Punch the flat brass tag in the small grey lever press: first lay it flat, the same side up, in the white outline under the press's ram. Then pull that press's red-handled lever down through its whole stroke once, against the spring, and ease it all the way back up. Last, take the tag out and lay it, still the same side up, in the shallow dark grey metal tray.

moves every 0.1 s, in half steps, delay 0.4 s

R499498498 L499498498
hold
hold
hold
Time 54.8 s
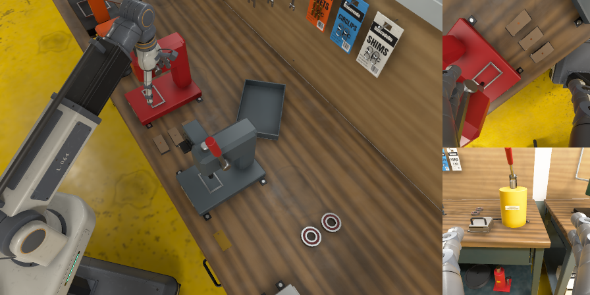C560 R483695169582508557557497418126t500425646i512574647m488574647e417685153 L444691420500600500477500403126t500575645i512426647m488426647e431636401

R498498501 L498498501
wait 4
L501496497t500499500i500501500m500501500
L504490488503506501500t500491500i500509500m500509500
L508484476504514499500t500488500i500512500m500512500
L514474460509524499500t500489500i500511500m500511500
L519466449512532500500t500492500i500511500m500511500
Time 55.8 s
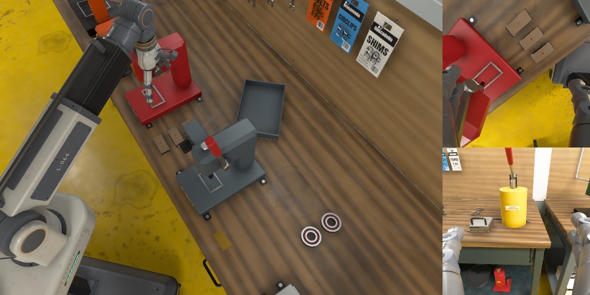C560 R483695169582508557557497418126t500425646i512574647m488574647e417685153 L444691420500600500477500403126t500575645i512426647m488426647e431636401

L524458441512536500500t500494500i500511500m500511500
L524454439512538500500t500494500i500511500m500511500
L524450439513538498500t500494500i500511500m500511500
L523450440513538498500t500493500i500511496m500511496
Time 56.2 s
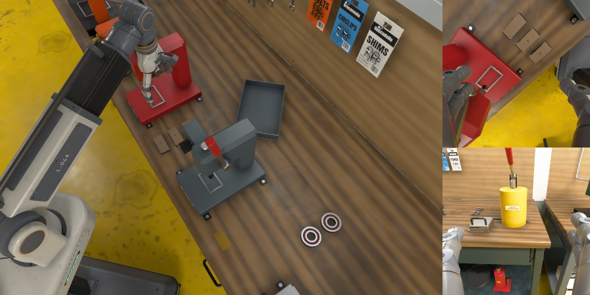C560 R483695169582508557557497418126t500425646i512574647m488574647e417685153 L447687415501600504466504406106t500562646i512439647m488439647e432634395

L524450441513540498500t500492499i500511491m500511491
L524450441514540500500t500492499i500507493m500507493
L524448441514538500500t500491496i500504493m500504493
L525450440512538500500t500491493i500503496m500503496
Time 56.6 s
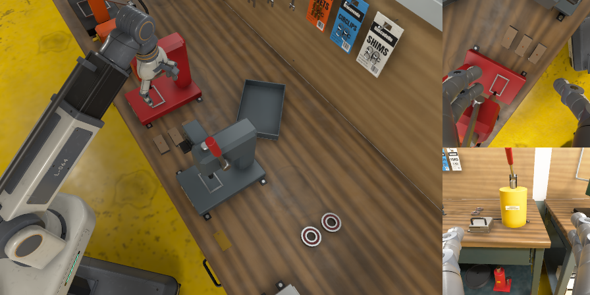C560 R483695169582508557557497418126t500425646i512574647m488574647e417685153 L451678403503599513443513419085t500555646i512453647m488453647e434628380

L525452440512538500500t500491491i500502497m500502497
L525452440513538498500t500495493
L524454439513538498500t500497497
L524456439512540500500t500497503i500504499m500504499
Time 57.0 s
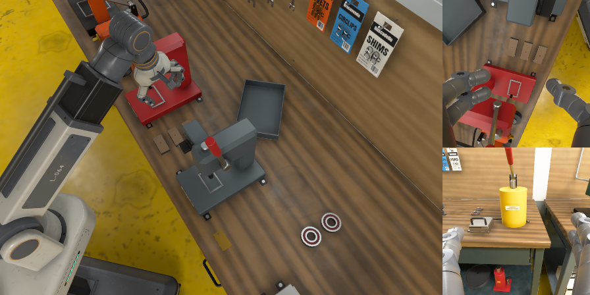C560 R483695169582508557557497418126t500425646i512574647m488574647e417685153 L456668391508597521424520439063t500544643i512463637m488463637e435622366

L525458440513540501500t500502502i500500499m500500499
L527460439513540501500t500500499i500500499m500500499
L526462437513538498500t500500496i500498500m500498500
L526464437512538500500t500500497
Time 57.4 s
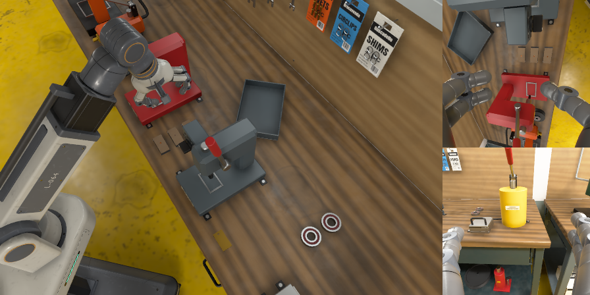C560 R483695169582508557557497418126t500425646i512574647m488574647e417685153 L462659379516595527410525463054t500536636i512465636m488465636e435616353

L526466437512538500500
L528468436512540500500
L528472436512540500500
L527474435513540501500
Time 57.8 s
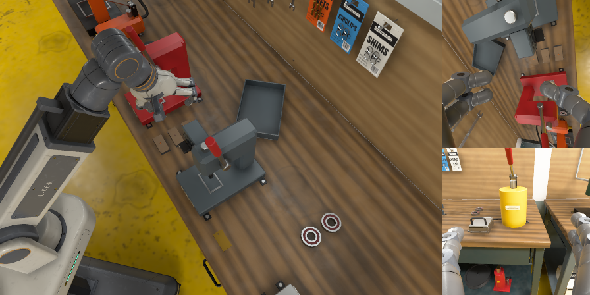C560 R483695169582508557557497418126t500425646i512574647m488574647e417685153 L467651367523592531404527491053t500536635i512465635m488465635e436611341

L528476434513540501500
L528478434513538501500
L528480434512538500500
L527484432512540500500
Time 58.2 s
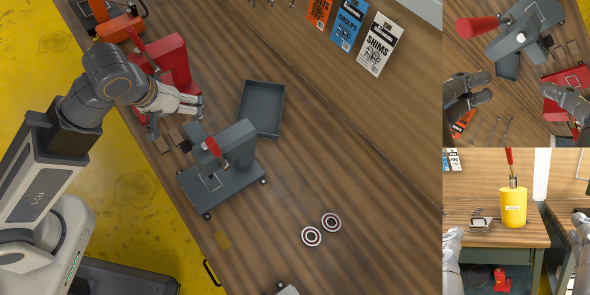C560 R483695169582508557557497418126t500425646i512574647m488574647e417685153 L473645354532590531406526520055t500537634i512465635m488465635e436607331

L527486432513540501500
L526488430513540501500
L524490431513540501500
L523492432512538500500
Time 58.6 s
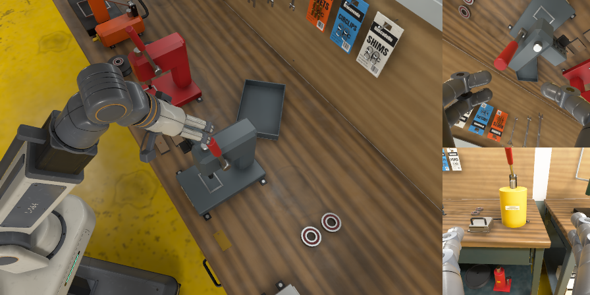C560 R483695169582508557557497418126t500425646i512574647m488574647e417685153 L479641340539587530415523547055t500537634i512465635m488465635e437605320

L521494438510534501500
L517494446509530499500
L512496461507524500500
L508496476504516499500
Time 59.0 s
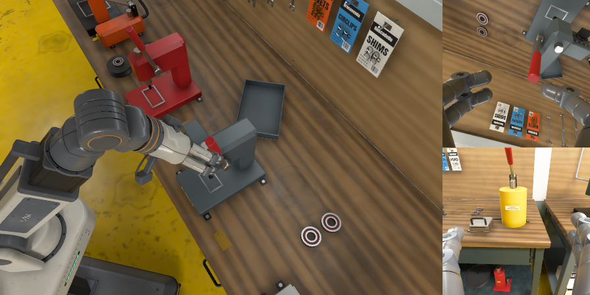C560 R483695169582508557557497418126t500425646i512574647m488574647e417685153 L484639326546585526431516570055t500537634i512465635m488465635e438605311

L502498489
L501498497
L498498501
hold
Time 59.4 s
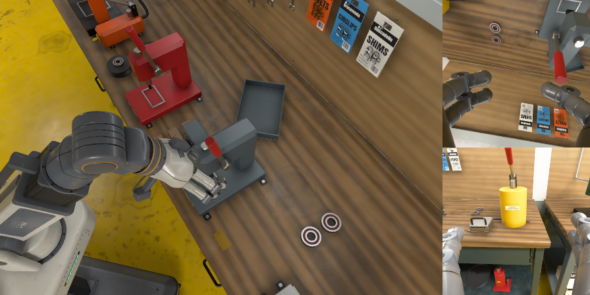C560 R483695169582508557557497418126t500425646i512574647m488574647e417685153 L488638316551583522445511583055t500537634i512465635m488465635e439605304

hold
hold
hold
L497496502
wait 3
R500500500 L498500501
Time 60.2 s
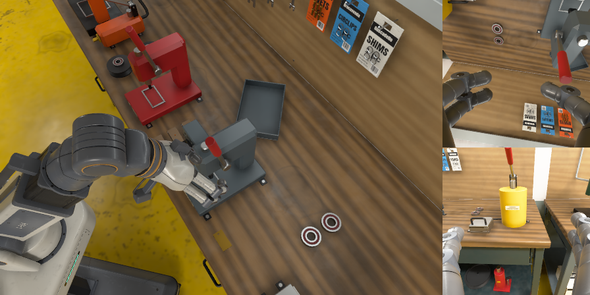C560 R483695169582508557557497418126t500425646i512574647m488574647e417685153 L488638315551583521447511584055t500537634i512465635m488465635e439605303

R500504500e500506500 L498504501e500506500
R498512501e500514500 L498512501e500514500
R498520501e500522500 L498520501e500522500
R498526501e500530500 L498528501e500530500
R500532500e500536500 L500532500e500534500
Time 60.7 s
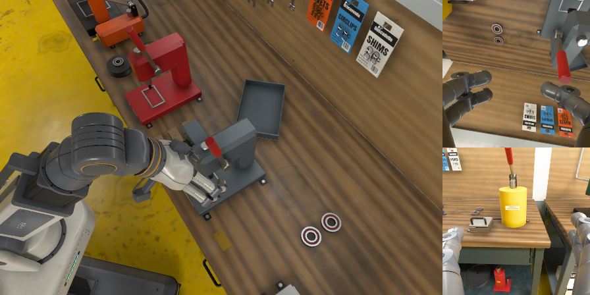C560 R483695169582508557557497418126t500425646i512574647m488574647e417686153 L488638315551583521447511584055t500537634i512465635m488465635e439605304

R498540501e500544500 L500540500e500542500
R498546501e500550500 L498546501e500548500
R498552501e500554500 L498554501e498554501
R500558500e502558499 L498560501e498560501
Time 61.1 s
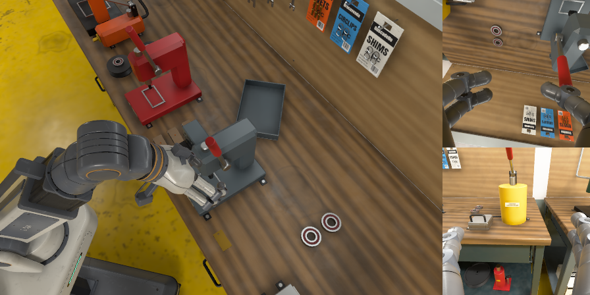C560 R483700169582508557557497418126t500425646i512574647m488574647e417690153 L488643315551583521447511584055t500537634i512465635m488465635e439609304

R500556500e500556500 L498556501e497556499
R498548501e500550500 L498548501e500550500
R498546501e500548500 L498544501e500546500
R498546501e500548500 L498546501e500548500
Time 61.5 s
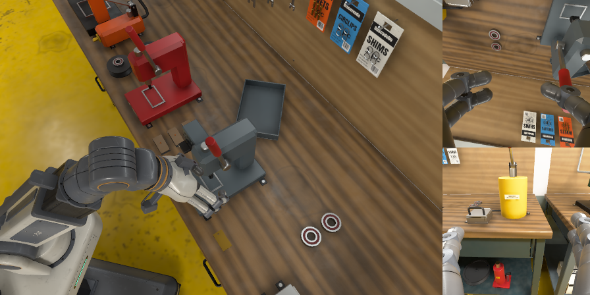C560 R483710169582508557557497418126t500425646i512574647m488574647e417699153 L488654315551583521447511584055t500537634i512465635m488465635e439618304

R500546500e500548500 L497546499e500548500
R498538501e500540500 L500538500e500540500
R498540501e500542500 L500540500e502542499
R498544501e500546500 L498544501e500546500
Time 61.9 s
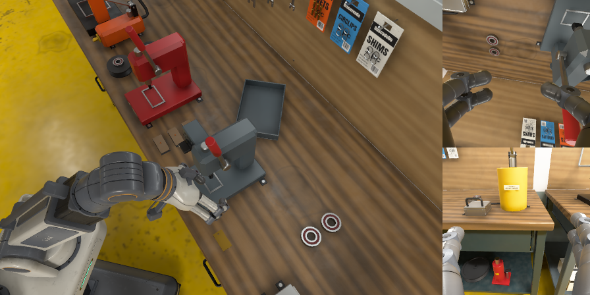C560 R483721169582508557557497418126t500425646i512574647m488574647e417710153 L488664315551583521447511584055t500537634i512465635m488465635e439629304

R500546500e500550500 L498548501e498550501
R500548500e500550500 L498548501e500550500
R498544501e500546500 L498546501e500548500
R498542501e500544500 L498542501e500544500
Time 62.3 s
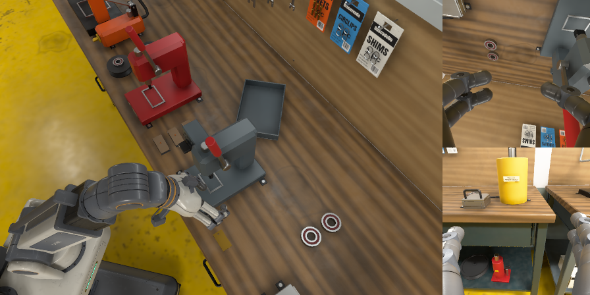C560 R483730169582508557557497418126t500425646i512574647m488574647e417719153 L488673315551583521447511584055t500537634i512465635m488465635e439638303

R497540499e500542500 L498540501e500542500
R499540498e500542500 L498540501e500542500
R498536501e500540500 L498538501e500540500
R498540501e500542500 L500540500e500542500
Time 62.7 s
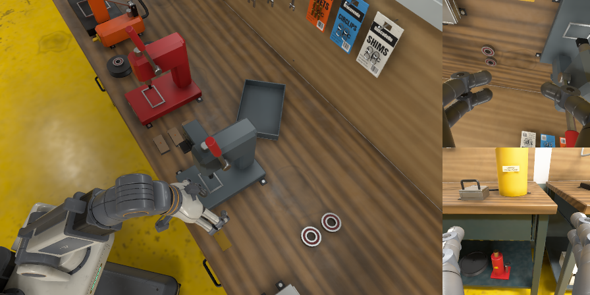C560 R483739169582508557558497418126t500425646i512574647m488574647e417729153 L488683315551583521447511584055t500537634i512465635m488465635e439648304

R498544501e500546500 L500544500e500546500
R500548500e500550500 L498548501e500550500
R500542500e500546500 L498544501e500546500
R500542500e500544500 L498542501e500544500
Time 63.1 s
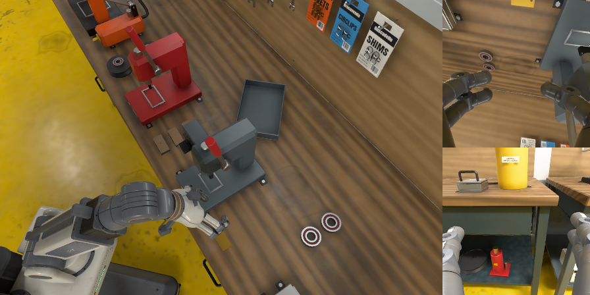C560 R483748169582508557557497418126t500425646i512574647m488574647e417737153 L488691315551583521447511584055t500537634i512465635m488465635e439656304

R498540501e500542500 L500540500e500542500
R498542501e500544500 L498542501e500544500
R498540501e500544500 L498542501e500544500
R500542500e500546500 L497542499e500544500
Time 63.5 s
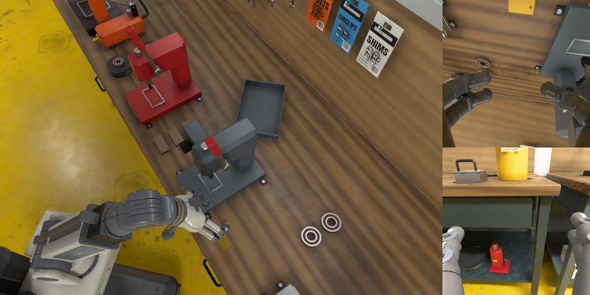C560 R483757169582508557557497418126t500425646i512574647m488574647e417746153 L488700315551583521447511584055t500537634i512465635m488465635e439666304

R500540500e500542500 L500538500e500540500
R500542500e500544500 L500542500e500544500
R498544501e500546500 L498546501e500548500
R498544501e500546500 L498546501e500548500
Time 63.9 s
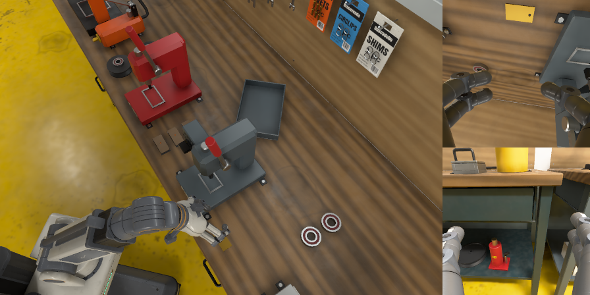C560 R483766169582508557557497418126t500425646i512574647m488574647e417755153 L488709315551583521447511584055t500537634i512465635m488465635e439674304

R498542501e500544500 L498542501e500544500
R500540500e500544500 L498540501e500542500
R500538500e500542500 L498538501e500540500
R500532500e500536500 L500532500e500534500
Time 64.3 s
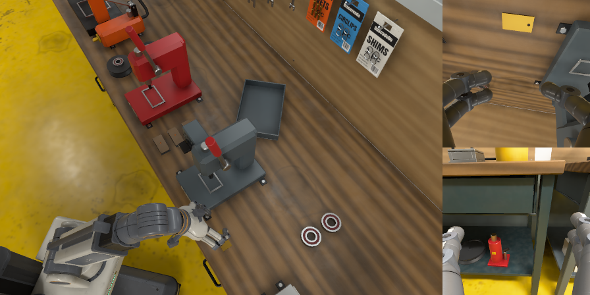C560 R483775169582508557558497418126t500425646i512574647m488574647e417764153 L488718315551583521447511584055t500537634i512465635m488465635e439683303

R498524501e498530501 L500524500e503528501
R498516501 L498516501
R498508501 L498508501
hold
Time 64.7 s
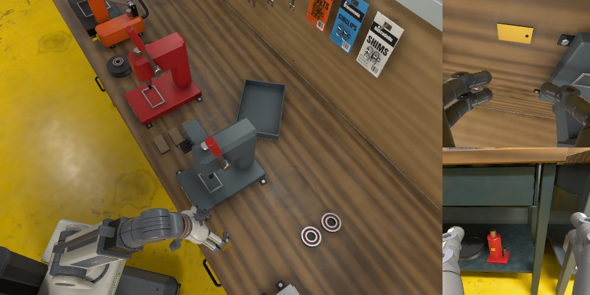C560 R483783169582508557557497418126t500425646i512574647m488574647e417773153 L488727315551583521447511584055t500537634i512465635m488465635e439692304

hold
hold
L500512500
L501524502
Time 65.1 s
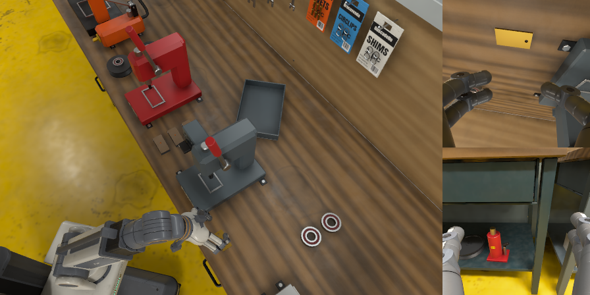C560 R483786169582508557558497418126t500425646i512574647m488574647e417777153 L488730315551583521447511584055t500537634i512465635m488465635e439696304

L504534502
L505536504
L504530502
L501520502
L501508502
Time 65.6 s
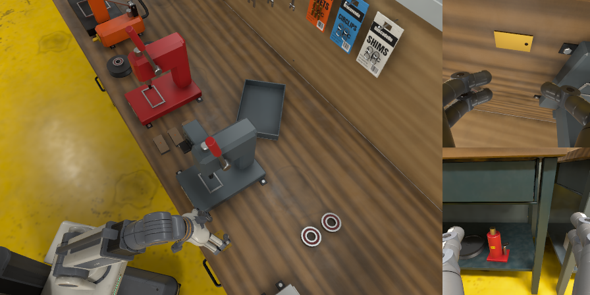C560 R483787169582508557557497418126t500425646i512574647m488574647e417777153 L488732315551583521447511584055t500537634i512465635m488465635e439698304

hold
hold
hold
L503516493
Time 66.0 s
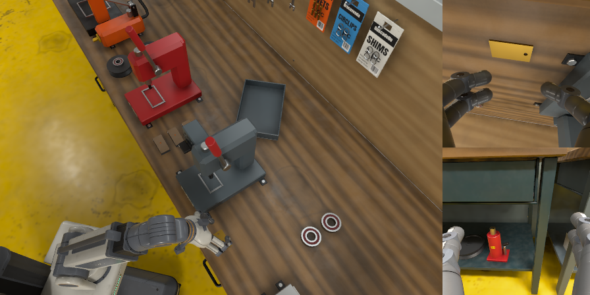C560 R483787169582508557557497418126t500425646i512574647m488574647e417777153 L489738316551583521447511584055t500537634i512465635m488465635e439704304

L507536488
L507550486500498500500
L506548487
L503538491
L502524496
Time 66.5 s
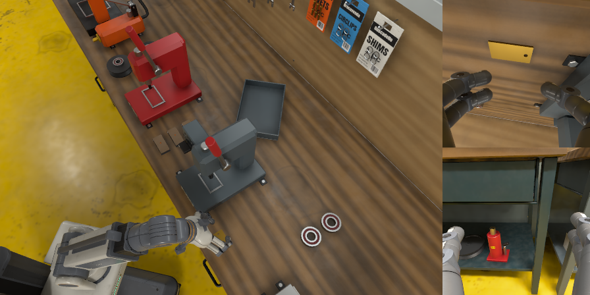C560 R483787169582508557557497418126t500425646i512574647m488574647e417777153 L490740315551583521447511584055t500537634i512465635m488465635e440705304

L500510500
hold
hold
Lt500495497i500505496m500505496
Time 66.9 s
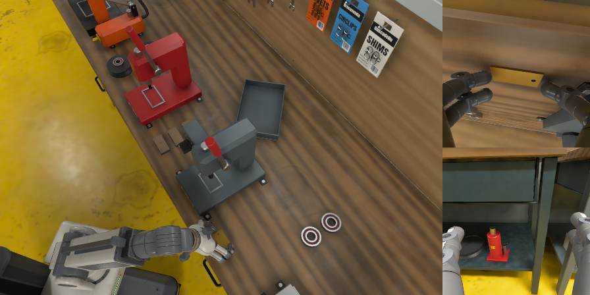C560 R483787169582508557557497418126t500425646i512574647m488574647e417777153 L491749313551583522446511583054t500537634i512465635m488465635e440713301

hold
Li500505497
L500504500t500501502i500501500m500499500
Lt500498502i500503500m500500501
Lt500494501i500505499m500503500
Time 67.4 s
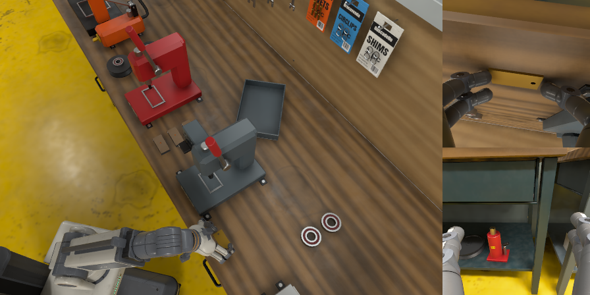C560 R482787169582508557557497418126t500425646i512574647m488574647e417777153 L491750313551583523446510584052t500535632i512466634m488466634e440713301

Lt500493500i500506499m500504499
Li500508497m500504497
Lt500492497i500509497m500504498
Lt500492496
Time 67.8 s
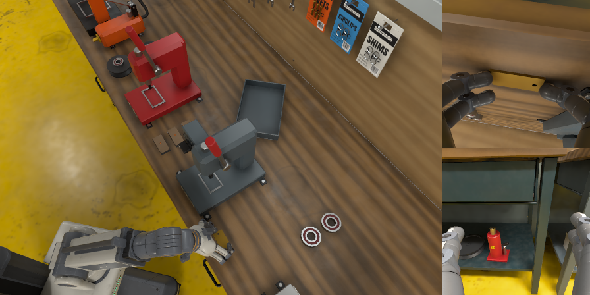C560 R482787169582508557557497418126t500425646i512574647m488574647e417777153 L491750313551583522446511584050t500535631i512467632m488469632e440714301

hold
L500502500
L500492500
L500480500
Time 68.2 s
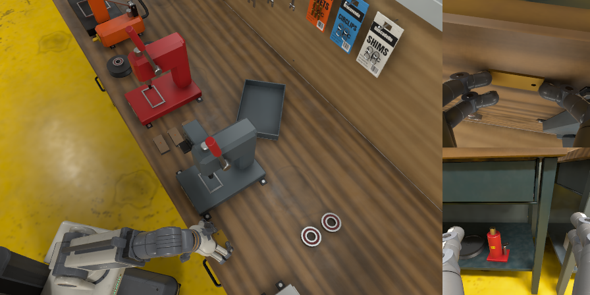C560 R482787169582508557557497418126t500425646i512574647m488574647e417777153 L491750313551583522446510584047t500534631i512466632m488474629e440714301

L500460500
L496446505
L487444523
L478452546501500502500
L468462569500502500500
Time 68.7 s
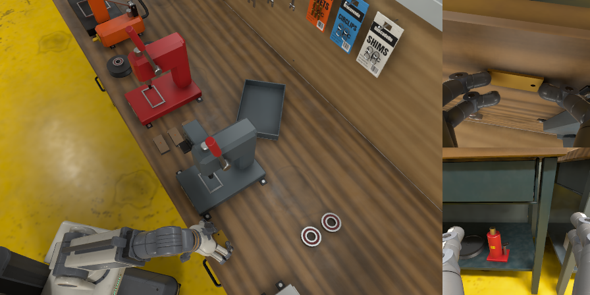C560 R483787169582508557557497418126t500425646i512574647m488574647e417777153 L491749313551583522446511584046t500533630i512465632m488475629e440712301

L461472583
L456480589501498497500
L454488590500496500500
L454496590502496503500
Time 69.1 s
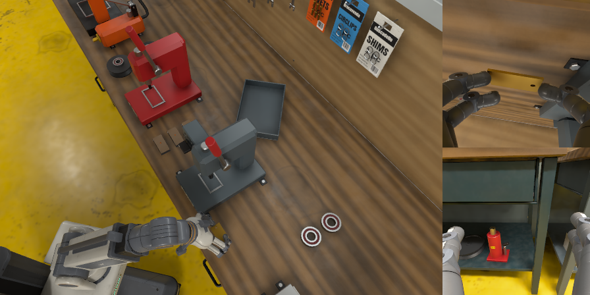C560 R483787169582508557558497418126t500425646i512574647m488574647e417777153 L489739317551583522446511584046t500533630i512465632m488475629e439704305

L456502589501498504500
L466504582
L476502576500500500500
L487500556502502499500
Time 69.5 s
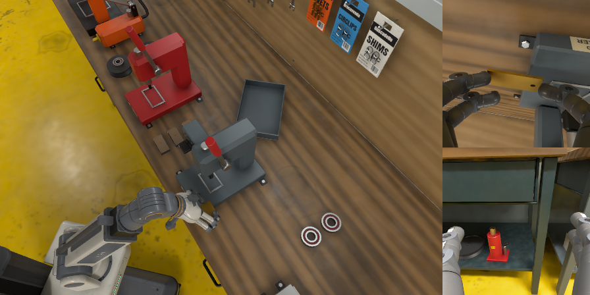C560 R483787169582508557558497418126t500425646i512574647m488574647e417777153 L481735334551583522446512583046t500533630i512465632m488475629e432701318

L494498538501502497500
hold
L499498506
hold
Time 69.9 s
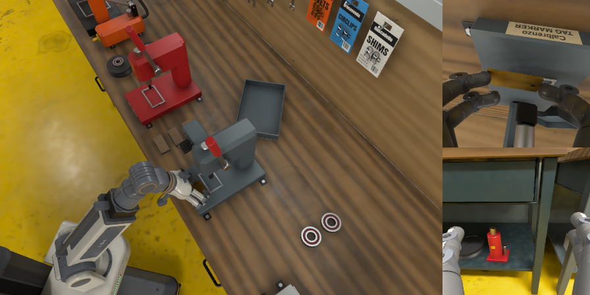C560 R483787169582508557558497418126t500425646i512574647m488574647e417777153 L474736352550584522446511583046t500533630i512465632m488475629e427702333

hold
hold
hold
L500498500
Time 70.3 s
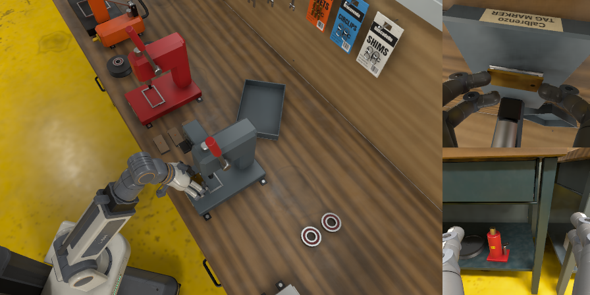C560 R483787169582508557558497418126t500425646i512574647m488574647e417777153 L474736356551583521447511584046t500533630i512465632m488475629e427702335

Lt500493498i500511496
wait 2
L509514506500498500500
L520528513500496500500
L531528518
L533516521
L528510517
L519508514
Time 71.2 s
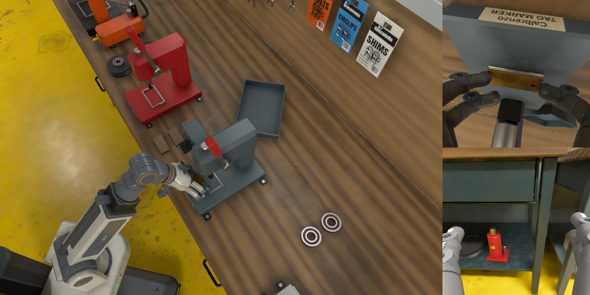C560 R483787169582508557557497418126t500425646i512574647m488574647e417777153 L475738356551583522446511583046t500533630i512465632m488475629e427703335

L509504506
hold
hold
Lt500495499i500508498
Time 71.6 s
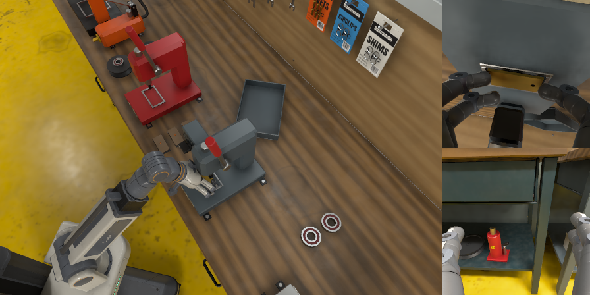C560 R483787169582508557557497418126t500425646i512574647m488574647e417777153 L481742360551583522445511583046t500533630i512465632m488475629e433706338

Lt500498500i500503499
Lt500501501i500499501m500499500
Lt500502502i500497503m500498500
Lt500504505i500496505m500496500
Lt500504505i500498503
hold
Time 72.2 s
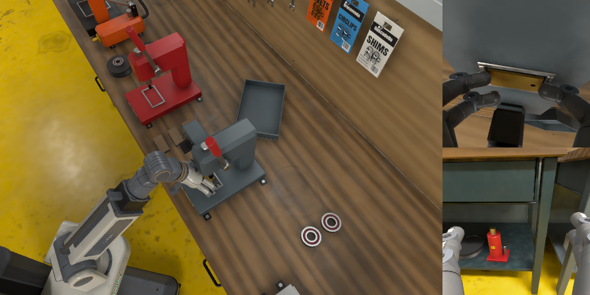C560 R483787169582508557557497418126t500425646i512574647m488574647e417777153 L482742360551583522445511583046t500533630i512465632m488475629e434706338

L501504502
Lt500505502i500497501
Lt500505501
Lt500504500
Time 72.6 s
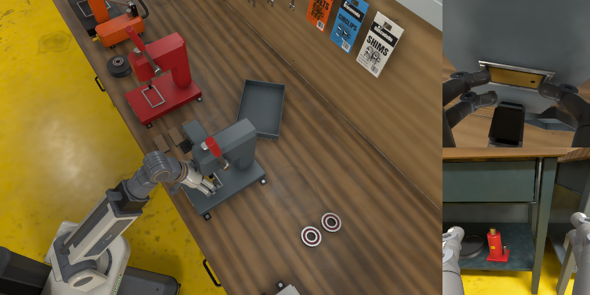C560 R482787169582508557557497418126t500425646i512574647m488574647e417777153 L482741360551583523445511583049t500534634i512464635m488471629e433706338

Lt500504499
Lt500503499i500496501
Lt500504499
Li500496501
Li500496501
Lt500502500i500495501
hold
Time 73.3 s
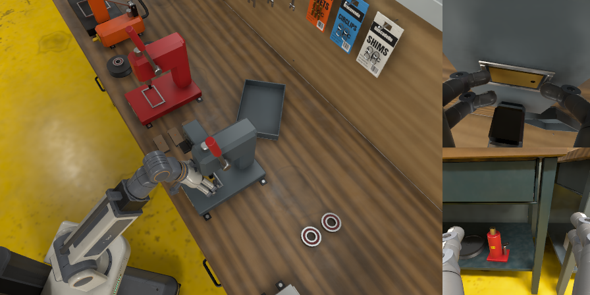C560 R482787169582508557557497418126t500425646i512574647m488574647e417777153 L482741360551583522445511583052t500536632i512464635m488471629e433706338

hold
Lt500501500
hold
Lt500500501i500495502
hold
Lt500499501
Li500495502
hold
Lt500499500i500495502
hold
Li500494502
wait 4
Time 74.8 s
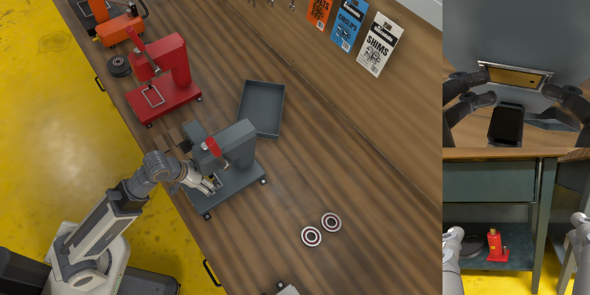C560 R482787169582508557557497418126t500425646i512574647m488574647e417777153 L482741360551583522445512583053t500537632i512463635m488471629e433706338

Lt500499500
hold
hold
Lt500500503
Lt500499502
Li500493502
Lt500500501
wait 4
Lt500501500
hold
Lt500500499
Lt500499499
Lt500499498
Lt500500501
Lt500501502
hold
hold
L497498495
L488490489t500501501
L473484482t500501501i500494501
L464480478i500502499m500495505
L468484480i500506498m500494505
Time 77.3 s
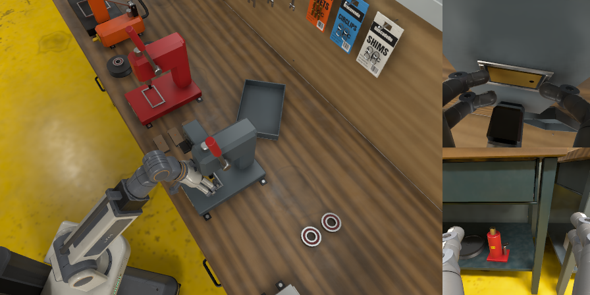C560 R482786169582508557557497418126t500425646i512574647m488574647e417777153 L482741361551583522445511583051t500535633i512462636m488471629e433706338

L478488485i500507498m500495504
L488494493i500505499m500498502
hold
hold
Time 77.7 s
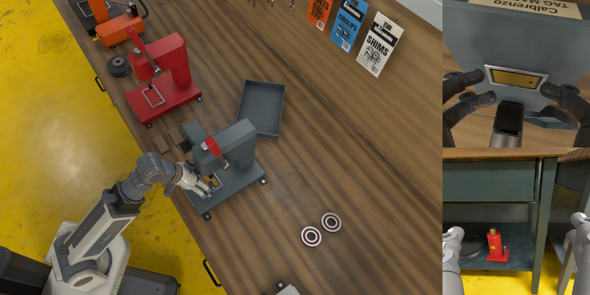C560 R483787169582508557557497418126t500425646i512574647m488574647e417777153 L477739358551583522445511583055t500536634i512457637m488470631e430704336

hold
Lt500502502i500499502m500498502
Lt500511508i500490507m500490507
Lt500524512i500477511m500476511
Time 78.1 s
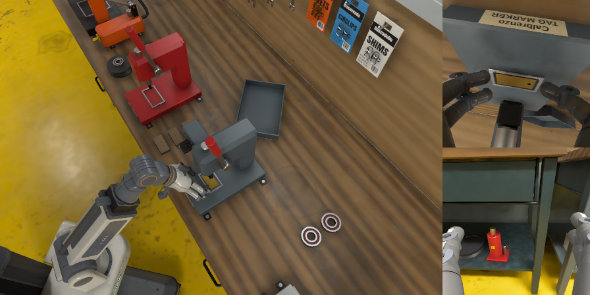C560 R483787169582508557558497418126t500425646i512574647m488574647e417777153 L474738356551583522445511583054t500536634i512464635m488465635e427704334

Lt500529510i500473510m500468509
Lt500525504i500477505m500473504
Li500488501
Lt500508498i500492499
hold
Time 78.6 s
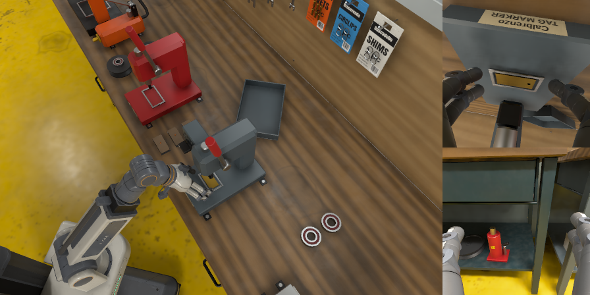C560 R483787169582508557558497418126t500425646i512574647m488574647e417777153 L475738356551583522445511583090t500554645i512447645m488447645e427704334

Lt500502499
L496496498497500499500t500489500i500509500m500509500
L489492495491504501500t500487500i500512500m500512500
L479486490484510501500t500489500i500511500m500510500
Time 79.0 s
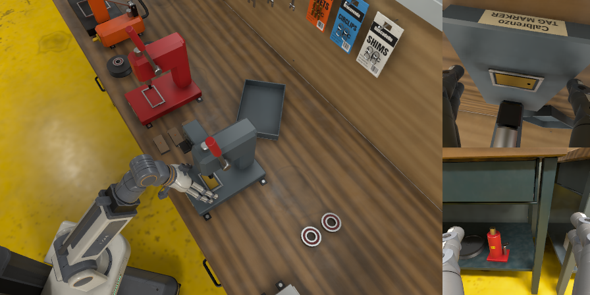C560 R483787169582508557558497418126t500425646i512574647m488574647e417777153 L475738356551583522445511583126t500574646i512428647m488426647e427704334

L471480485476514499500t500492499i500510499m500510499
L470476479471516500500t500494500i500511500m500510500
L477474472471514500500t500495500i500511500m500510500
L502478467484504498500t500494500i500512500m500511500
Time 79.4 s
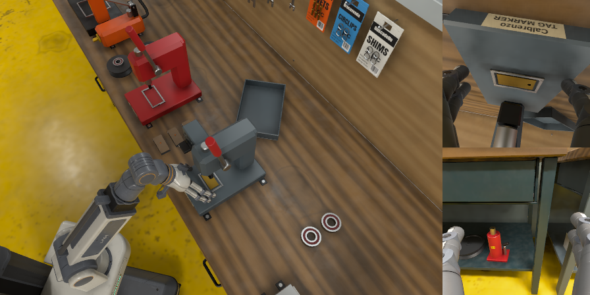C560 R483787169582508557557497418126t500425646i512574647m488574647e417777153 L473737355551584518446514583110t500564646i512437647m488436647e427703335

L536490464502486496500t500493500i500511500m500511500
L559494462518474495500t500492500i500511500m500511500
L560490460524468494500t500492500i500512500m500511500
L553480460526470492500t500492500i500511500m500511500
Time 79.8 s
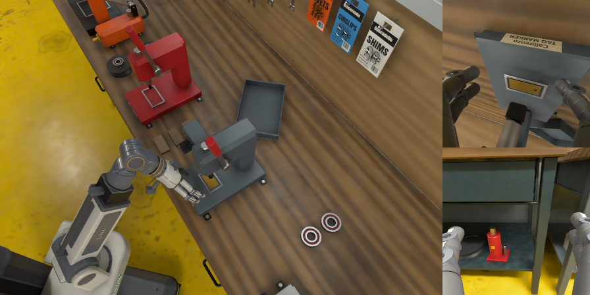C560 R483787169582508557557497418126t500425646i512574647m488574647e417777153 L468732350552585498454530584091t500556646i512449647m488447647e422698341

L544472461526470492500t500492500i500505500m500505500
L535462463527470490500t500492500i500504500m500505500
L529454464527470490500t500489500m500504500
L523444466526472488500t500494499i500507499m500507499
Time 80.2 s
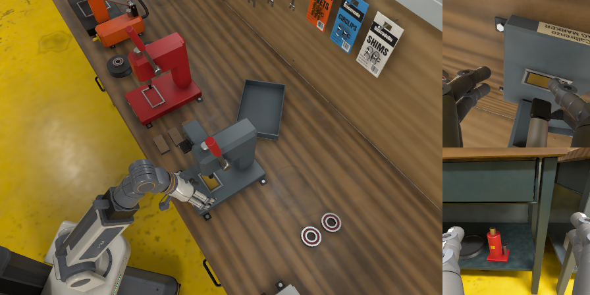C560 R483787169582508557557497418126t500425646i512574647m488574647e417777153 L479731342553583517441522578068t500547646i512463647m488461647e429698329

L518438469526472488500t500498500i500501500m500502500
L510432472526470488500t500495499i500503499m500504499
L506428477526470488500t500497500i500498500m500499500
L504424481524470489500
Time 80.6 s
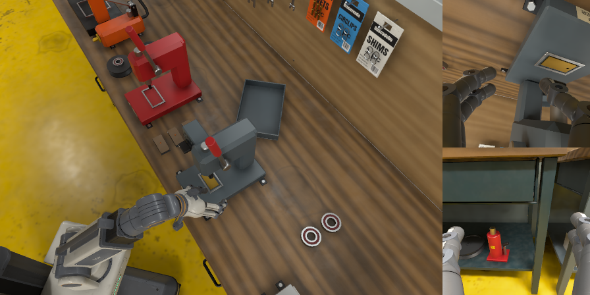C560 R483787169582508557557497418126t500425646i512574647m488574647e417777153 L486723335552574543427512567051t500536646i512468647m488467647e436696311

L502420484524470489500
L500418486524468489500
L498416489525468491500
L498416494523468492500
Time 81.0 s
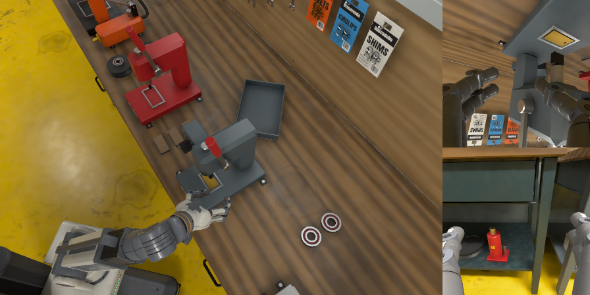C560 R483787169582508557557497418126t500425646i512574647m488574647e417777153 L488709330547560565416508553044t500532645i512471646m488470646e442690296

L499414496523466492500
L501414497524466494500
L503416498524466494500
L503418498523466495500
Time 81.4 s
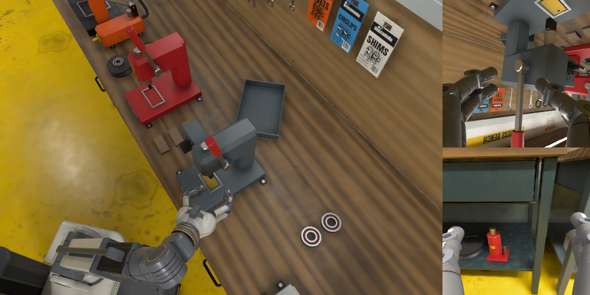C560 R483787169582508557557497418126t500425646i512574647m488574647e417777153 L488692328534546582407507535045t500532645i512469646m488469647e449683285

L507418496523468492500
L506426506522470493500
L505438523520472494500
L502460544516480495500
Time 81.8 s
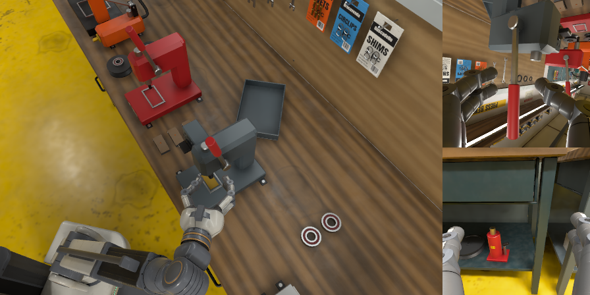C560 R483787169582508557557497418126t500425646i512574647m488574647e417777153 L488675328516530594401508514045t500532645i512469646m488469647e460674278

L498484559
L493500559
L493504548
L497502528500500500500
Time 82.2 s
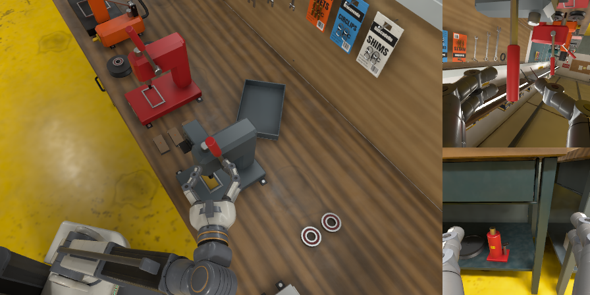C560 R483787169582508557557497418126t500425646i512574647m488574647e417777153 L489661330497517599401512495045t500532645i512469646m488469647e472668275

L497500514
hold
L498498501
hold
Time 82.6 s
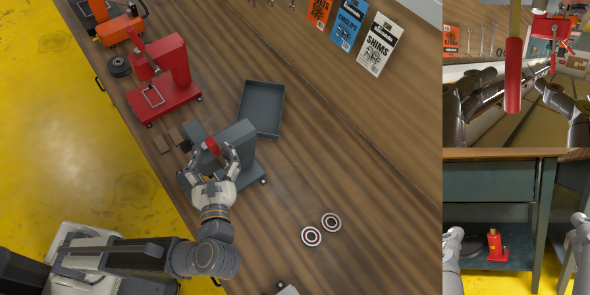C560 R483787169582508557557497418126t500425646i512574647m488574647e417777153 L489661340495514599401513493045t500532645i512469646m488469647e474668284

Lt500496500i500504500m500504500
Lt500489500i500512500m500512500
Lt500489500m500512500
Lt500489500i500512500m500512500
Lt500489500i500512500m500509500
Lt500499499i500502499m500502499
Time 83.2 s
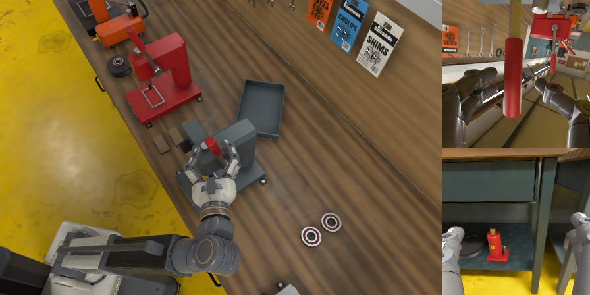C560 R483787169582508557558497418126t500425646i512574647m488574647e417777153 L489661341495514599401513493044t500531645i512470646m488470647e474669286

Lt500492496i500507497m500507497
Lt500482490i500515493m500515493
Lt500477487i500519491m500519491
Lt500478489
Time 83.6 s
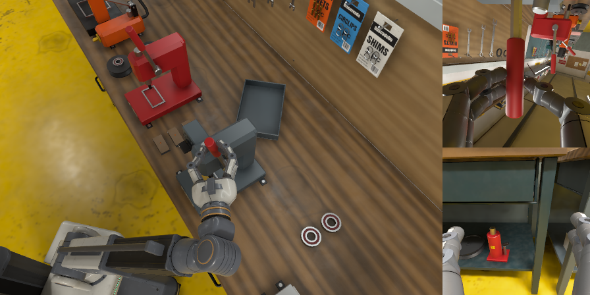C560 R483787169582508557557497418126t500425646i512574647m488574647e417777153 L489661341495514599401513493018t500517646i512482648m488482647e474669285

Lt500476489i500521492m500520492
Li500521492
hold
Lt500477488m500521491
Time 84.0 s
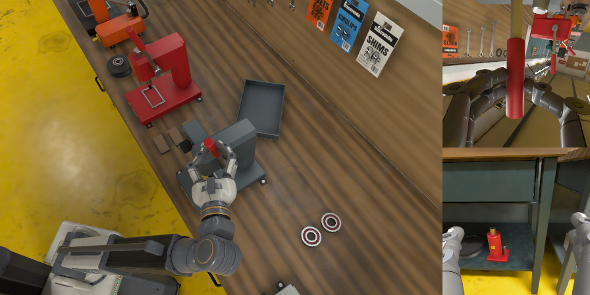C560 R483787169582508557558497418126t500425646i512574647m488574647e417777153 L489661341495514599401513493016t500516643i512483646m488483646e474669286

L493500497502500499500
L486502493506500494500
L474508486510500486500
L464514478513500477500
L456520474517500472500
L452524471521498470500
L454530470521498467500
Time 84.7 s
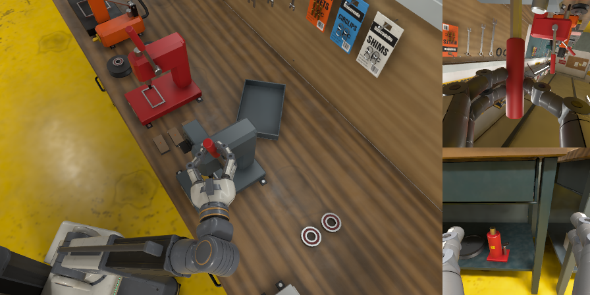C560 R483787169582508557557497418126t500425646i512574647m488574647e417777153 L488662341495513599401515493015t500515644i512483646m488483646e472670285

L455532472521500467500
L456536474520500468500
L459540474520498468500
L460542476521498467500
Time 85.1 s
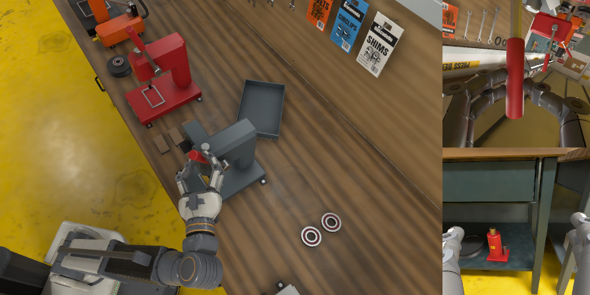C560 R483787169582508557557497418126t500425646i512574647m488574647e417777153 L480665336497502600406533496015t500515644i512483646m488483646e464680281

L463544476521500467500
L466548477521500467500
L468550480521498467500
L471552481520498468500
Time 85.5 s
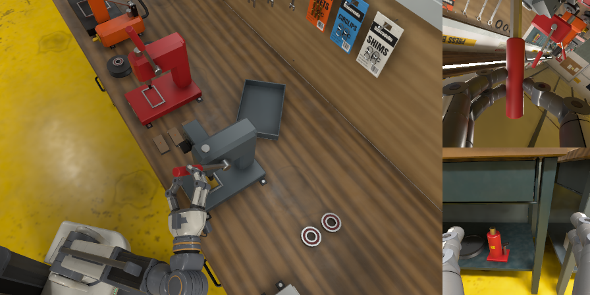C560 R483787169582508557557497418126t500425646i512574647m488574647e417777153 L471674330495488599417556503015t500515644i512483646m488483646e454698277

L475554483520498468500
L478550485518498469500
L482544488516498473500
L486536490512500478500
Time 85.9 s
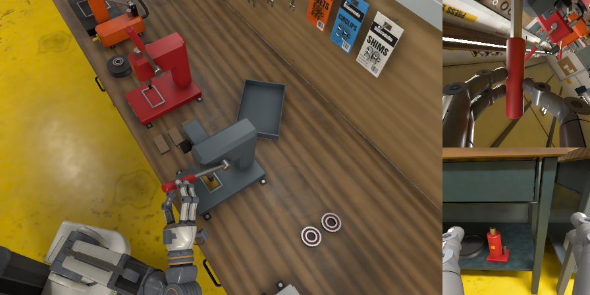C560 R483787169582508557557497418126t500425646i512574647m488574647e417777153 L466682327492476597430571512015t500515644i512483646m488483646e451710276

L488530493510500482500
L491528494509498485500
L491528494509498485500
L491526494507498486500
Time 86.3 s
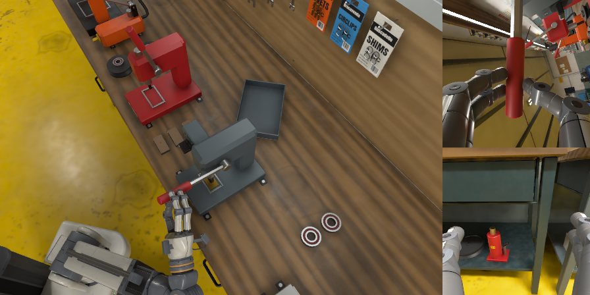C560 R483787169582508557557497418126t500425646i512574647m488574647e417777153 L462692325486466593446581522015t500515644i512482646m488483646e450723277

L492524496504498488500t500481490i500524489m500526488
L492518503502498492500i500521491m500526489
L492514505t500491495
hold
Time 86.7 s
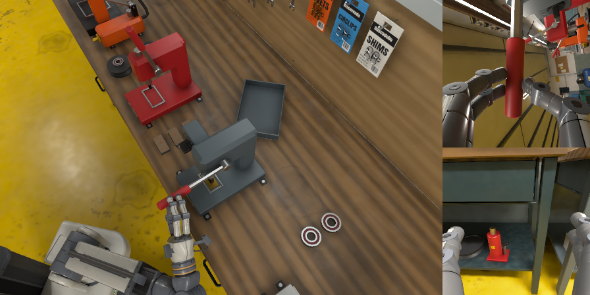C560 R483787169582508557557497418126t500425646i512574647m488574647e417777153 L461697324482461590456585528015t500513643i512481647m488481647e450730278

R498496501
hold
L492510505
L492514505498496497500t500494497
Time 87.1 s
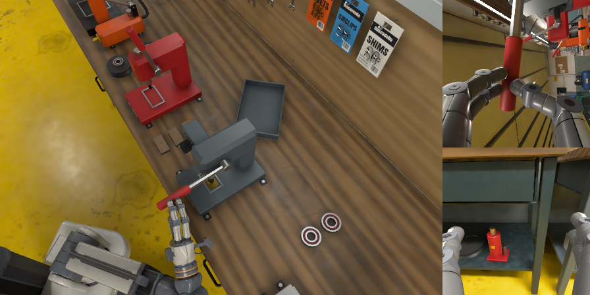C560 R483787169582508557557497418126t500425646i512574647m488574647e417777153 L461699323481458589460586532006t500501638i512481647m488476648e451733277

L492518505498496494500
L490518507498498494500
Lt500503502i500518493m500524491
Li500506498
Li500504498m500527491
Lt500505503i500501500m500524493
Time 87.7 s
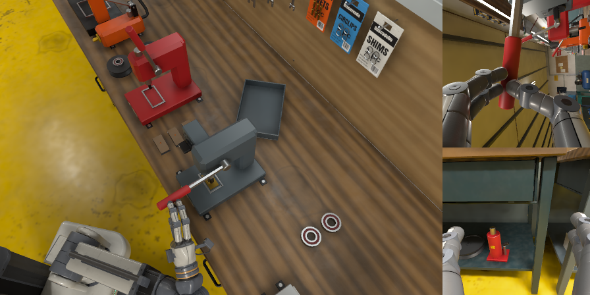C560 R483787169582508557557497418126t500425646i512574647m488574647e417777153 L461701322480458588461586532000t500496635i512483646m488477647e452734277

Lt500508504i500498500m500521494
Lt500511506i500495502m500518496
Lt500515507i500490503m500513498
Lt500510504i500493502m500515497
hold
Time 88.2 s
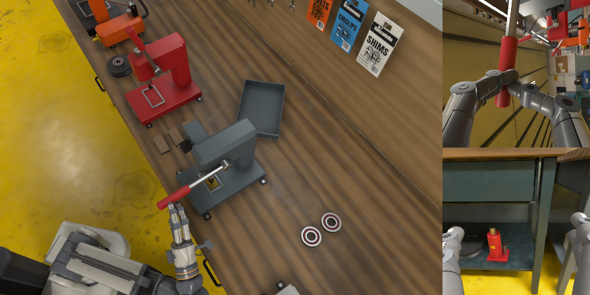C560 R483787169582508557557497418126t500425646i512574647m488574647e417777153 L461702322480457588462586533000t500500637i512495643m488472648e451735277

L492506510499498496500
L492508510500498493500
hold
L492504510
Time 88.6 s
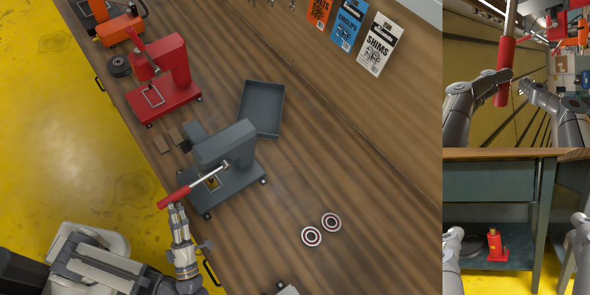C560 R483787169582508557558497418126t500425646i512574647m488574647e417777153 L461702322480458588462586533018t500513644i512487645m488469649e451735277

hold
hold
hold
hold
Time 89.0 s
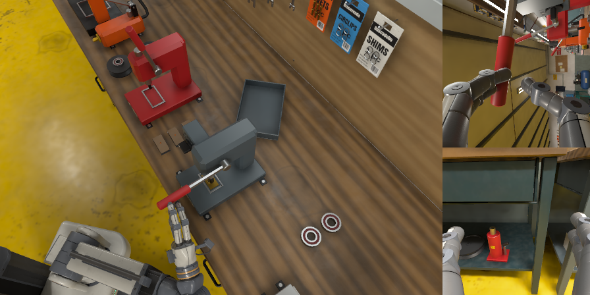C560 R483787169582508557557497418126t500425646i512574647m488574647e417777153 L461703322478457588463587534021t500515644i512486645m488467649e452736278

hold
hold
hold
hold
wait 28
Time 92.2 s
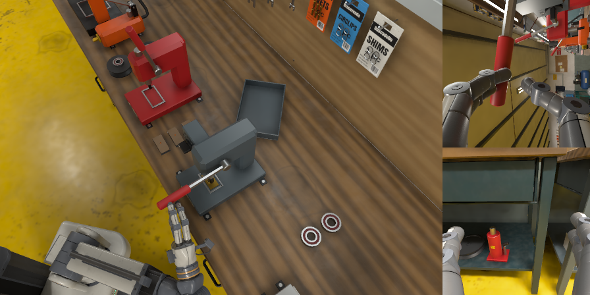C560 R483787169582508557557497418126t500425646i512574647m488574647e417777153 L461703322478457587463587534021t500515644i512486645m488467649e452736278

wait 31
L493490512492500503500
L492478513489500509500
L494462516485498517500
L495454518481498522500
L499446520477498527500
L503444522475498528500
L506442524477498530500
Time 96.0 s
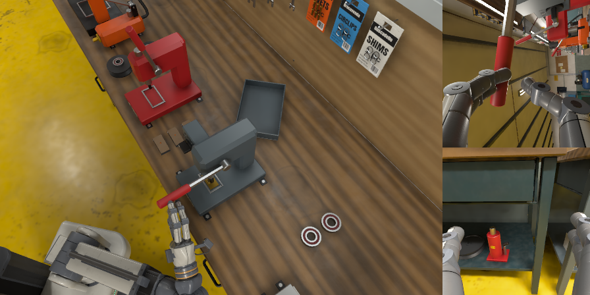C560 R483787169582508557557497418126t500425646i512574647m488574647e417777153 L461700322481458589459586531021t500515644i512486645m488467649e451734277

L509442528477498530500
L511444528475498531500
L515446531474498529500
L519448533474498529500
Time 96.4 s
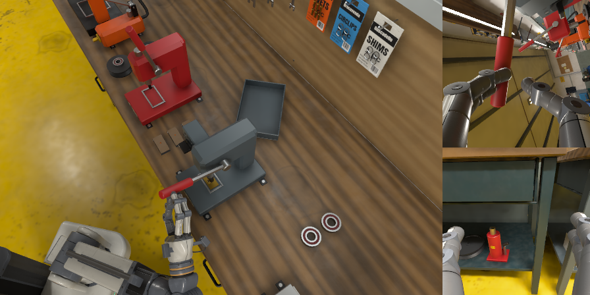C560 R483787169582508557557497418126t500425646i512574647m488574647e417777153 L463690323487466593442579521021t500515644i512486645m488467648e449723276

L521450536477498530500
L524452537477498530500
L525454538475498531500
L529458541475498531500
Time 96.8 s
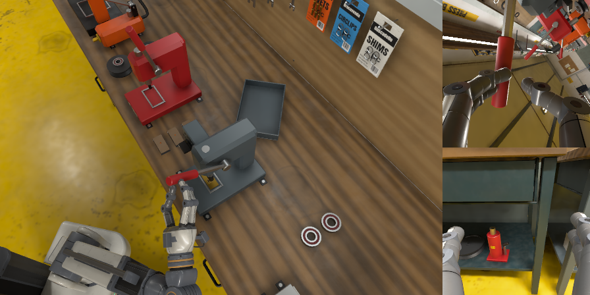C560 R483787169582508557558497418126t500425646i512574647m488574647e417777153 L467679326494478597426567510020t500515644i512486645m488468648e451708276

L529462541477498530500
L528468539480496528500
L523474535484496523500
L519480533486498519500
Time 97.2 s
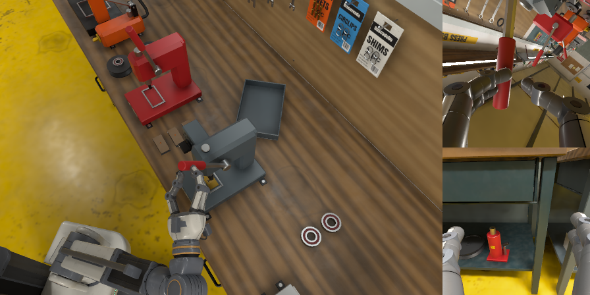C560 R483787169582508557558497418126t500425646i512574647m488574647e417777153 L474671330497491600413550502019t500515644i512487645m488469647e456693277

L515484531487498516500
L511486528487496513500
L508490526489496509500
L500494522
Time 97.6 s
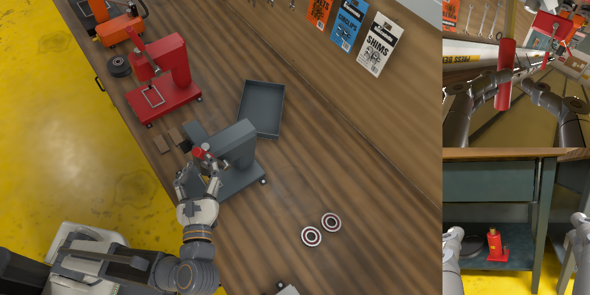C560 R483787169582508557557497418126t500425646i512574647m488574647e417777153 L481665335498501600406533497018t500515644i512489644m488470647e463681280

hold
hold
hold
hold
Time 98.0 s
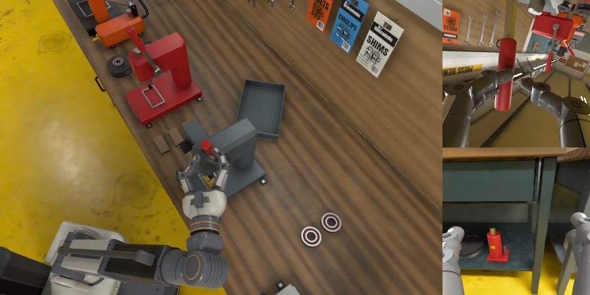C560 R483787169582508557557497418126t500425646i512574647m488574647e417777153 L484663337497507600403525496017t500515644i512489644m488471647e467675282

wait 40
L498496518495496503500
L504492521493496507500
L509492521492496510500
L508492519493496507500
hold
L497496514497498502500
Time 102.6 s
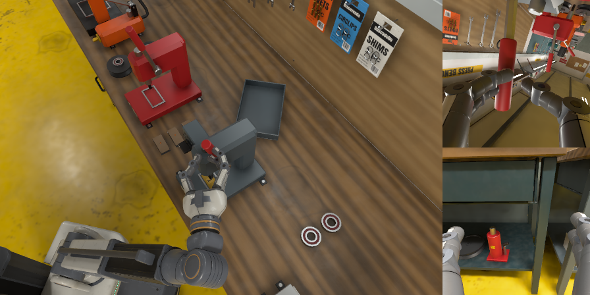C560 R483787169582508557557497418126t500425646i512574647m488574647e417777153 L485663337497507600403524496017t500515644i512489644m488471647e468675282

hold
hold
hold
hold
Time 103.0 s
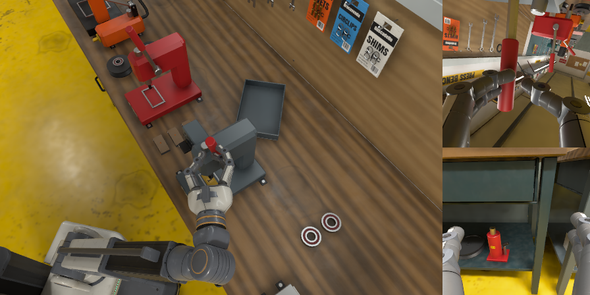C560 R483787169582508557557497418126t500425646i512574647m488574647e417777153 L487662338496510599402519494014t500515644i512491643m488475647e471672283

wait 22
L494496494
L496496472t500503501i500492503m500508499
L496500447496502501500t500510501i500486503m500500499
L498512435491508504500t500515502i500484502m500491500
L493536459485516510500t500513501i500486501m500489500
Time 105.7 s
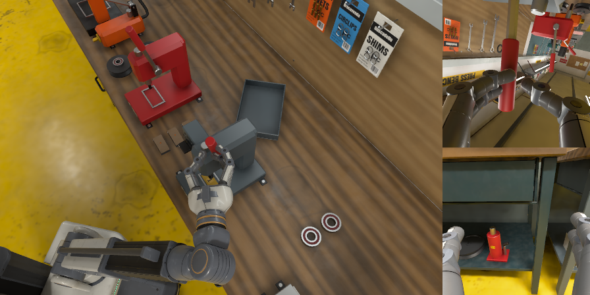C560 R483787169582508557557497418126t500425646i512574647m488574647e417777153 L487662338497510599402518495014t500515644i512491643m488475647e471672283

L489560490480524513500
L486574512477528513500i500496500
L489576512475530514500
L492578510474530515500
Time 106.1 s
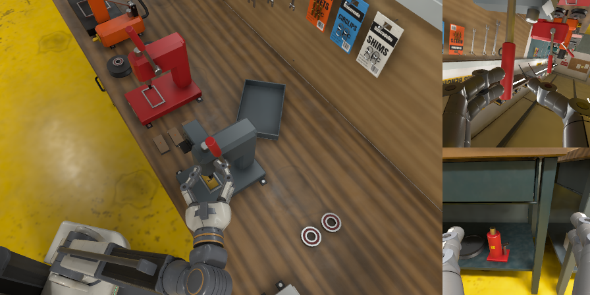C560 R483787169582508557557497418126t500425646i512574647m488574647e417777153 L487664328499514599401516497033t500526645i512476646m488475646e470671275

L494578509474530515500
L495578511475530514500
L494578513477530515500
L494578513475528516500
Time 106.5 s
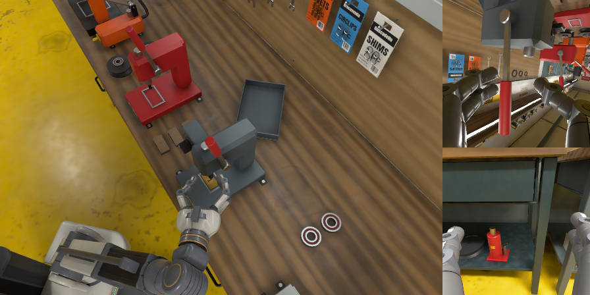C560 R483787169582508557557497418126t500425646i512574647m488574647e417777153 L485679329516530594401507515044t500531646i512470647m488470646e459677277

L493578514475528516500
L493576519474528515500
L493574522474528515500
L489570524474528515500
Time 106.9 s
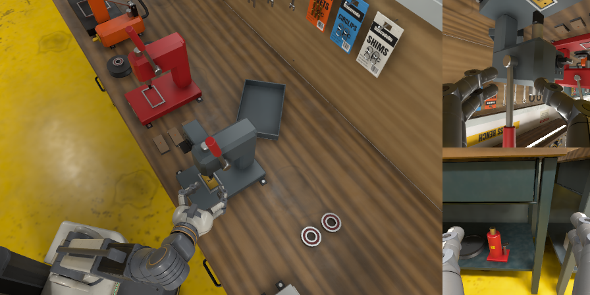C560 R483787169582508557558497418126t500425646i512574647m488574647e417777153 L484696331530547583406501534044t500531646i512470647m488470646e450683284

L485568524475528516500
L483564528474528515500
L482558531474528515500
L477548534473528513500
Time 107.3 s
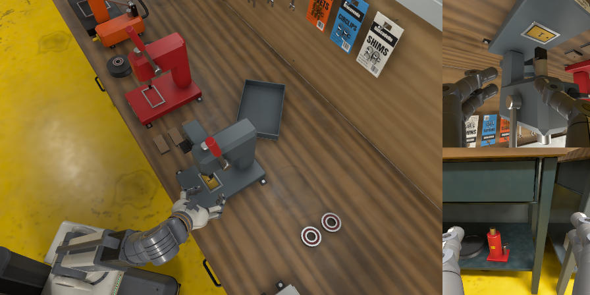C560 R483787169582508557558497418126t500425646i512574647m488574647e417777153 L484712334539564567414498551044t500531646i512470647m488470646e443690295

L472542538473528513500
L465530542473528513500
L462522544474528512500
L464512550477528508500
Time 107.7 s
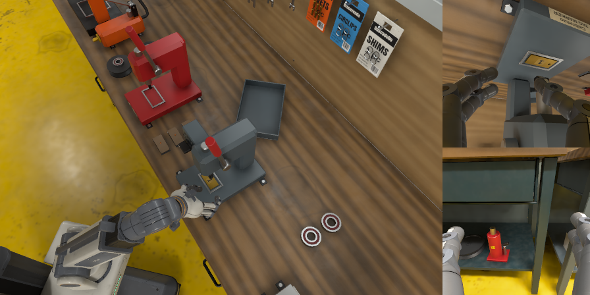C560 R483787169582508557558497418126t500425646i512574647m488574647e417777153 L480725339542578546426500567044t500531646i512470647m488470646e438695308

L470512553482526502500
L495514547496516493500
L519518533510504486500
L527514518515496486500
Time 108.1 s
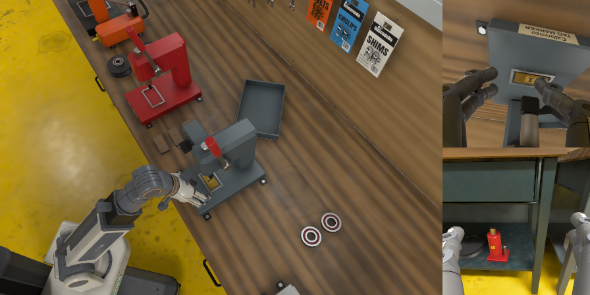C560 R483787169582508557558497418126t500425646i512574647m488574647e417777153 L474731347542588523440508580044t500531646i512470647m488470646e432696325

L519510511510496489500
L509504506506498494500
hold
hold
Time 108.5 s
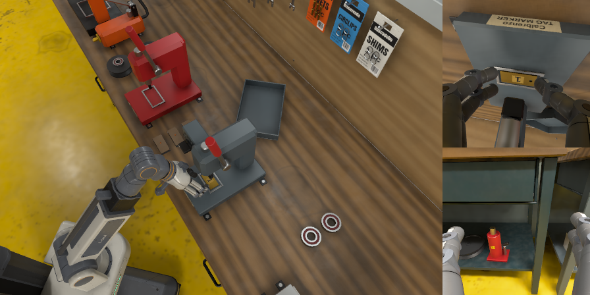C560 R483787169582508557557497418126t500425646i512574647m488574647e417777153 L474735355548586518448512585044t500531646i512470647m488470646e429698337

hold
L512504507
L523512513
L524516515500498500500
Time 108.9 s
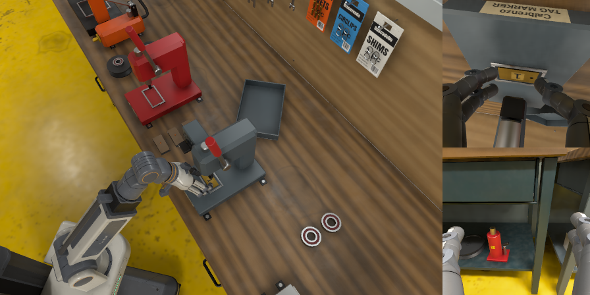C560 R483787169582508557558497418126t500425646i512574647m488574647e417777153 L476736356551583521447511584044t500531646i512470647m488470646e429702335

L518516512
L512514507
L505512504
L501510502
Lt500502500i500498501
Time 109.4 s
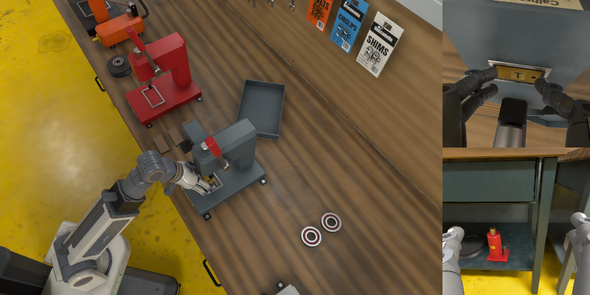C560 R483787169582508557557497418126t500425646i512574647m488574647e417777153 L480738358551583521447511584044t500531646i512470647m488470646e432703337

Li500498501
Lt500503501
Li500497501
Lt500503501
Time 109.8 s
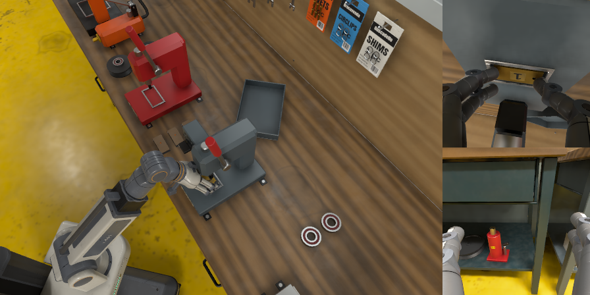C560 R482787169582508557557497418126t500425646i512574647m488574647e417777153 L481739359551583522447511584042t500530645i512471646m488470646e433705337

Lt500504501
Li500496502
Lt500497501i500498501m500505500
hold
Lt500499500i500499500m500501500
Lt500498499i500503500m500500499
Lt500495498i500506499m500502499
Lt500493498i500506499m500504499
hold
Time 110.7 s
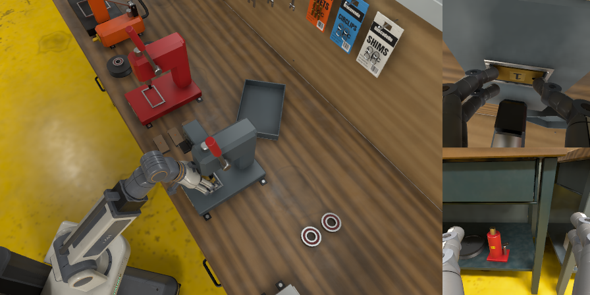C560 R482787169582508557557497418126t500425646i512574647m488574647e417777153 L481739359551583522447511584040t500529645i512471646m488473646e433705337

hold
L502504499
L502500499
L502496499
L502494499
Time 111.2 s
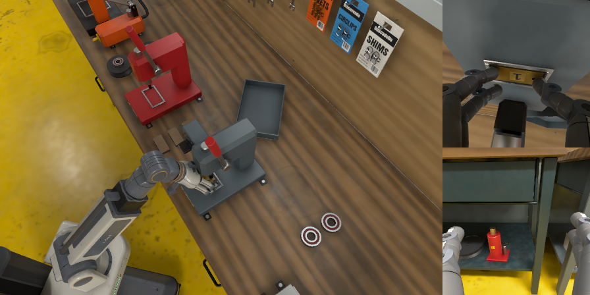C560 R482787169582508557557497418126t500425646i512574647m488574647e417777153 L481740359551583522447511584038t500528645i512471646m488476645e433705337

L499492498
L495494496
L489496495t500494499i500507499
L486498493
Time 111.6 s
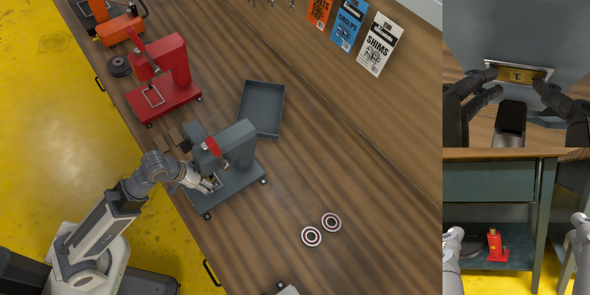C560 R483787169582508557557497418126t500425646i512574647m488574647e417777153 L481739359551583522447511584037t500528645i512470646m488477645e433704337

L481498489
L476498485t500496499i500507499m500499500
L472498483t500499500i500505500m500497501
L472498483t500499500i500504500m500500501
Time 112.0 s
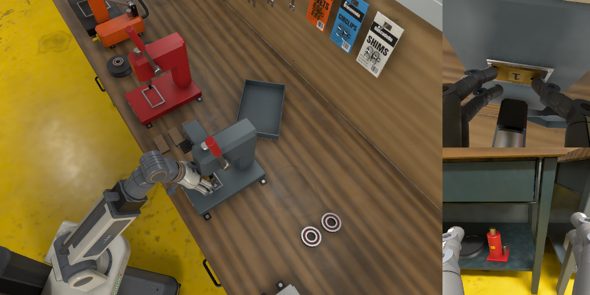C560 R483787169582508557557497418126t500425646i512574647m488574647e417777153 L480739358551583522447511584037t500527645i512469646m488477645e432704337

L476500485t500498500i500503500m500502500
L480502487t500502501i500500501m500500501
L486504490498500501500
L491504494
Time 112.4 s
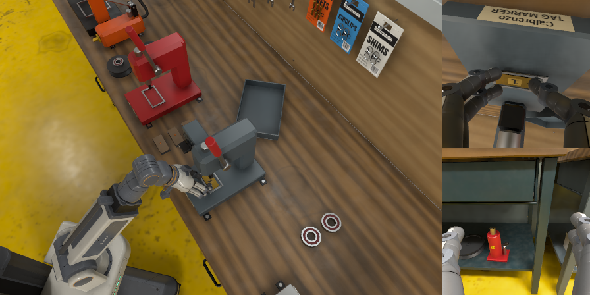C560 R483787169582508557557497418126t500425646i512574647m488574647e417777153 L475739355551583522447511584032t500524644i512475646m488475646e428704335

hold
Li500499500
L500498500500500500500
hold
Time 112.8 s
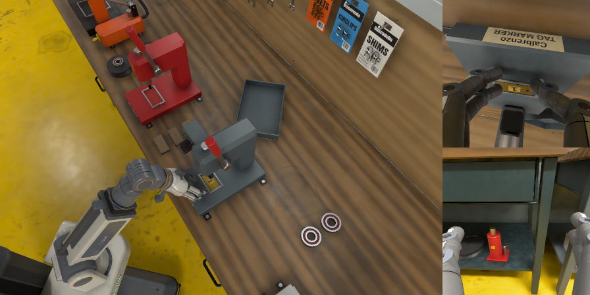C560 R483787169582508557557497418126t500425646i512574647m488574647e417777153 L472739353551583522447511584033t500525645i512475647m488475647e425705332

hold
hold
hold
Lt500502500i500499500m500499500
Lt500509500i500491500m500491500
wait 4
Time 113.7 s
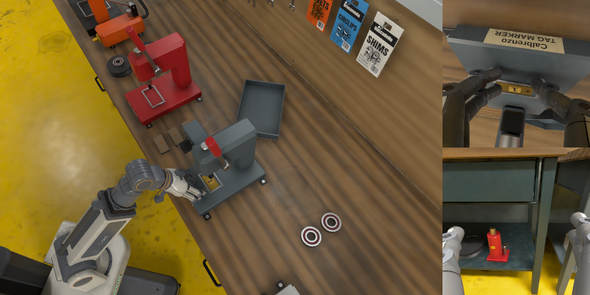C560 R483787169582508557557497418126t500425646i512574647m488574647e417777153 L472739353551583521447511584036t500527645i512474647m488474647e425705332

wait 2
L497486499
L494476499
L493472497
L494478499
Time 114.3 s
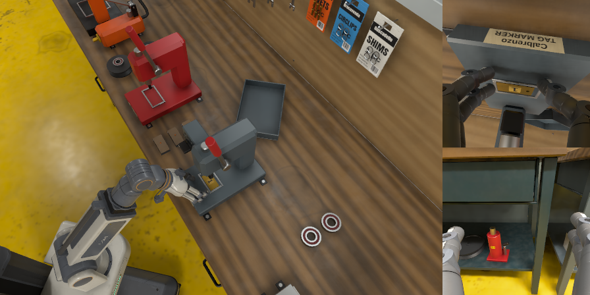C560 R483787169582508557557497418126t500425646i512574647m488574647e417777153 L472739353551583521447511584051t500535645i512466647m488466647e425705332

L497486499
hold
hold
hold
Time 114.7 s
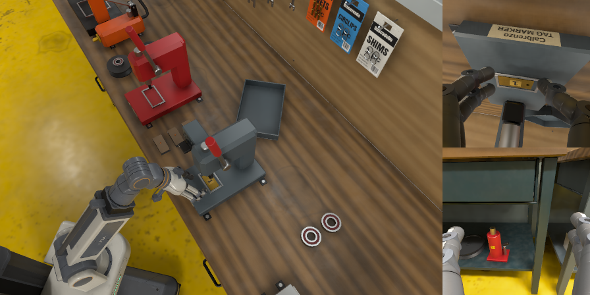C560 R483787169582508557557497418126t500425646i512574647m488574647e417777153 L471735352551583521447511584051t500535645i512466647m488466647e424702332

L513502508503500501500i500501500m500501500
L528506517508500502500
L537508524511500502500
L535508525511500502500
L531506522510500501500
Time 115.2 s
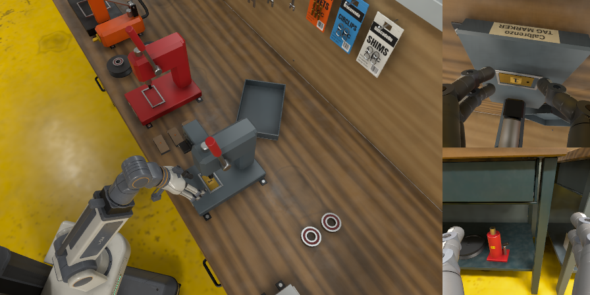C560 R483787169582508557557497418126t500425646i512574647m488574647e417777153 L471734352551583521447511584051t500535645i512466647m488466647e424701332

L525504517508500502500t500499500
L515502509
hold
hold
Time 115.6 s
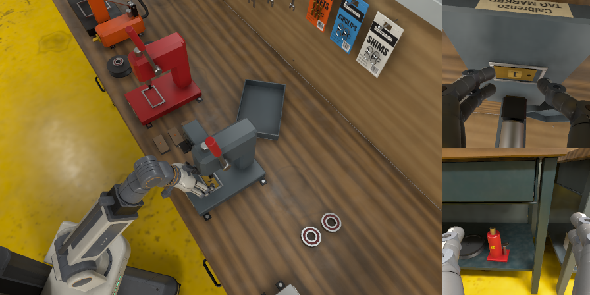C560 R483787169582508557557497418126t500425646i512574647m488574647e417777153 L478736357549583527447504584051t500535645i512467647m488467647e430702333

hold
L498498501
hold
L497498502
hold
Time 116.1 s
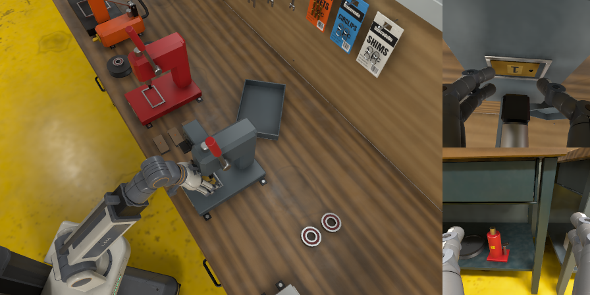C560 R483787169582508557557497418126t500425646i512574647m488574647e417777153 L481737359549582529447502584050t500534645i512467647m488467647e434703333

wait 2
L504502502
L506506506
L505510504
L501508502
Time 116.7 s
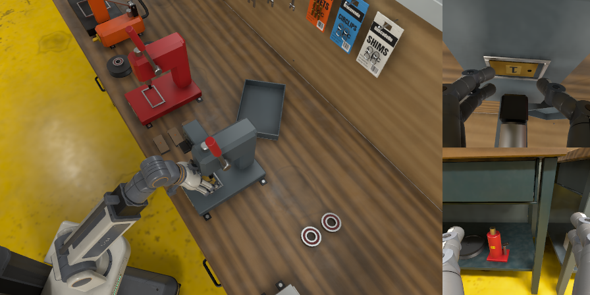C560 R483787169582508557557497418126t500425646i512574647m488574647e417777153 L481737359549582529446502584050t500534645i512467647m488467647e433703334

L498506501
L498506504
L496506505
hold
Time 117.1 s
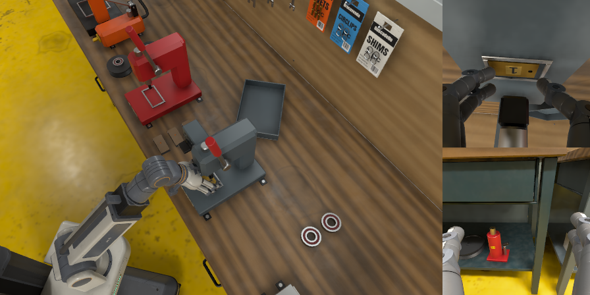C560 R482787169582508557557497418126t500425646i512574647m488574647e417777153 L482738359549582529446502584050t500534645i512467646m488467647e434704334

L496506505
hold
L496504505i500502501
L496504505i500503501
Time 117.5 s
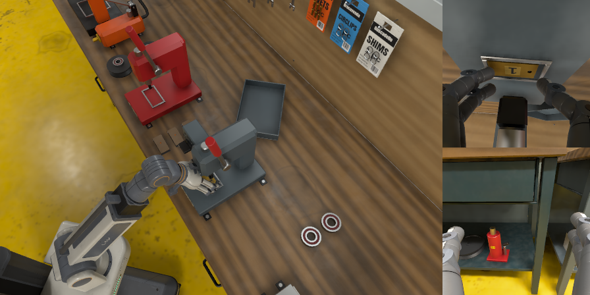C560 R482787169582508557557497418126t500425646i512574647m488574647e417777153 L481738360550582529446503584051t500534645i512466646m488467647e434704335

L496506505i500504501
Li500505500
L498506504i500506500
Li500507500
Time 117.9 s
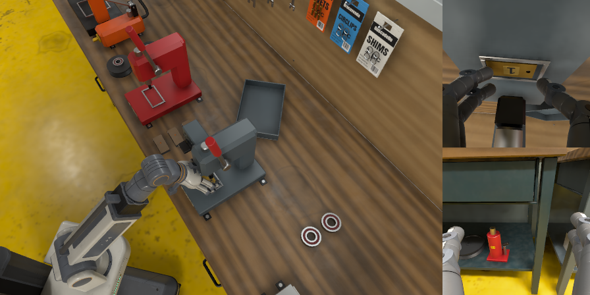C560 R482787169582508557557497418126t500425646i512574647m488574647e417777153 L481738360550582529446503584051t500534645i512464647m488467647e433704335

Li500508500
hold
hold
hold
hold
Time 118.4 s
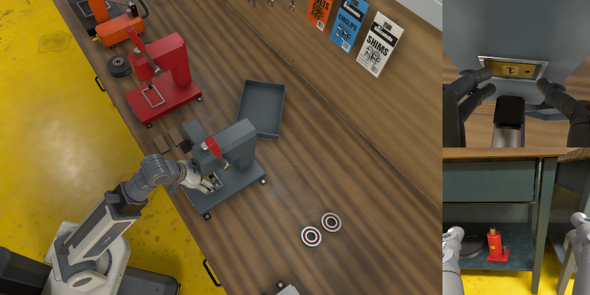C560 R482787169582508557557497418126t500425646i512574647m488574647e417777153 L481738361550582529447503584051t500534645i512465647m488467647e433704335

L496496501501500502500t500498500i500503500m500502500
L492488496498500501500t500491499i500507499m500508499
L485484488493500497500t500483496i500513497m500514497
L478486481488500496500t500500501i500498500m500501500
L479490483489500498500t500506501m500496501
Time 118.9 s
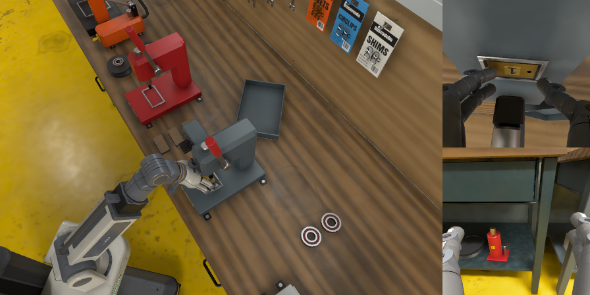C560 R482787169582508557557497418126t500425646i512574647m488574647e417777153 L481738361550582529447503584049t500534645i512469646m488467647e433704335

L484492487490500499500m500494501
L491496494m500497500
Lm500499500
hold
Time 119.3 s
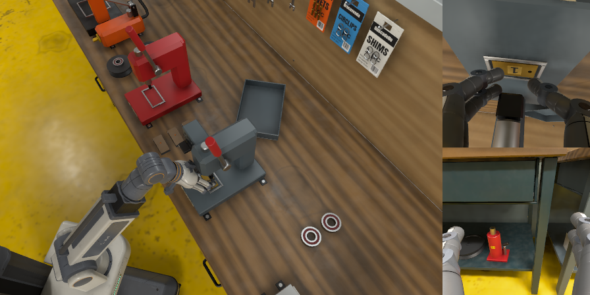C560 R483787169582508557557497418126t500425646i512574647m488574647e417777153 L478736358551583525447507584030t500523644i512477645m488474646e431702335

hold
L509504506
L518510510
L521514510
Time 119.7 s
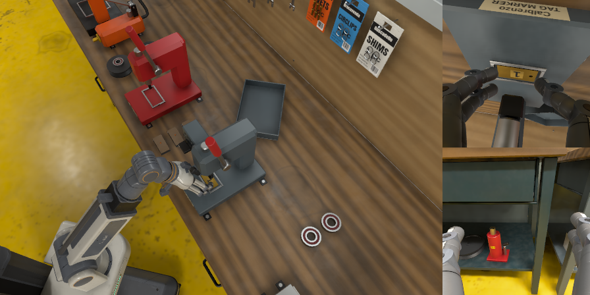C560 R483787169582508557557497418126t500425646i512574647m488574647e417777153 L476735357551583521447511584044t500531645i512470646m488469647e429701336

L514514507
L508514504
L502512503
hold
hold
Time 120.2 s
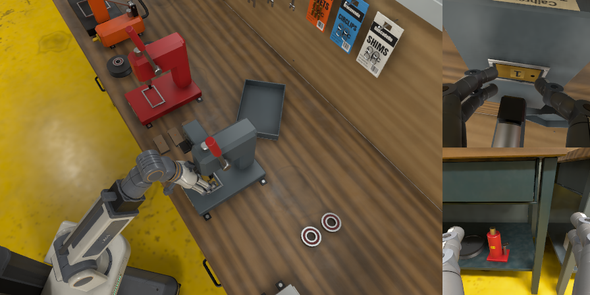C560 R483787169582508557557497418126t500425646i512574647m488574647e417777153 L479737358551584521447511584044t500531645i512470646m488469647e431703337

Lt500502501i500499501
hold
Lt500503501i500498501
Lt500497501i500504501m500505500
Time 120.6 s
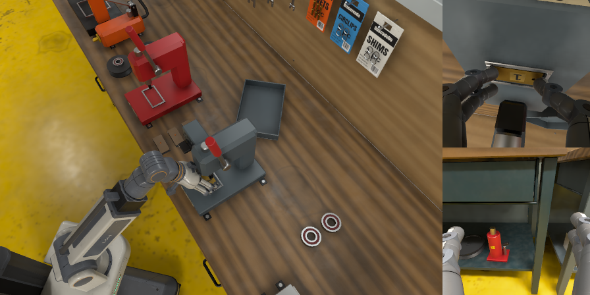C560 R482787169582508557557497418126t500425646i512574647m488574647e417777153 L480739359551583522447511584042t500530645i512471646m488469647e432704337

Li500504500
Lt500499500i500501500m500501500
Lt500497499i500503499m500501500
Lt500493498i500506499m500503499
Lt500492498i500507499m500504499
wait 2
L500498500
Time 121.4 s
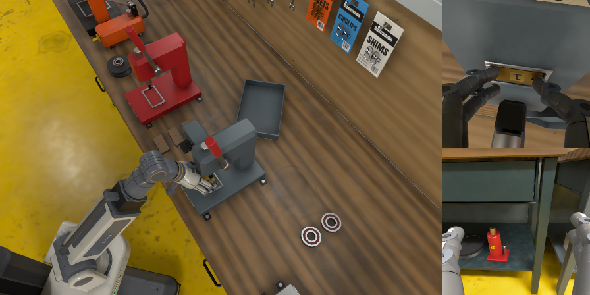C560 R482787169582508557557497418126t500425646i512574647m488574647e417777153 L480739359551583522447511584039t500528646i512471647m488473647e432704337

L500494500
L500492500
L500490500t500496499i500506499m500499500
L497492499t500499499i500504498m500497500
L496494498
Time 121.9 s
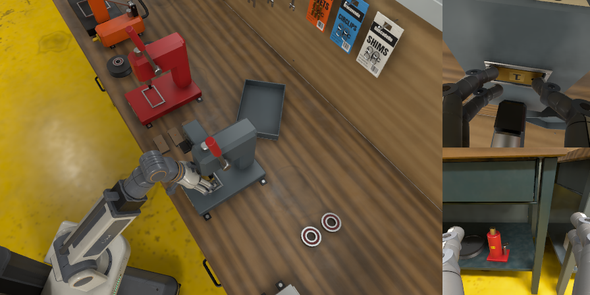C560 R482787169582508557557497418126t500425646i512574647m488574647e417777153 L480739359551583521447511584037t500528645i512471647m488476646e432704337

L491496494i500504499
L487496492
L481498489t500497499
L477498487t500496499i500505499m500501500
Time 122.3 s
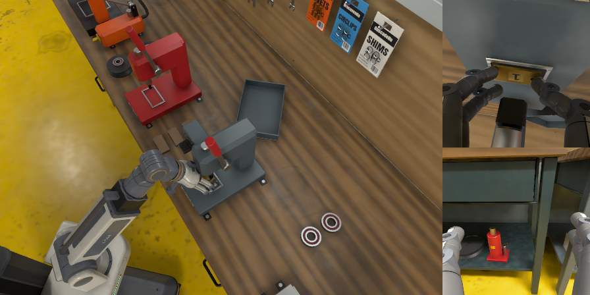C560 R483787169582508557557497418126t500425646i512574647m488574647e417777153 L480738359551583521447511584037t500527645i512470647m488475646e432703337

L475498483t500495499m500502500
L475500483t500494499i500506499
L477500487i500507499m500502500
L481500489t500493499m500502500
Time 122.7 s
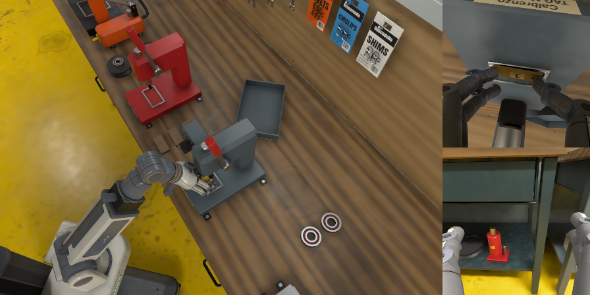C560 R483787169582508557557497418126t500425646i512574647m488574647e417777153 L478738357551583522447511584039t500528645i512471647m488474646e430703336

L486502493498500501500t500496499i500506499m500499500
L491506494t500499500i500504499m500497500
L495504496499500503500
hold
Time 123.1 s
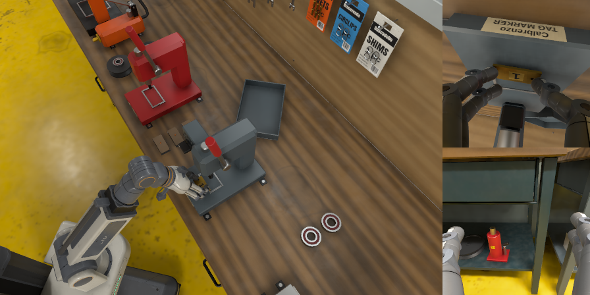C560 R483787169582508557557497418126t500425646i512574647m488574647e417777153 L473738354551583522447511584037t500527645i512470647m488475646e426704333

Li500504499
hold
hold
hold
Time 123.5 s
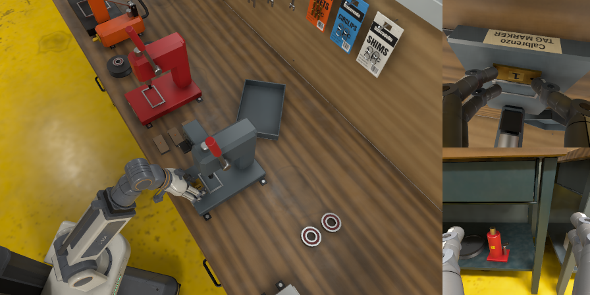C560 R483787169582508557557497418126t500425646i512574647m488574647e417777153 L471739353550584521446511584038t500527645i512470647m488474646e424705332

hold
Lt500500499i500502500m500498501
Lt500504500i500498500m500495501
Lt500507500i500496500m500494501
Lm500495500
Li500497500
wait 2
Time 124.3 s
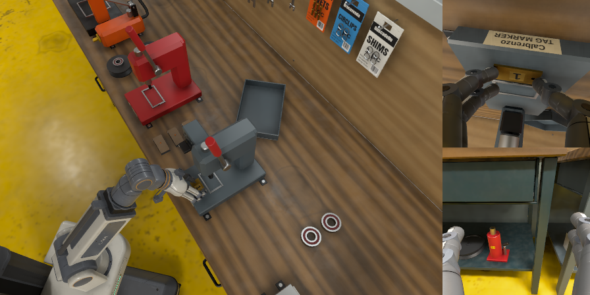C560 R483787169582508557557497418126t500425646i512574647m488574647e417777153 L471739353550584521446510584042t500530645i512470647m488470647e425705332

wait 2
L497486499
L494474499
L494470499
L496478498
L497488499
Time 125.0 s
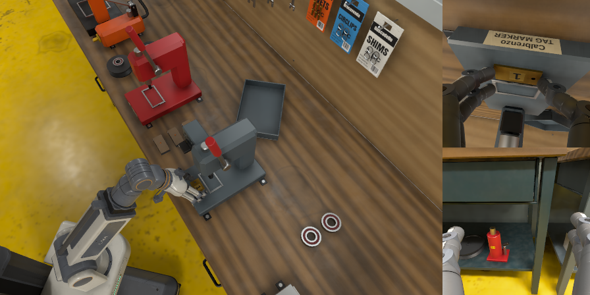C560 R483787169582508557557497418126t500425646i512574647m488574647e417777153 L471739353550584521446510584051t500535645i512467647m488466647e425705332

L497494499
hold
hold
L500498500
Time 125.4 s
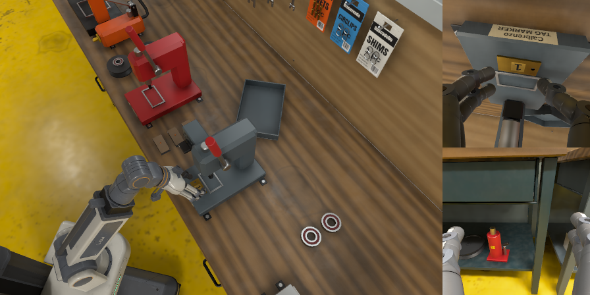C560 R483787169582508557557497418126t500425646i512574647m488574647e417777153 L470734352550584521446510584051t500535645i512467647m488466647e424701332

hold
hold
L502498499
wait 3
Li500499500
Lt500506502i500494501m500494501
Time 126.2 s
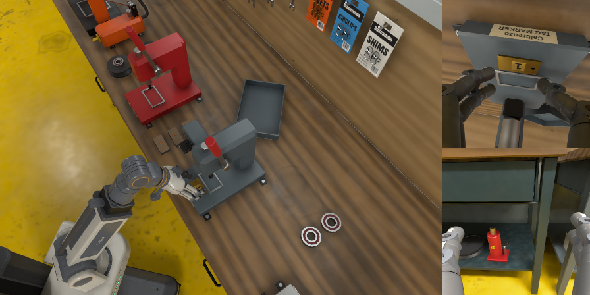C560 R483787169582508557557497418126t500425646i512574647m488574647e417777153 L470734352550584521446510584051t500535645i512467647m488466647e424700332

Lt500516504i500481503m500482503
Lt500532502i500473502m500473502
Lt500531499i500467498m500467498
Lt500524496
hold
Lm500495499
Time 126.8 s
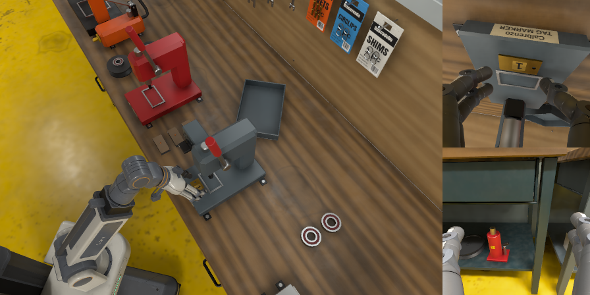C560 R483787169582508557557497418126t500425646i512574647m488574647e417777153 L471734352550584521446510584064t500541648i512459648m488460648e425700332

hold
L498500501t500495500i500504500m500505500
L502510503498502501500t500487500i500512500m500512500
L505520504498504504500t500488500i500512500m500512500
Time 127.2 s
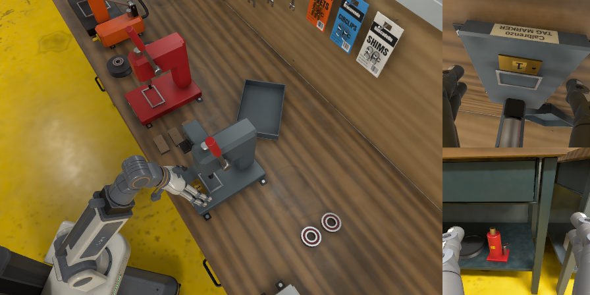C560 R483787169582508557557497418126t500425646i512574647m488574647e417777153 L471734352550584521446510584126t500574646i512428647m488428647e425700332

L506522506498504504500t500490500i500511500m500511500
L503516505499504503500t500493500i500511500m500511500
L501508504t500495500i500512500m500511500
Lt500495500i500511500m500511500
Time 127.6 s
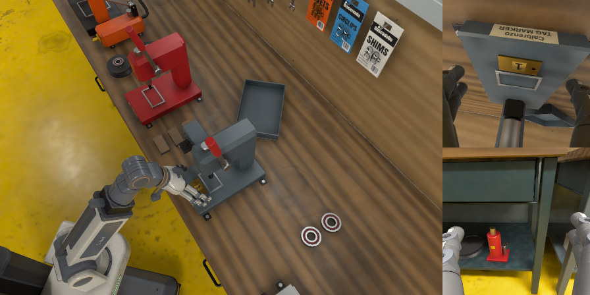C560 R483787169582508557557497418126t500425646i512574647m488574647e417777153 L471735352550584521447511584119t500569646i512432647m488433647e425701332

Lt500494500i500511496m500511497
Lt500493499i500512491m500512492
Lt500492499i500507493m500511489
Lt500491497i500505493m500505493
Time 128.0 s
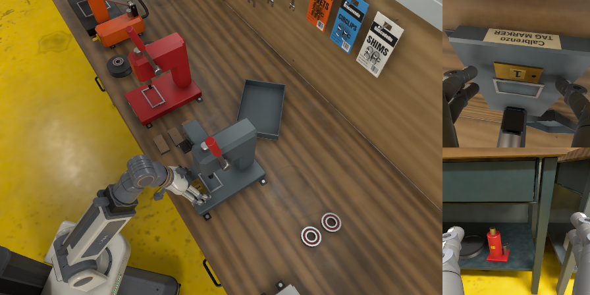C560 R483787169582508557557497418126t500425646i512574647m488574647e417777153 L472738353548586519449510585093t500557646i512447647m488447647e426703334

Lt500491494m500502496
Lt500491491i500502497
hold
Lt500496496
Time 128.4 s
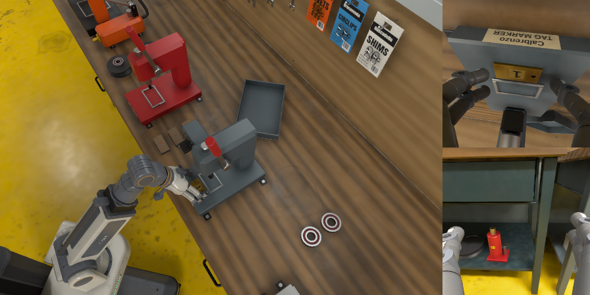C560 R483787169582508557557497418126t500425646i512574647m488574647e417777153 L472739353548586519449510585070t500550645i512462640m488463639e426703334

Lt500497502i500503499m500503499
Lt500502502i500500499m500500499
Lt500500499
Lt500500496i500498500m500499500
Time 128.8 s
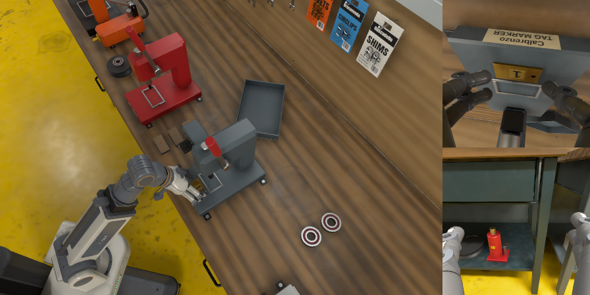C560 R483787169582508557557497418126t500425646i512574647m488574647e417777153 L472739353548586519449510585056t500538637i512465636m488465636e426703334

Lt500499497
hold
L500500500
L507508503
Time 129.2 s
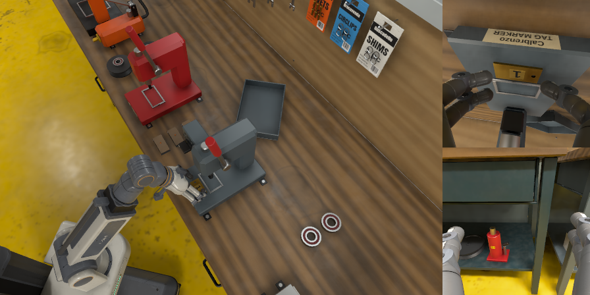C560 R483787169582508557557497418126t500425646i512574647m488574647e417777153 L472739353548586519449510585054t500537636i512465635m488465635e426703334

L512518507
L510522508
L503518505
L500510500
L499508498498500501500
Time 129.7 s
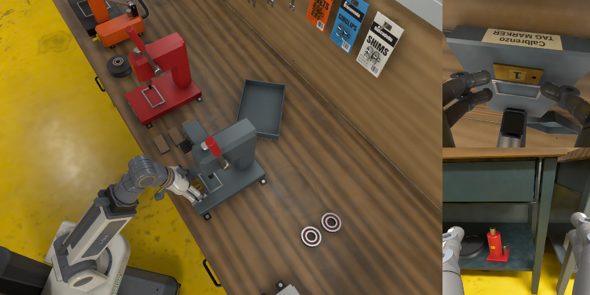C560 R483787169582508557557497418126t500425646i512574647m488574647e417777153 L472740353548586519449510585054t500536634i512464635m488465635e426704334

Lt500502502
Li500500501
hold
Lt500496497i500505496m500505496
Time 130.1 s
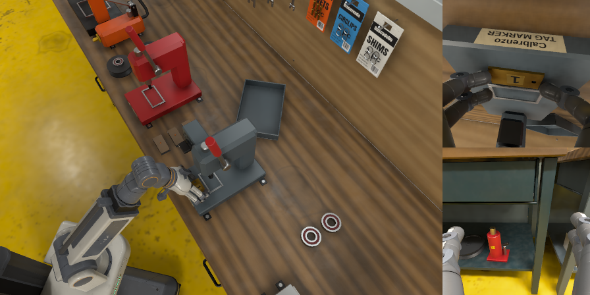C560 R482787169582508557557497418126t500425646i512574647m488574647e417777153 L473742354548585520449510585053t500535633i512465635m488465635e427706334

hold
Lt500495497i500505497
Lt500501502i500501500m500499500
Lt500498502i500503500m500500501
Lt500494501i500505500m500503500
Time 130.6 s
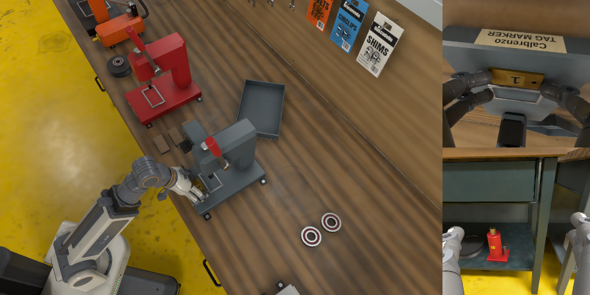C560 R482787169582508557557497418126t500425646i512574647m488574647e417777153 L473742354548586519449510585050t500534632i512467633m488468633e427706334

Lt500493500i500507499m500504499
Lt500493499i500508497m500504498
Lt500492496i500509496m500504498
hold
hold
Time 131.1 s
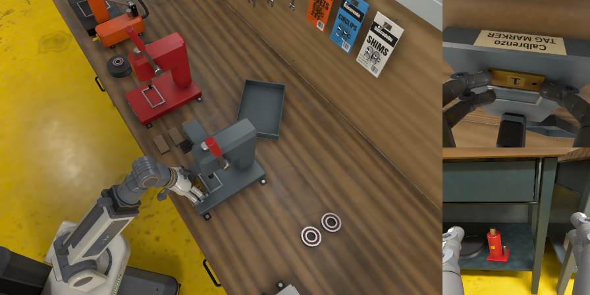C560 R482787169582508557557497418126t500425646i512574647m488574647e417777153 L473743354548586519449510585048t500534632i512466632m488470632e427707334

L498494497
L494482494
L486470485
L479466478
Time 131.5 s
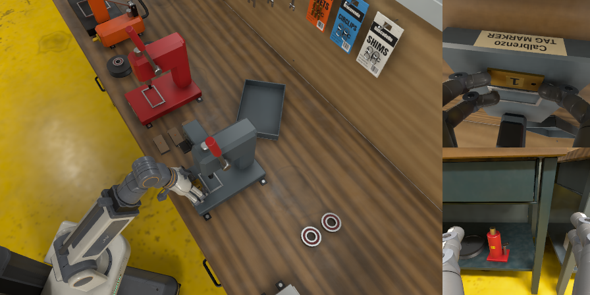C560 R482787169582508557557497418126t500425646i512574647m488574647e417777153 L473743354548586519449510585046t500533631i512465632m488475630e427707334

L479470475
L483476482
L491486489
L496494498
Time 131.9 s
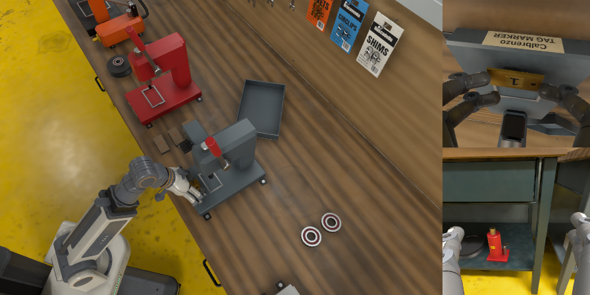C560 R483787169582508557557497418126t500425646i512574647m488574647e417777153 L472739352548586519449510585046t500533630i512465632m488475629e426704334

hold
hold
R500496500 L500496500
R500492500e500494500 L500492500e500494500
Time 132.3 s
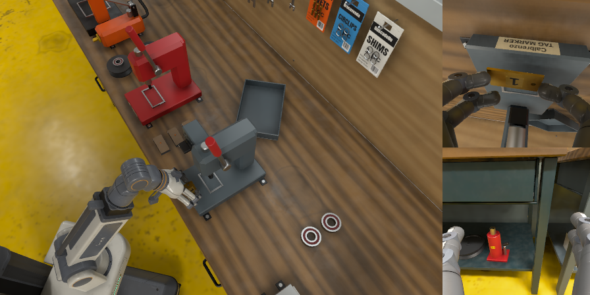C560 R483787169582508557557497418126t500425646i512574647m488574647e417777153 L469735349548586519449510585046t500533630i512465632m488475629e424701331

R500484500e500486500 L498484501e500486500
R498476501e500478500 L498476501e500478500
R498468501e500470500 L498468501e500470500
R498464501e500464500 L500464500e497464499
R500456500e500458500 L499456498e499458498
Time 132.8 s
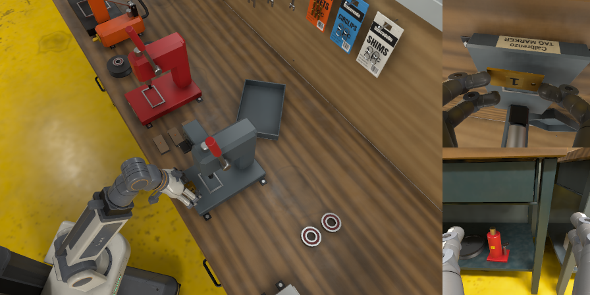C560 R483786169582508557557497418126t500425646i512574647m488574647e417777153 L469735349548586519449510585046t500533630i512465632m488475629e424701331

R500448500e500452500 L497450499e500452500
R499444498e500448500 L498444501e499446498
R497446499e500450500 L498446501e500448500
R498454501e500456500 L500454500e501456502
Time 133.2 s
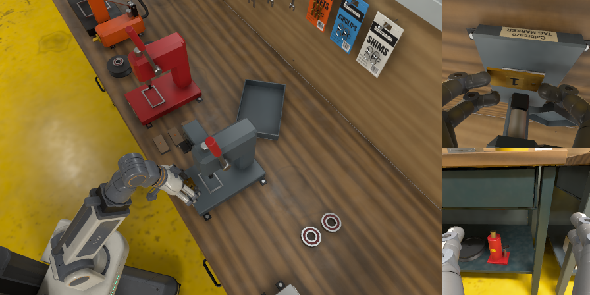C560 R483779169582508557557497418126t500425646i512574647m488574647e417771153 L469728349548586519449510585046t500533630i512465632m488475629e424695331

R500456500e500458500 L500458500e500460500
R500462500e501462502 L500462500e500464500
R500464500e500464500 L498462501e499464498
R498462501e500464500 L498462501e500464500
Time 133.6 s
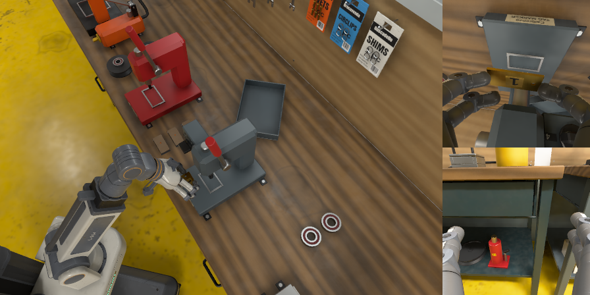C560 R482769169582508557557497418126t500425646i512574647m488574647e417761153 L469718349548586519449510585046t500533630i512465632m488475629e424685331

R498460501e500462500 L498460501e500462500
R500458500e500460500 L497460499e499462498
R500458500e500460500 L499458498e499460498
R500460500e500462500 L500462500e499462498
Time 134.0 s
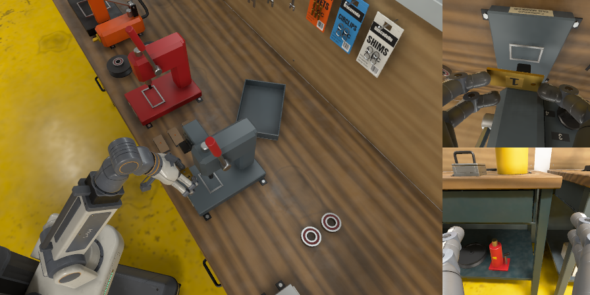C560 R483762169582508557557497418126t500425646i512574647m488574647e417753153 L469710349548586519449510585046t500533630i512465632m488475629e424677331

R498460501e500462500 L500460500e498460501
R498456501e500458500 L498456501e500458500
R498456501e500458500 L498456501e500458500
R499458498e500460500 L498458501e500460500
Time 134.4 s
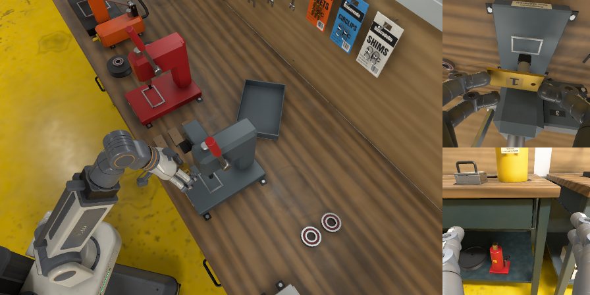C560 R483754169582508557557497418126t500425646i512574647m488574647e417746153 L469703349548586519449510585046t500533630i512465632m488475629e424669331

R499458498e502460499 L498458501e500460500
R500460500e500460500 L498458501e500460500
R498454501e500456500 L500454500e500456500
R498456501e500458500 L500458500e499458498
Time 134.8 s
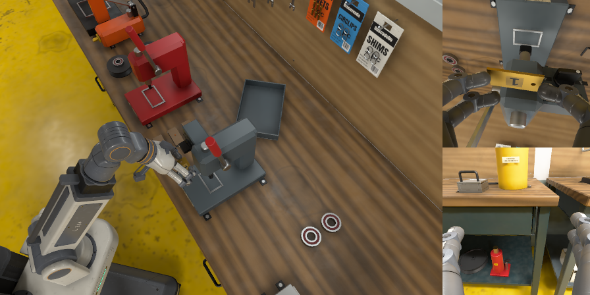C560 R483746169582508557557497418126t500425646i512574647m488574647e417737153 L469695349548586519449510585046t500533630i512465632m488475629e424661331

R500458500e500460500 L499458498e499460498
R500462500e500464500 L497462499e499464498
R500460500e500462500 L498458501e500460500
R498454501e500456500 L498454501e500456500
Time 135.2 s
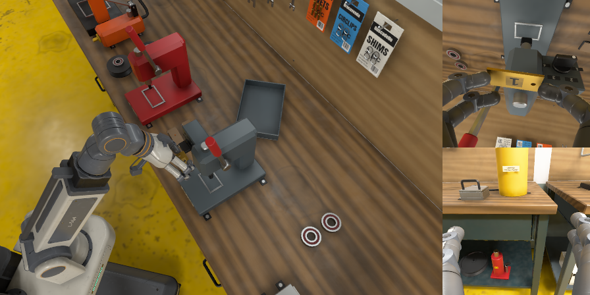C560 R482736169582508557557497418126t500425646i512574647m488574647e417727153 L469685349548586519449510585046t500533630i512465632m488475629e424651331

R498452501e500456500 L498454501e500456500
R498458501e500460500 L498460501e500462500
R500466500e500466500 L500464500e500466500
R500468500e500468500 L500466500e500468500
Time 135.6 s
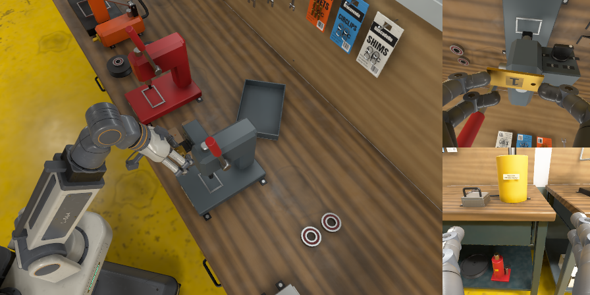C560 R483729169582508557557497418126t500425646i512574647m488574647e417722153 L469678349548586519449510585046t500533630i512465632m488475629e424645331

R500468500e500468500 L500468500e499468498
R497458499e500460500 L498460501e497460499
R497450499e500452500 L498450501e500452500
R498448501e500452500 L497448499e500450500
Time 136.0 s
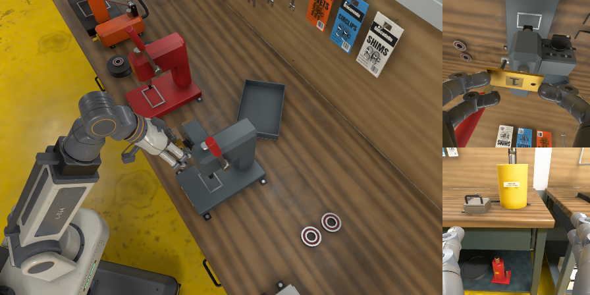C560 R483722169582508557557497418126t500425646i512574647m488574647e417713153 L469671349548586519449510585046t500533630i512465632m488475629e424637331

R500448500e500452500 L497448499e499450498
R500452500e500454500 L498452501e500454500
R500454500e500456500 L498454501e500456500
R498454501e500456500 L500456500e499456498
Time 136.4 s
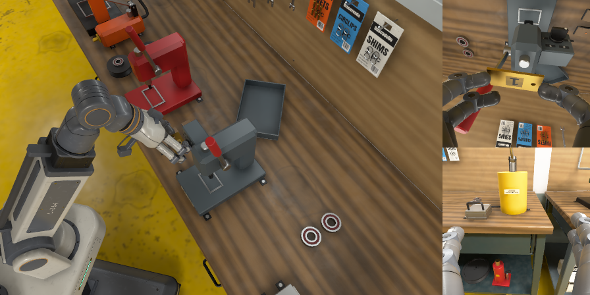C560 R482714169582508557557497418126t500425646i512574647m488574647e417706153 L469662349548586519449510585046t500533630i512465632m488475629e424629331

R498454501e500456500 L500454500e500456500
R497458499e500460500 L500458500e499458498
R500464500e500466500 L498464501e499464498
R500470500e500470500 L498470501e499470498
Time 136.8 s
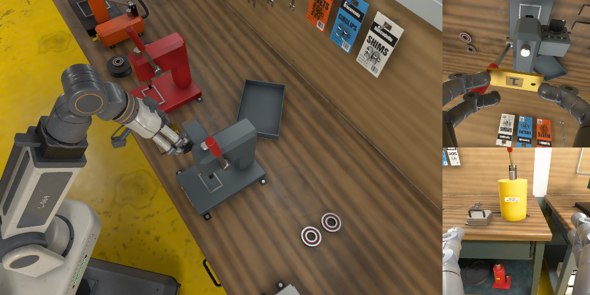C560 R483704169582508557557497418126t500425646i512574647m488574647e417696153 L469653349548586519449510585046t500533630i512465632m488475629e424620331

R498478501 L498478501
R498486501e500488500 L497486499e499488498
Re500496500 Le499494498
hold
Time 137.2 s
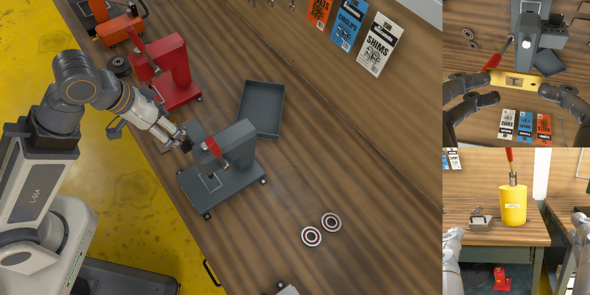C560 R483697169582508557557497418126t500425646i512574647m488574647e417688153 L469646349548586519449510585046t500533630i512465632m488475629e424612331

hold
hold
hold
L505508516500502500500
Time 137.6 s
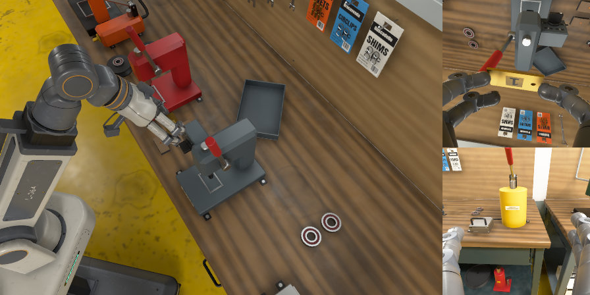C560 R483695169582508557557497418126t500425646i512574647m488574647e417685153 L469644349548586519449510585046t500533630i512465632m488475629e424609331

L512522533500504500500
L521538553501506497500
L526548565501508497500
L529558577501510497500
L531564580502512496500
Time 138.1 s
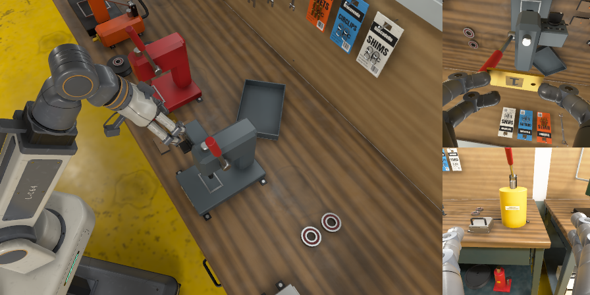C560 R483695169582508557557497418126t500425646i512574647m488574647e417685153 L470645351548586518449510586046t500533630i512465632m488475629e425611333

L534566581501512494500
L534568578503510493500
L537568578503510493500
L538570576504510495500
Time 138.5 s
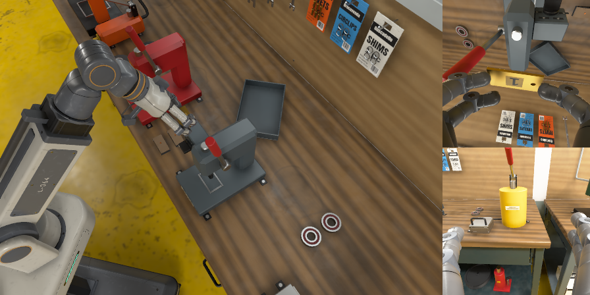C560 R483695169582508557558497418126t500425646i512574647m488574647e417685153 L474654362550585516454511588046t500533630i512465632m488475629e427617342

L539570575501510494500
L540572572501510494500
L542574571501510494500
L542574568504510495500
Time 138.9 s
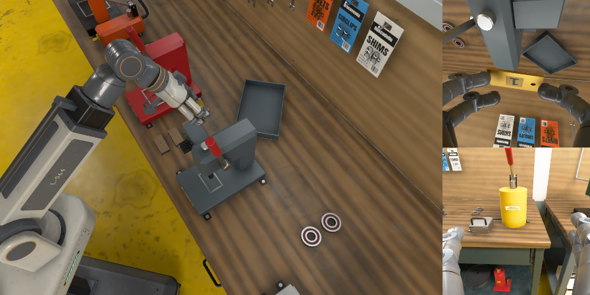C560 R483695169582508557558497418126t500425646i512574647m488574647e417685153 L482668377554583512461512592046t500533630i512465632m488475629e432629356

L546574566504508495500
L546574563501508494500
L546576563499510496500
L548576562502510496500
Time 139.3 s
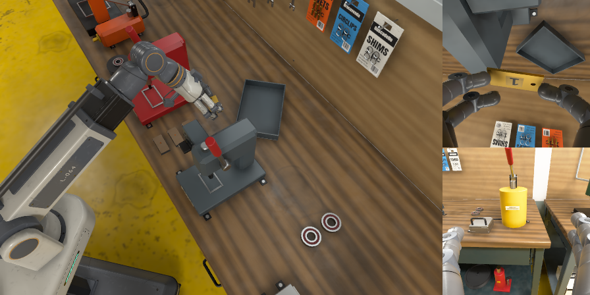C560 R483695169582508557558497418126t500425646i512574647m488574647e417685153 L490683392558581509469512594046t500533630i512465632m488475629e438641371

L551576560502510496500
L552576557501508497500
L552576557499510496500
L553576556501510494500
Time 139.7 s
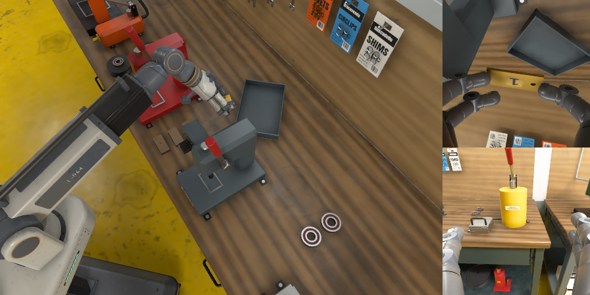C560 R483695169582508557558497418126t500425646i512574647m488574647e417685153 L500699405561579505475513596046t500533630i512465632m488475629e445653384

L553576556501508494500
L551576552499508496500
L545568547499508496500
L539558541502506496500
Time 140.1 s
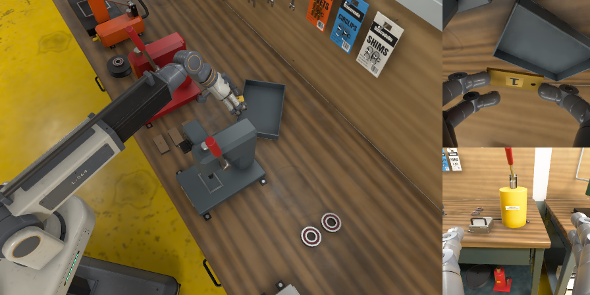C560 R483695169582508557558497418126t500425646i512574647m488574647e417685153 L511715416563578501482513598046t500533630i512465632m488475629e455667398

L529540529
L518526517501502497500
L507510507
hold
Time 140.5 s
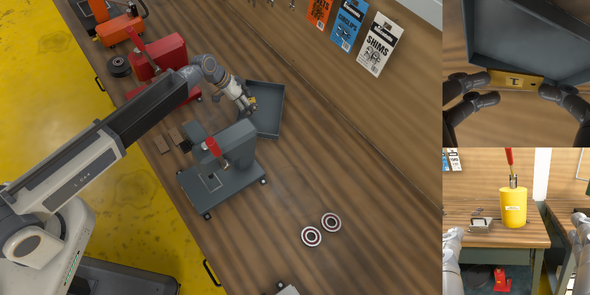C560 R483695169582508557558497418126t500425646i512574647m488574647e417685153 L521730427565576497489514598046t500533630i512465632m488475629e464681411

hold
hold
hold
hold
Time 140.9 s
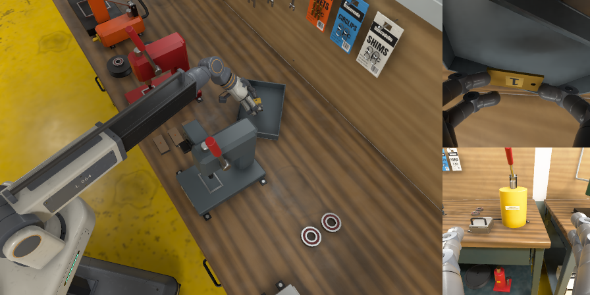C560 R483695169582508557557497418126t500425646i512574647m488574647e417685153 L526737431566575496491514599046t500533630i512465632m488475629e468688416

hold
L497494499
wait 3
L499514498
L499532498
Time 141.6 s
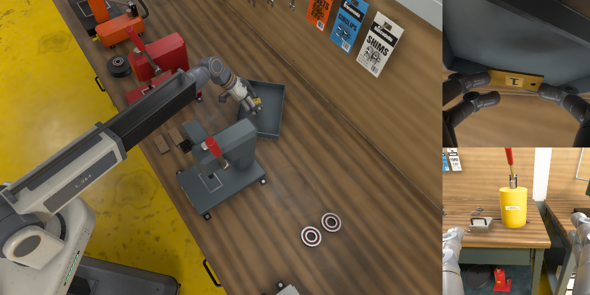C560 R483695169582508557557497418126t500425646i512574647m488574647e417685153 L526737431566575496491513599046t500533630i512465632m488475629e468688416

L499546498
L500546500
L500536500
L497524499
L497516499
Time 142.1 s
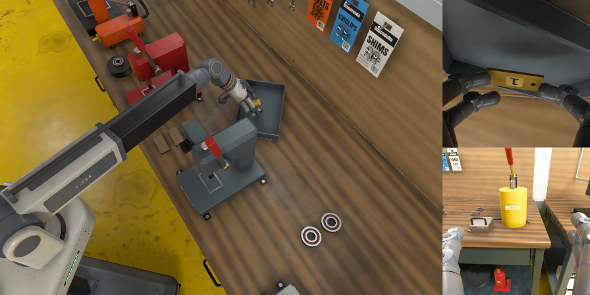C560 R483695169582508557557497418126t500425646i512574647m488574647e417685153 L526740431566575496491513599046t500533630i512465632m488475629e468690416

L497514499
hold
hold
hold
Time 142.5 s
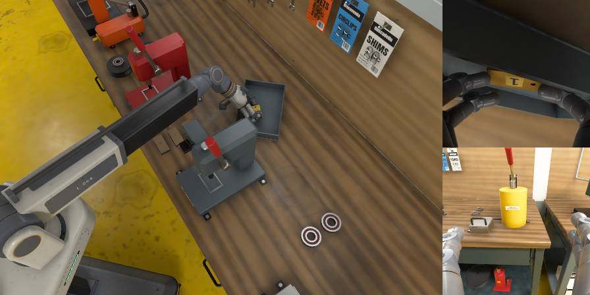C560 R483695169582508557557497418126t500425646i512574647m488574647e417685153 L526748431566575496491513599046t500533630i512465632m488475629e468697416

Lt500497499i500505499
Lt500500501i500501500
Lt500501501i500498502m500498500
Lt500503504i500497504m500497500
Lt500504506i500495506m500495500
L500506500t500504505i500496505
Li500495505m500498500
Lt500506503i500495504
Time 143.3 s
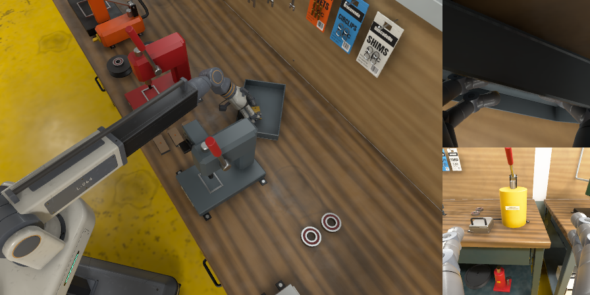C560 R483695169582508557557497418126t500425646i512574647m488574647e417685153 L526749431567575496491513599046t500533630i512464632m488475629e468698416

Lt500506502i500495504
Lt500506500i500494503
Lt500504498i500494503
Lt500502498
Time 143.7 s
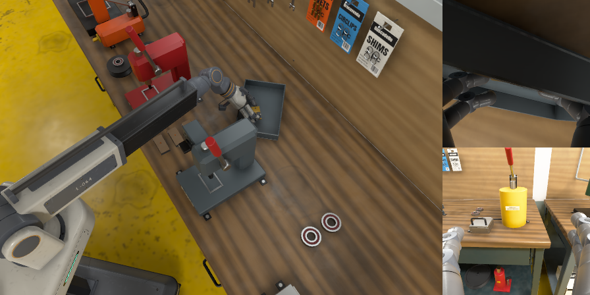C560 R482694169582508557557497418126t500425646i512574647m488574647e417685153 L525748431567574496491513599049t500533634i512462636m488470630e468698416

Lt500502498i500494503
Lt500501501
Lt500498501i500494503
L502512496
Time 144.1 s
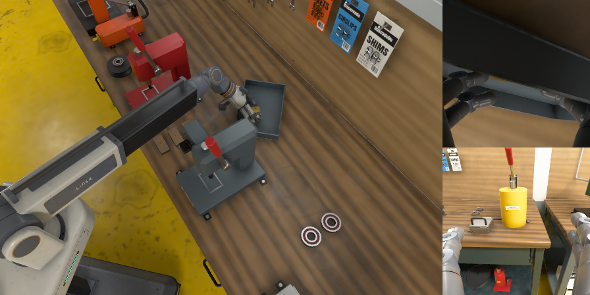C560 R482695169582508557557497418126t500425646i512574647m488574647e417685153 L525748432567574496491514599053t500536633i512461637m488470630e468698417

Lt500498501
Li500494502
hold
L502510496t500502503i500491505m500496504
L502494496t500511511i500488509m500489515
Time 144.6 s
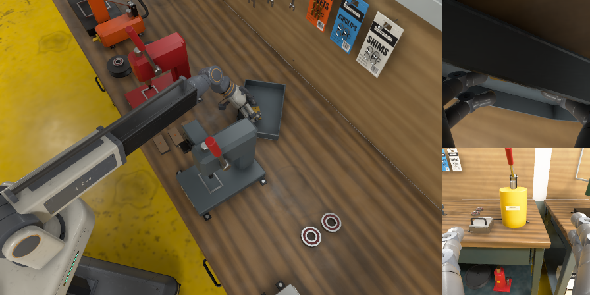C560 R482694169582508557557497418126t500425646i512574647m488574647e417685153 L525748432567574495491514599053t500536633i512460638m488470630e468698417

L502474496t500510512i500489510
L502444496i500493506
L502418499t500503503i500504501m500495504
L499408498t500501501i500507499
L499416498t500501500i500507499m500497502
L497438499
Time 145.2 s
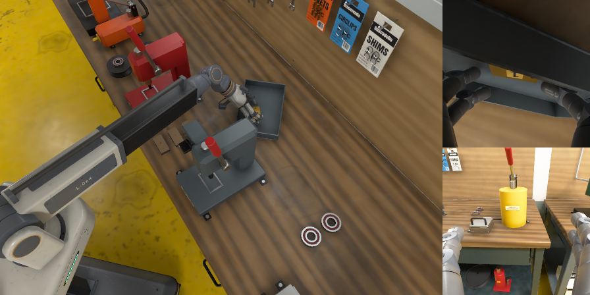C560 R483695169582508557557497418126t500425646i512574647m488574647e417685153 L526746431566575496491514599070t500541642i512448646m488460642e468695416

L499458498t500501500
L498478501
hold
hold
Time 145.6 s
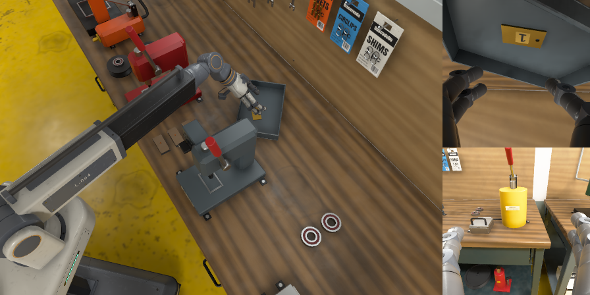C560 R483694169582508557558497418126t500425646i512574647m488574647e417685153 L526730431566575496491513599074t500546646i512453647m488455646e468682416

hold
L499498498
hold
hold
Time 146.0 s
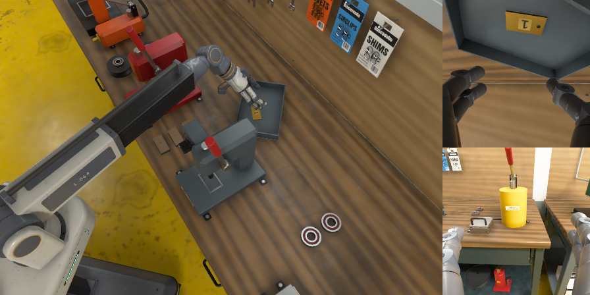C560 R483694169582508557557497418126t500425646i512574647m488574647e417685153 L526725431566575496491513599075t500546646i512454647m488455647e468677416

hold
hold
hold
hold
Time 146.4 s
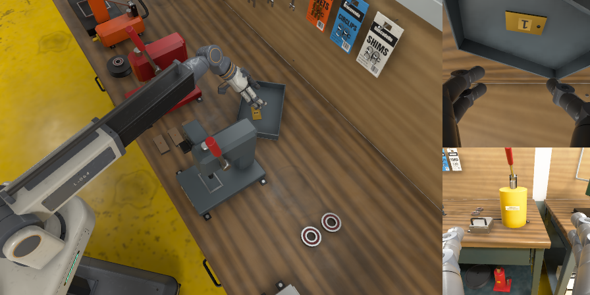C560 R483694169582508557557497418126t500425646i512574647m488574647e417685153 L526725431566575496491513599075t500546646i512454647m488455647e468677416

hold
hold
hold
hold
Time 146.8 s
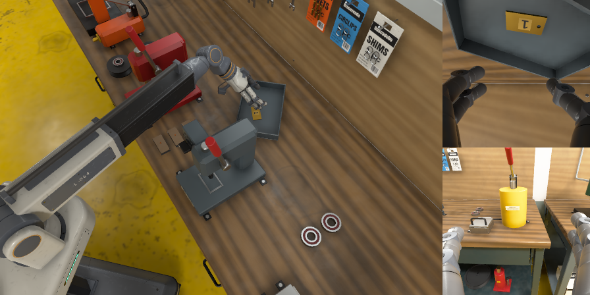C560 R483694169582508557557497418126t500425646i512574647m488574647e417685153 L526725431566575496491513599075t500546646i512454647m488455647e468677416

done
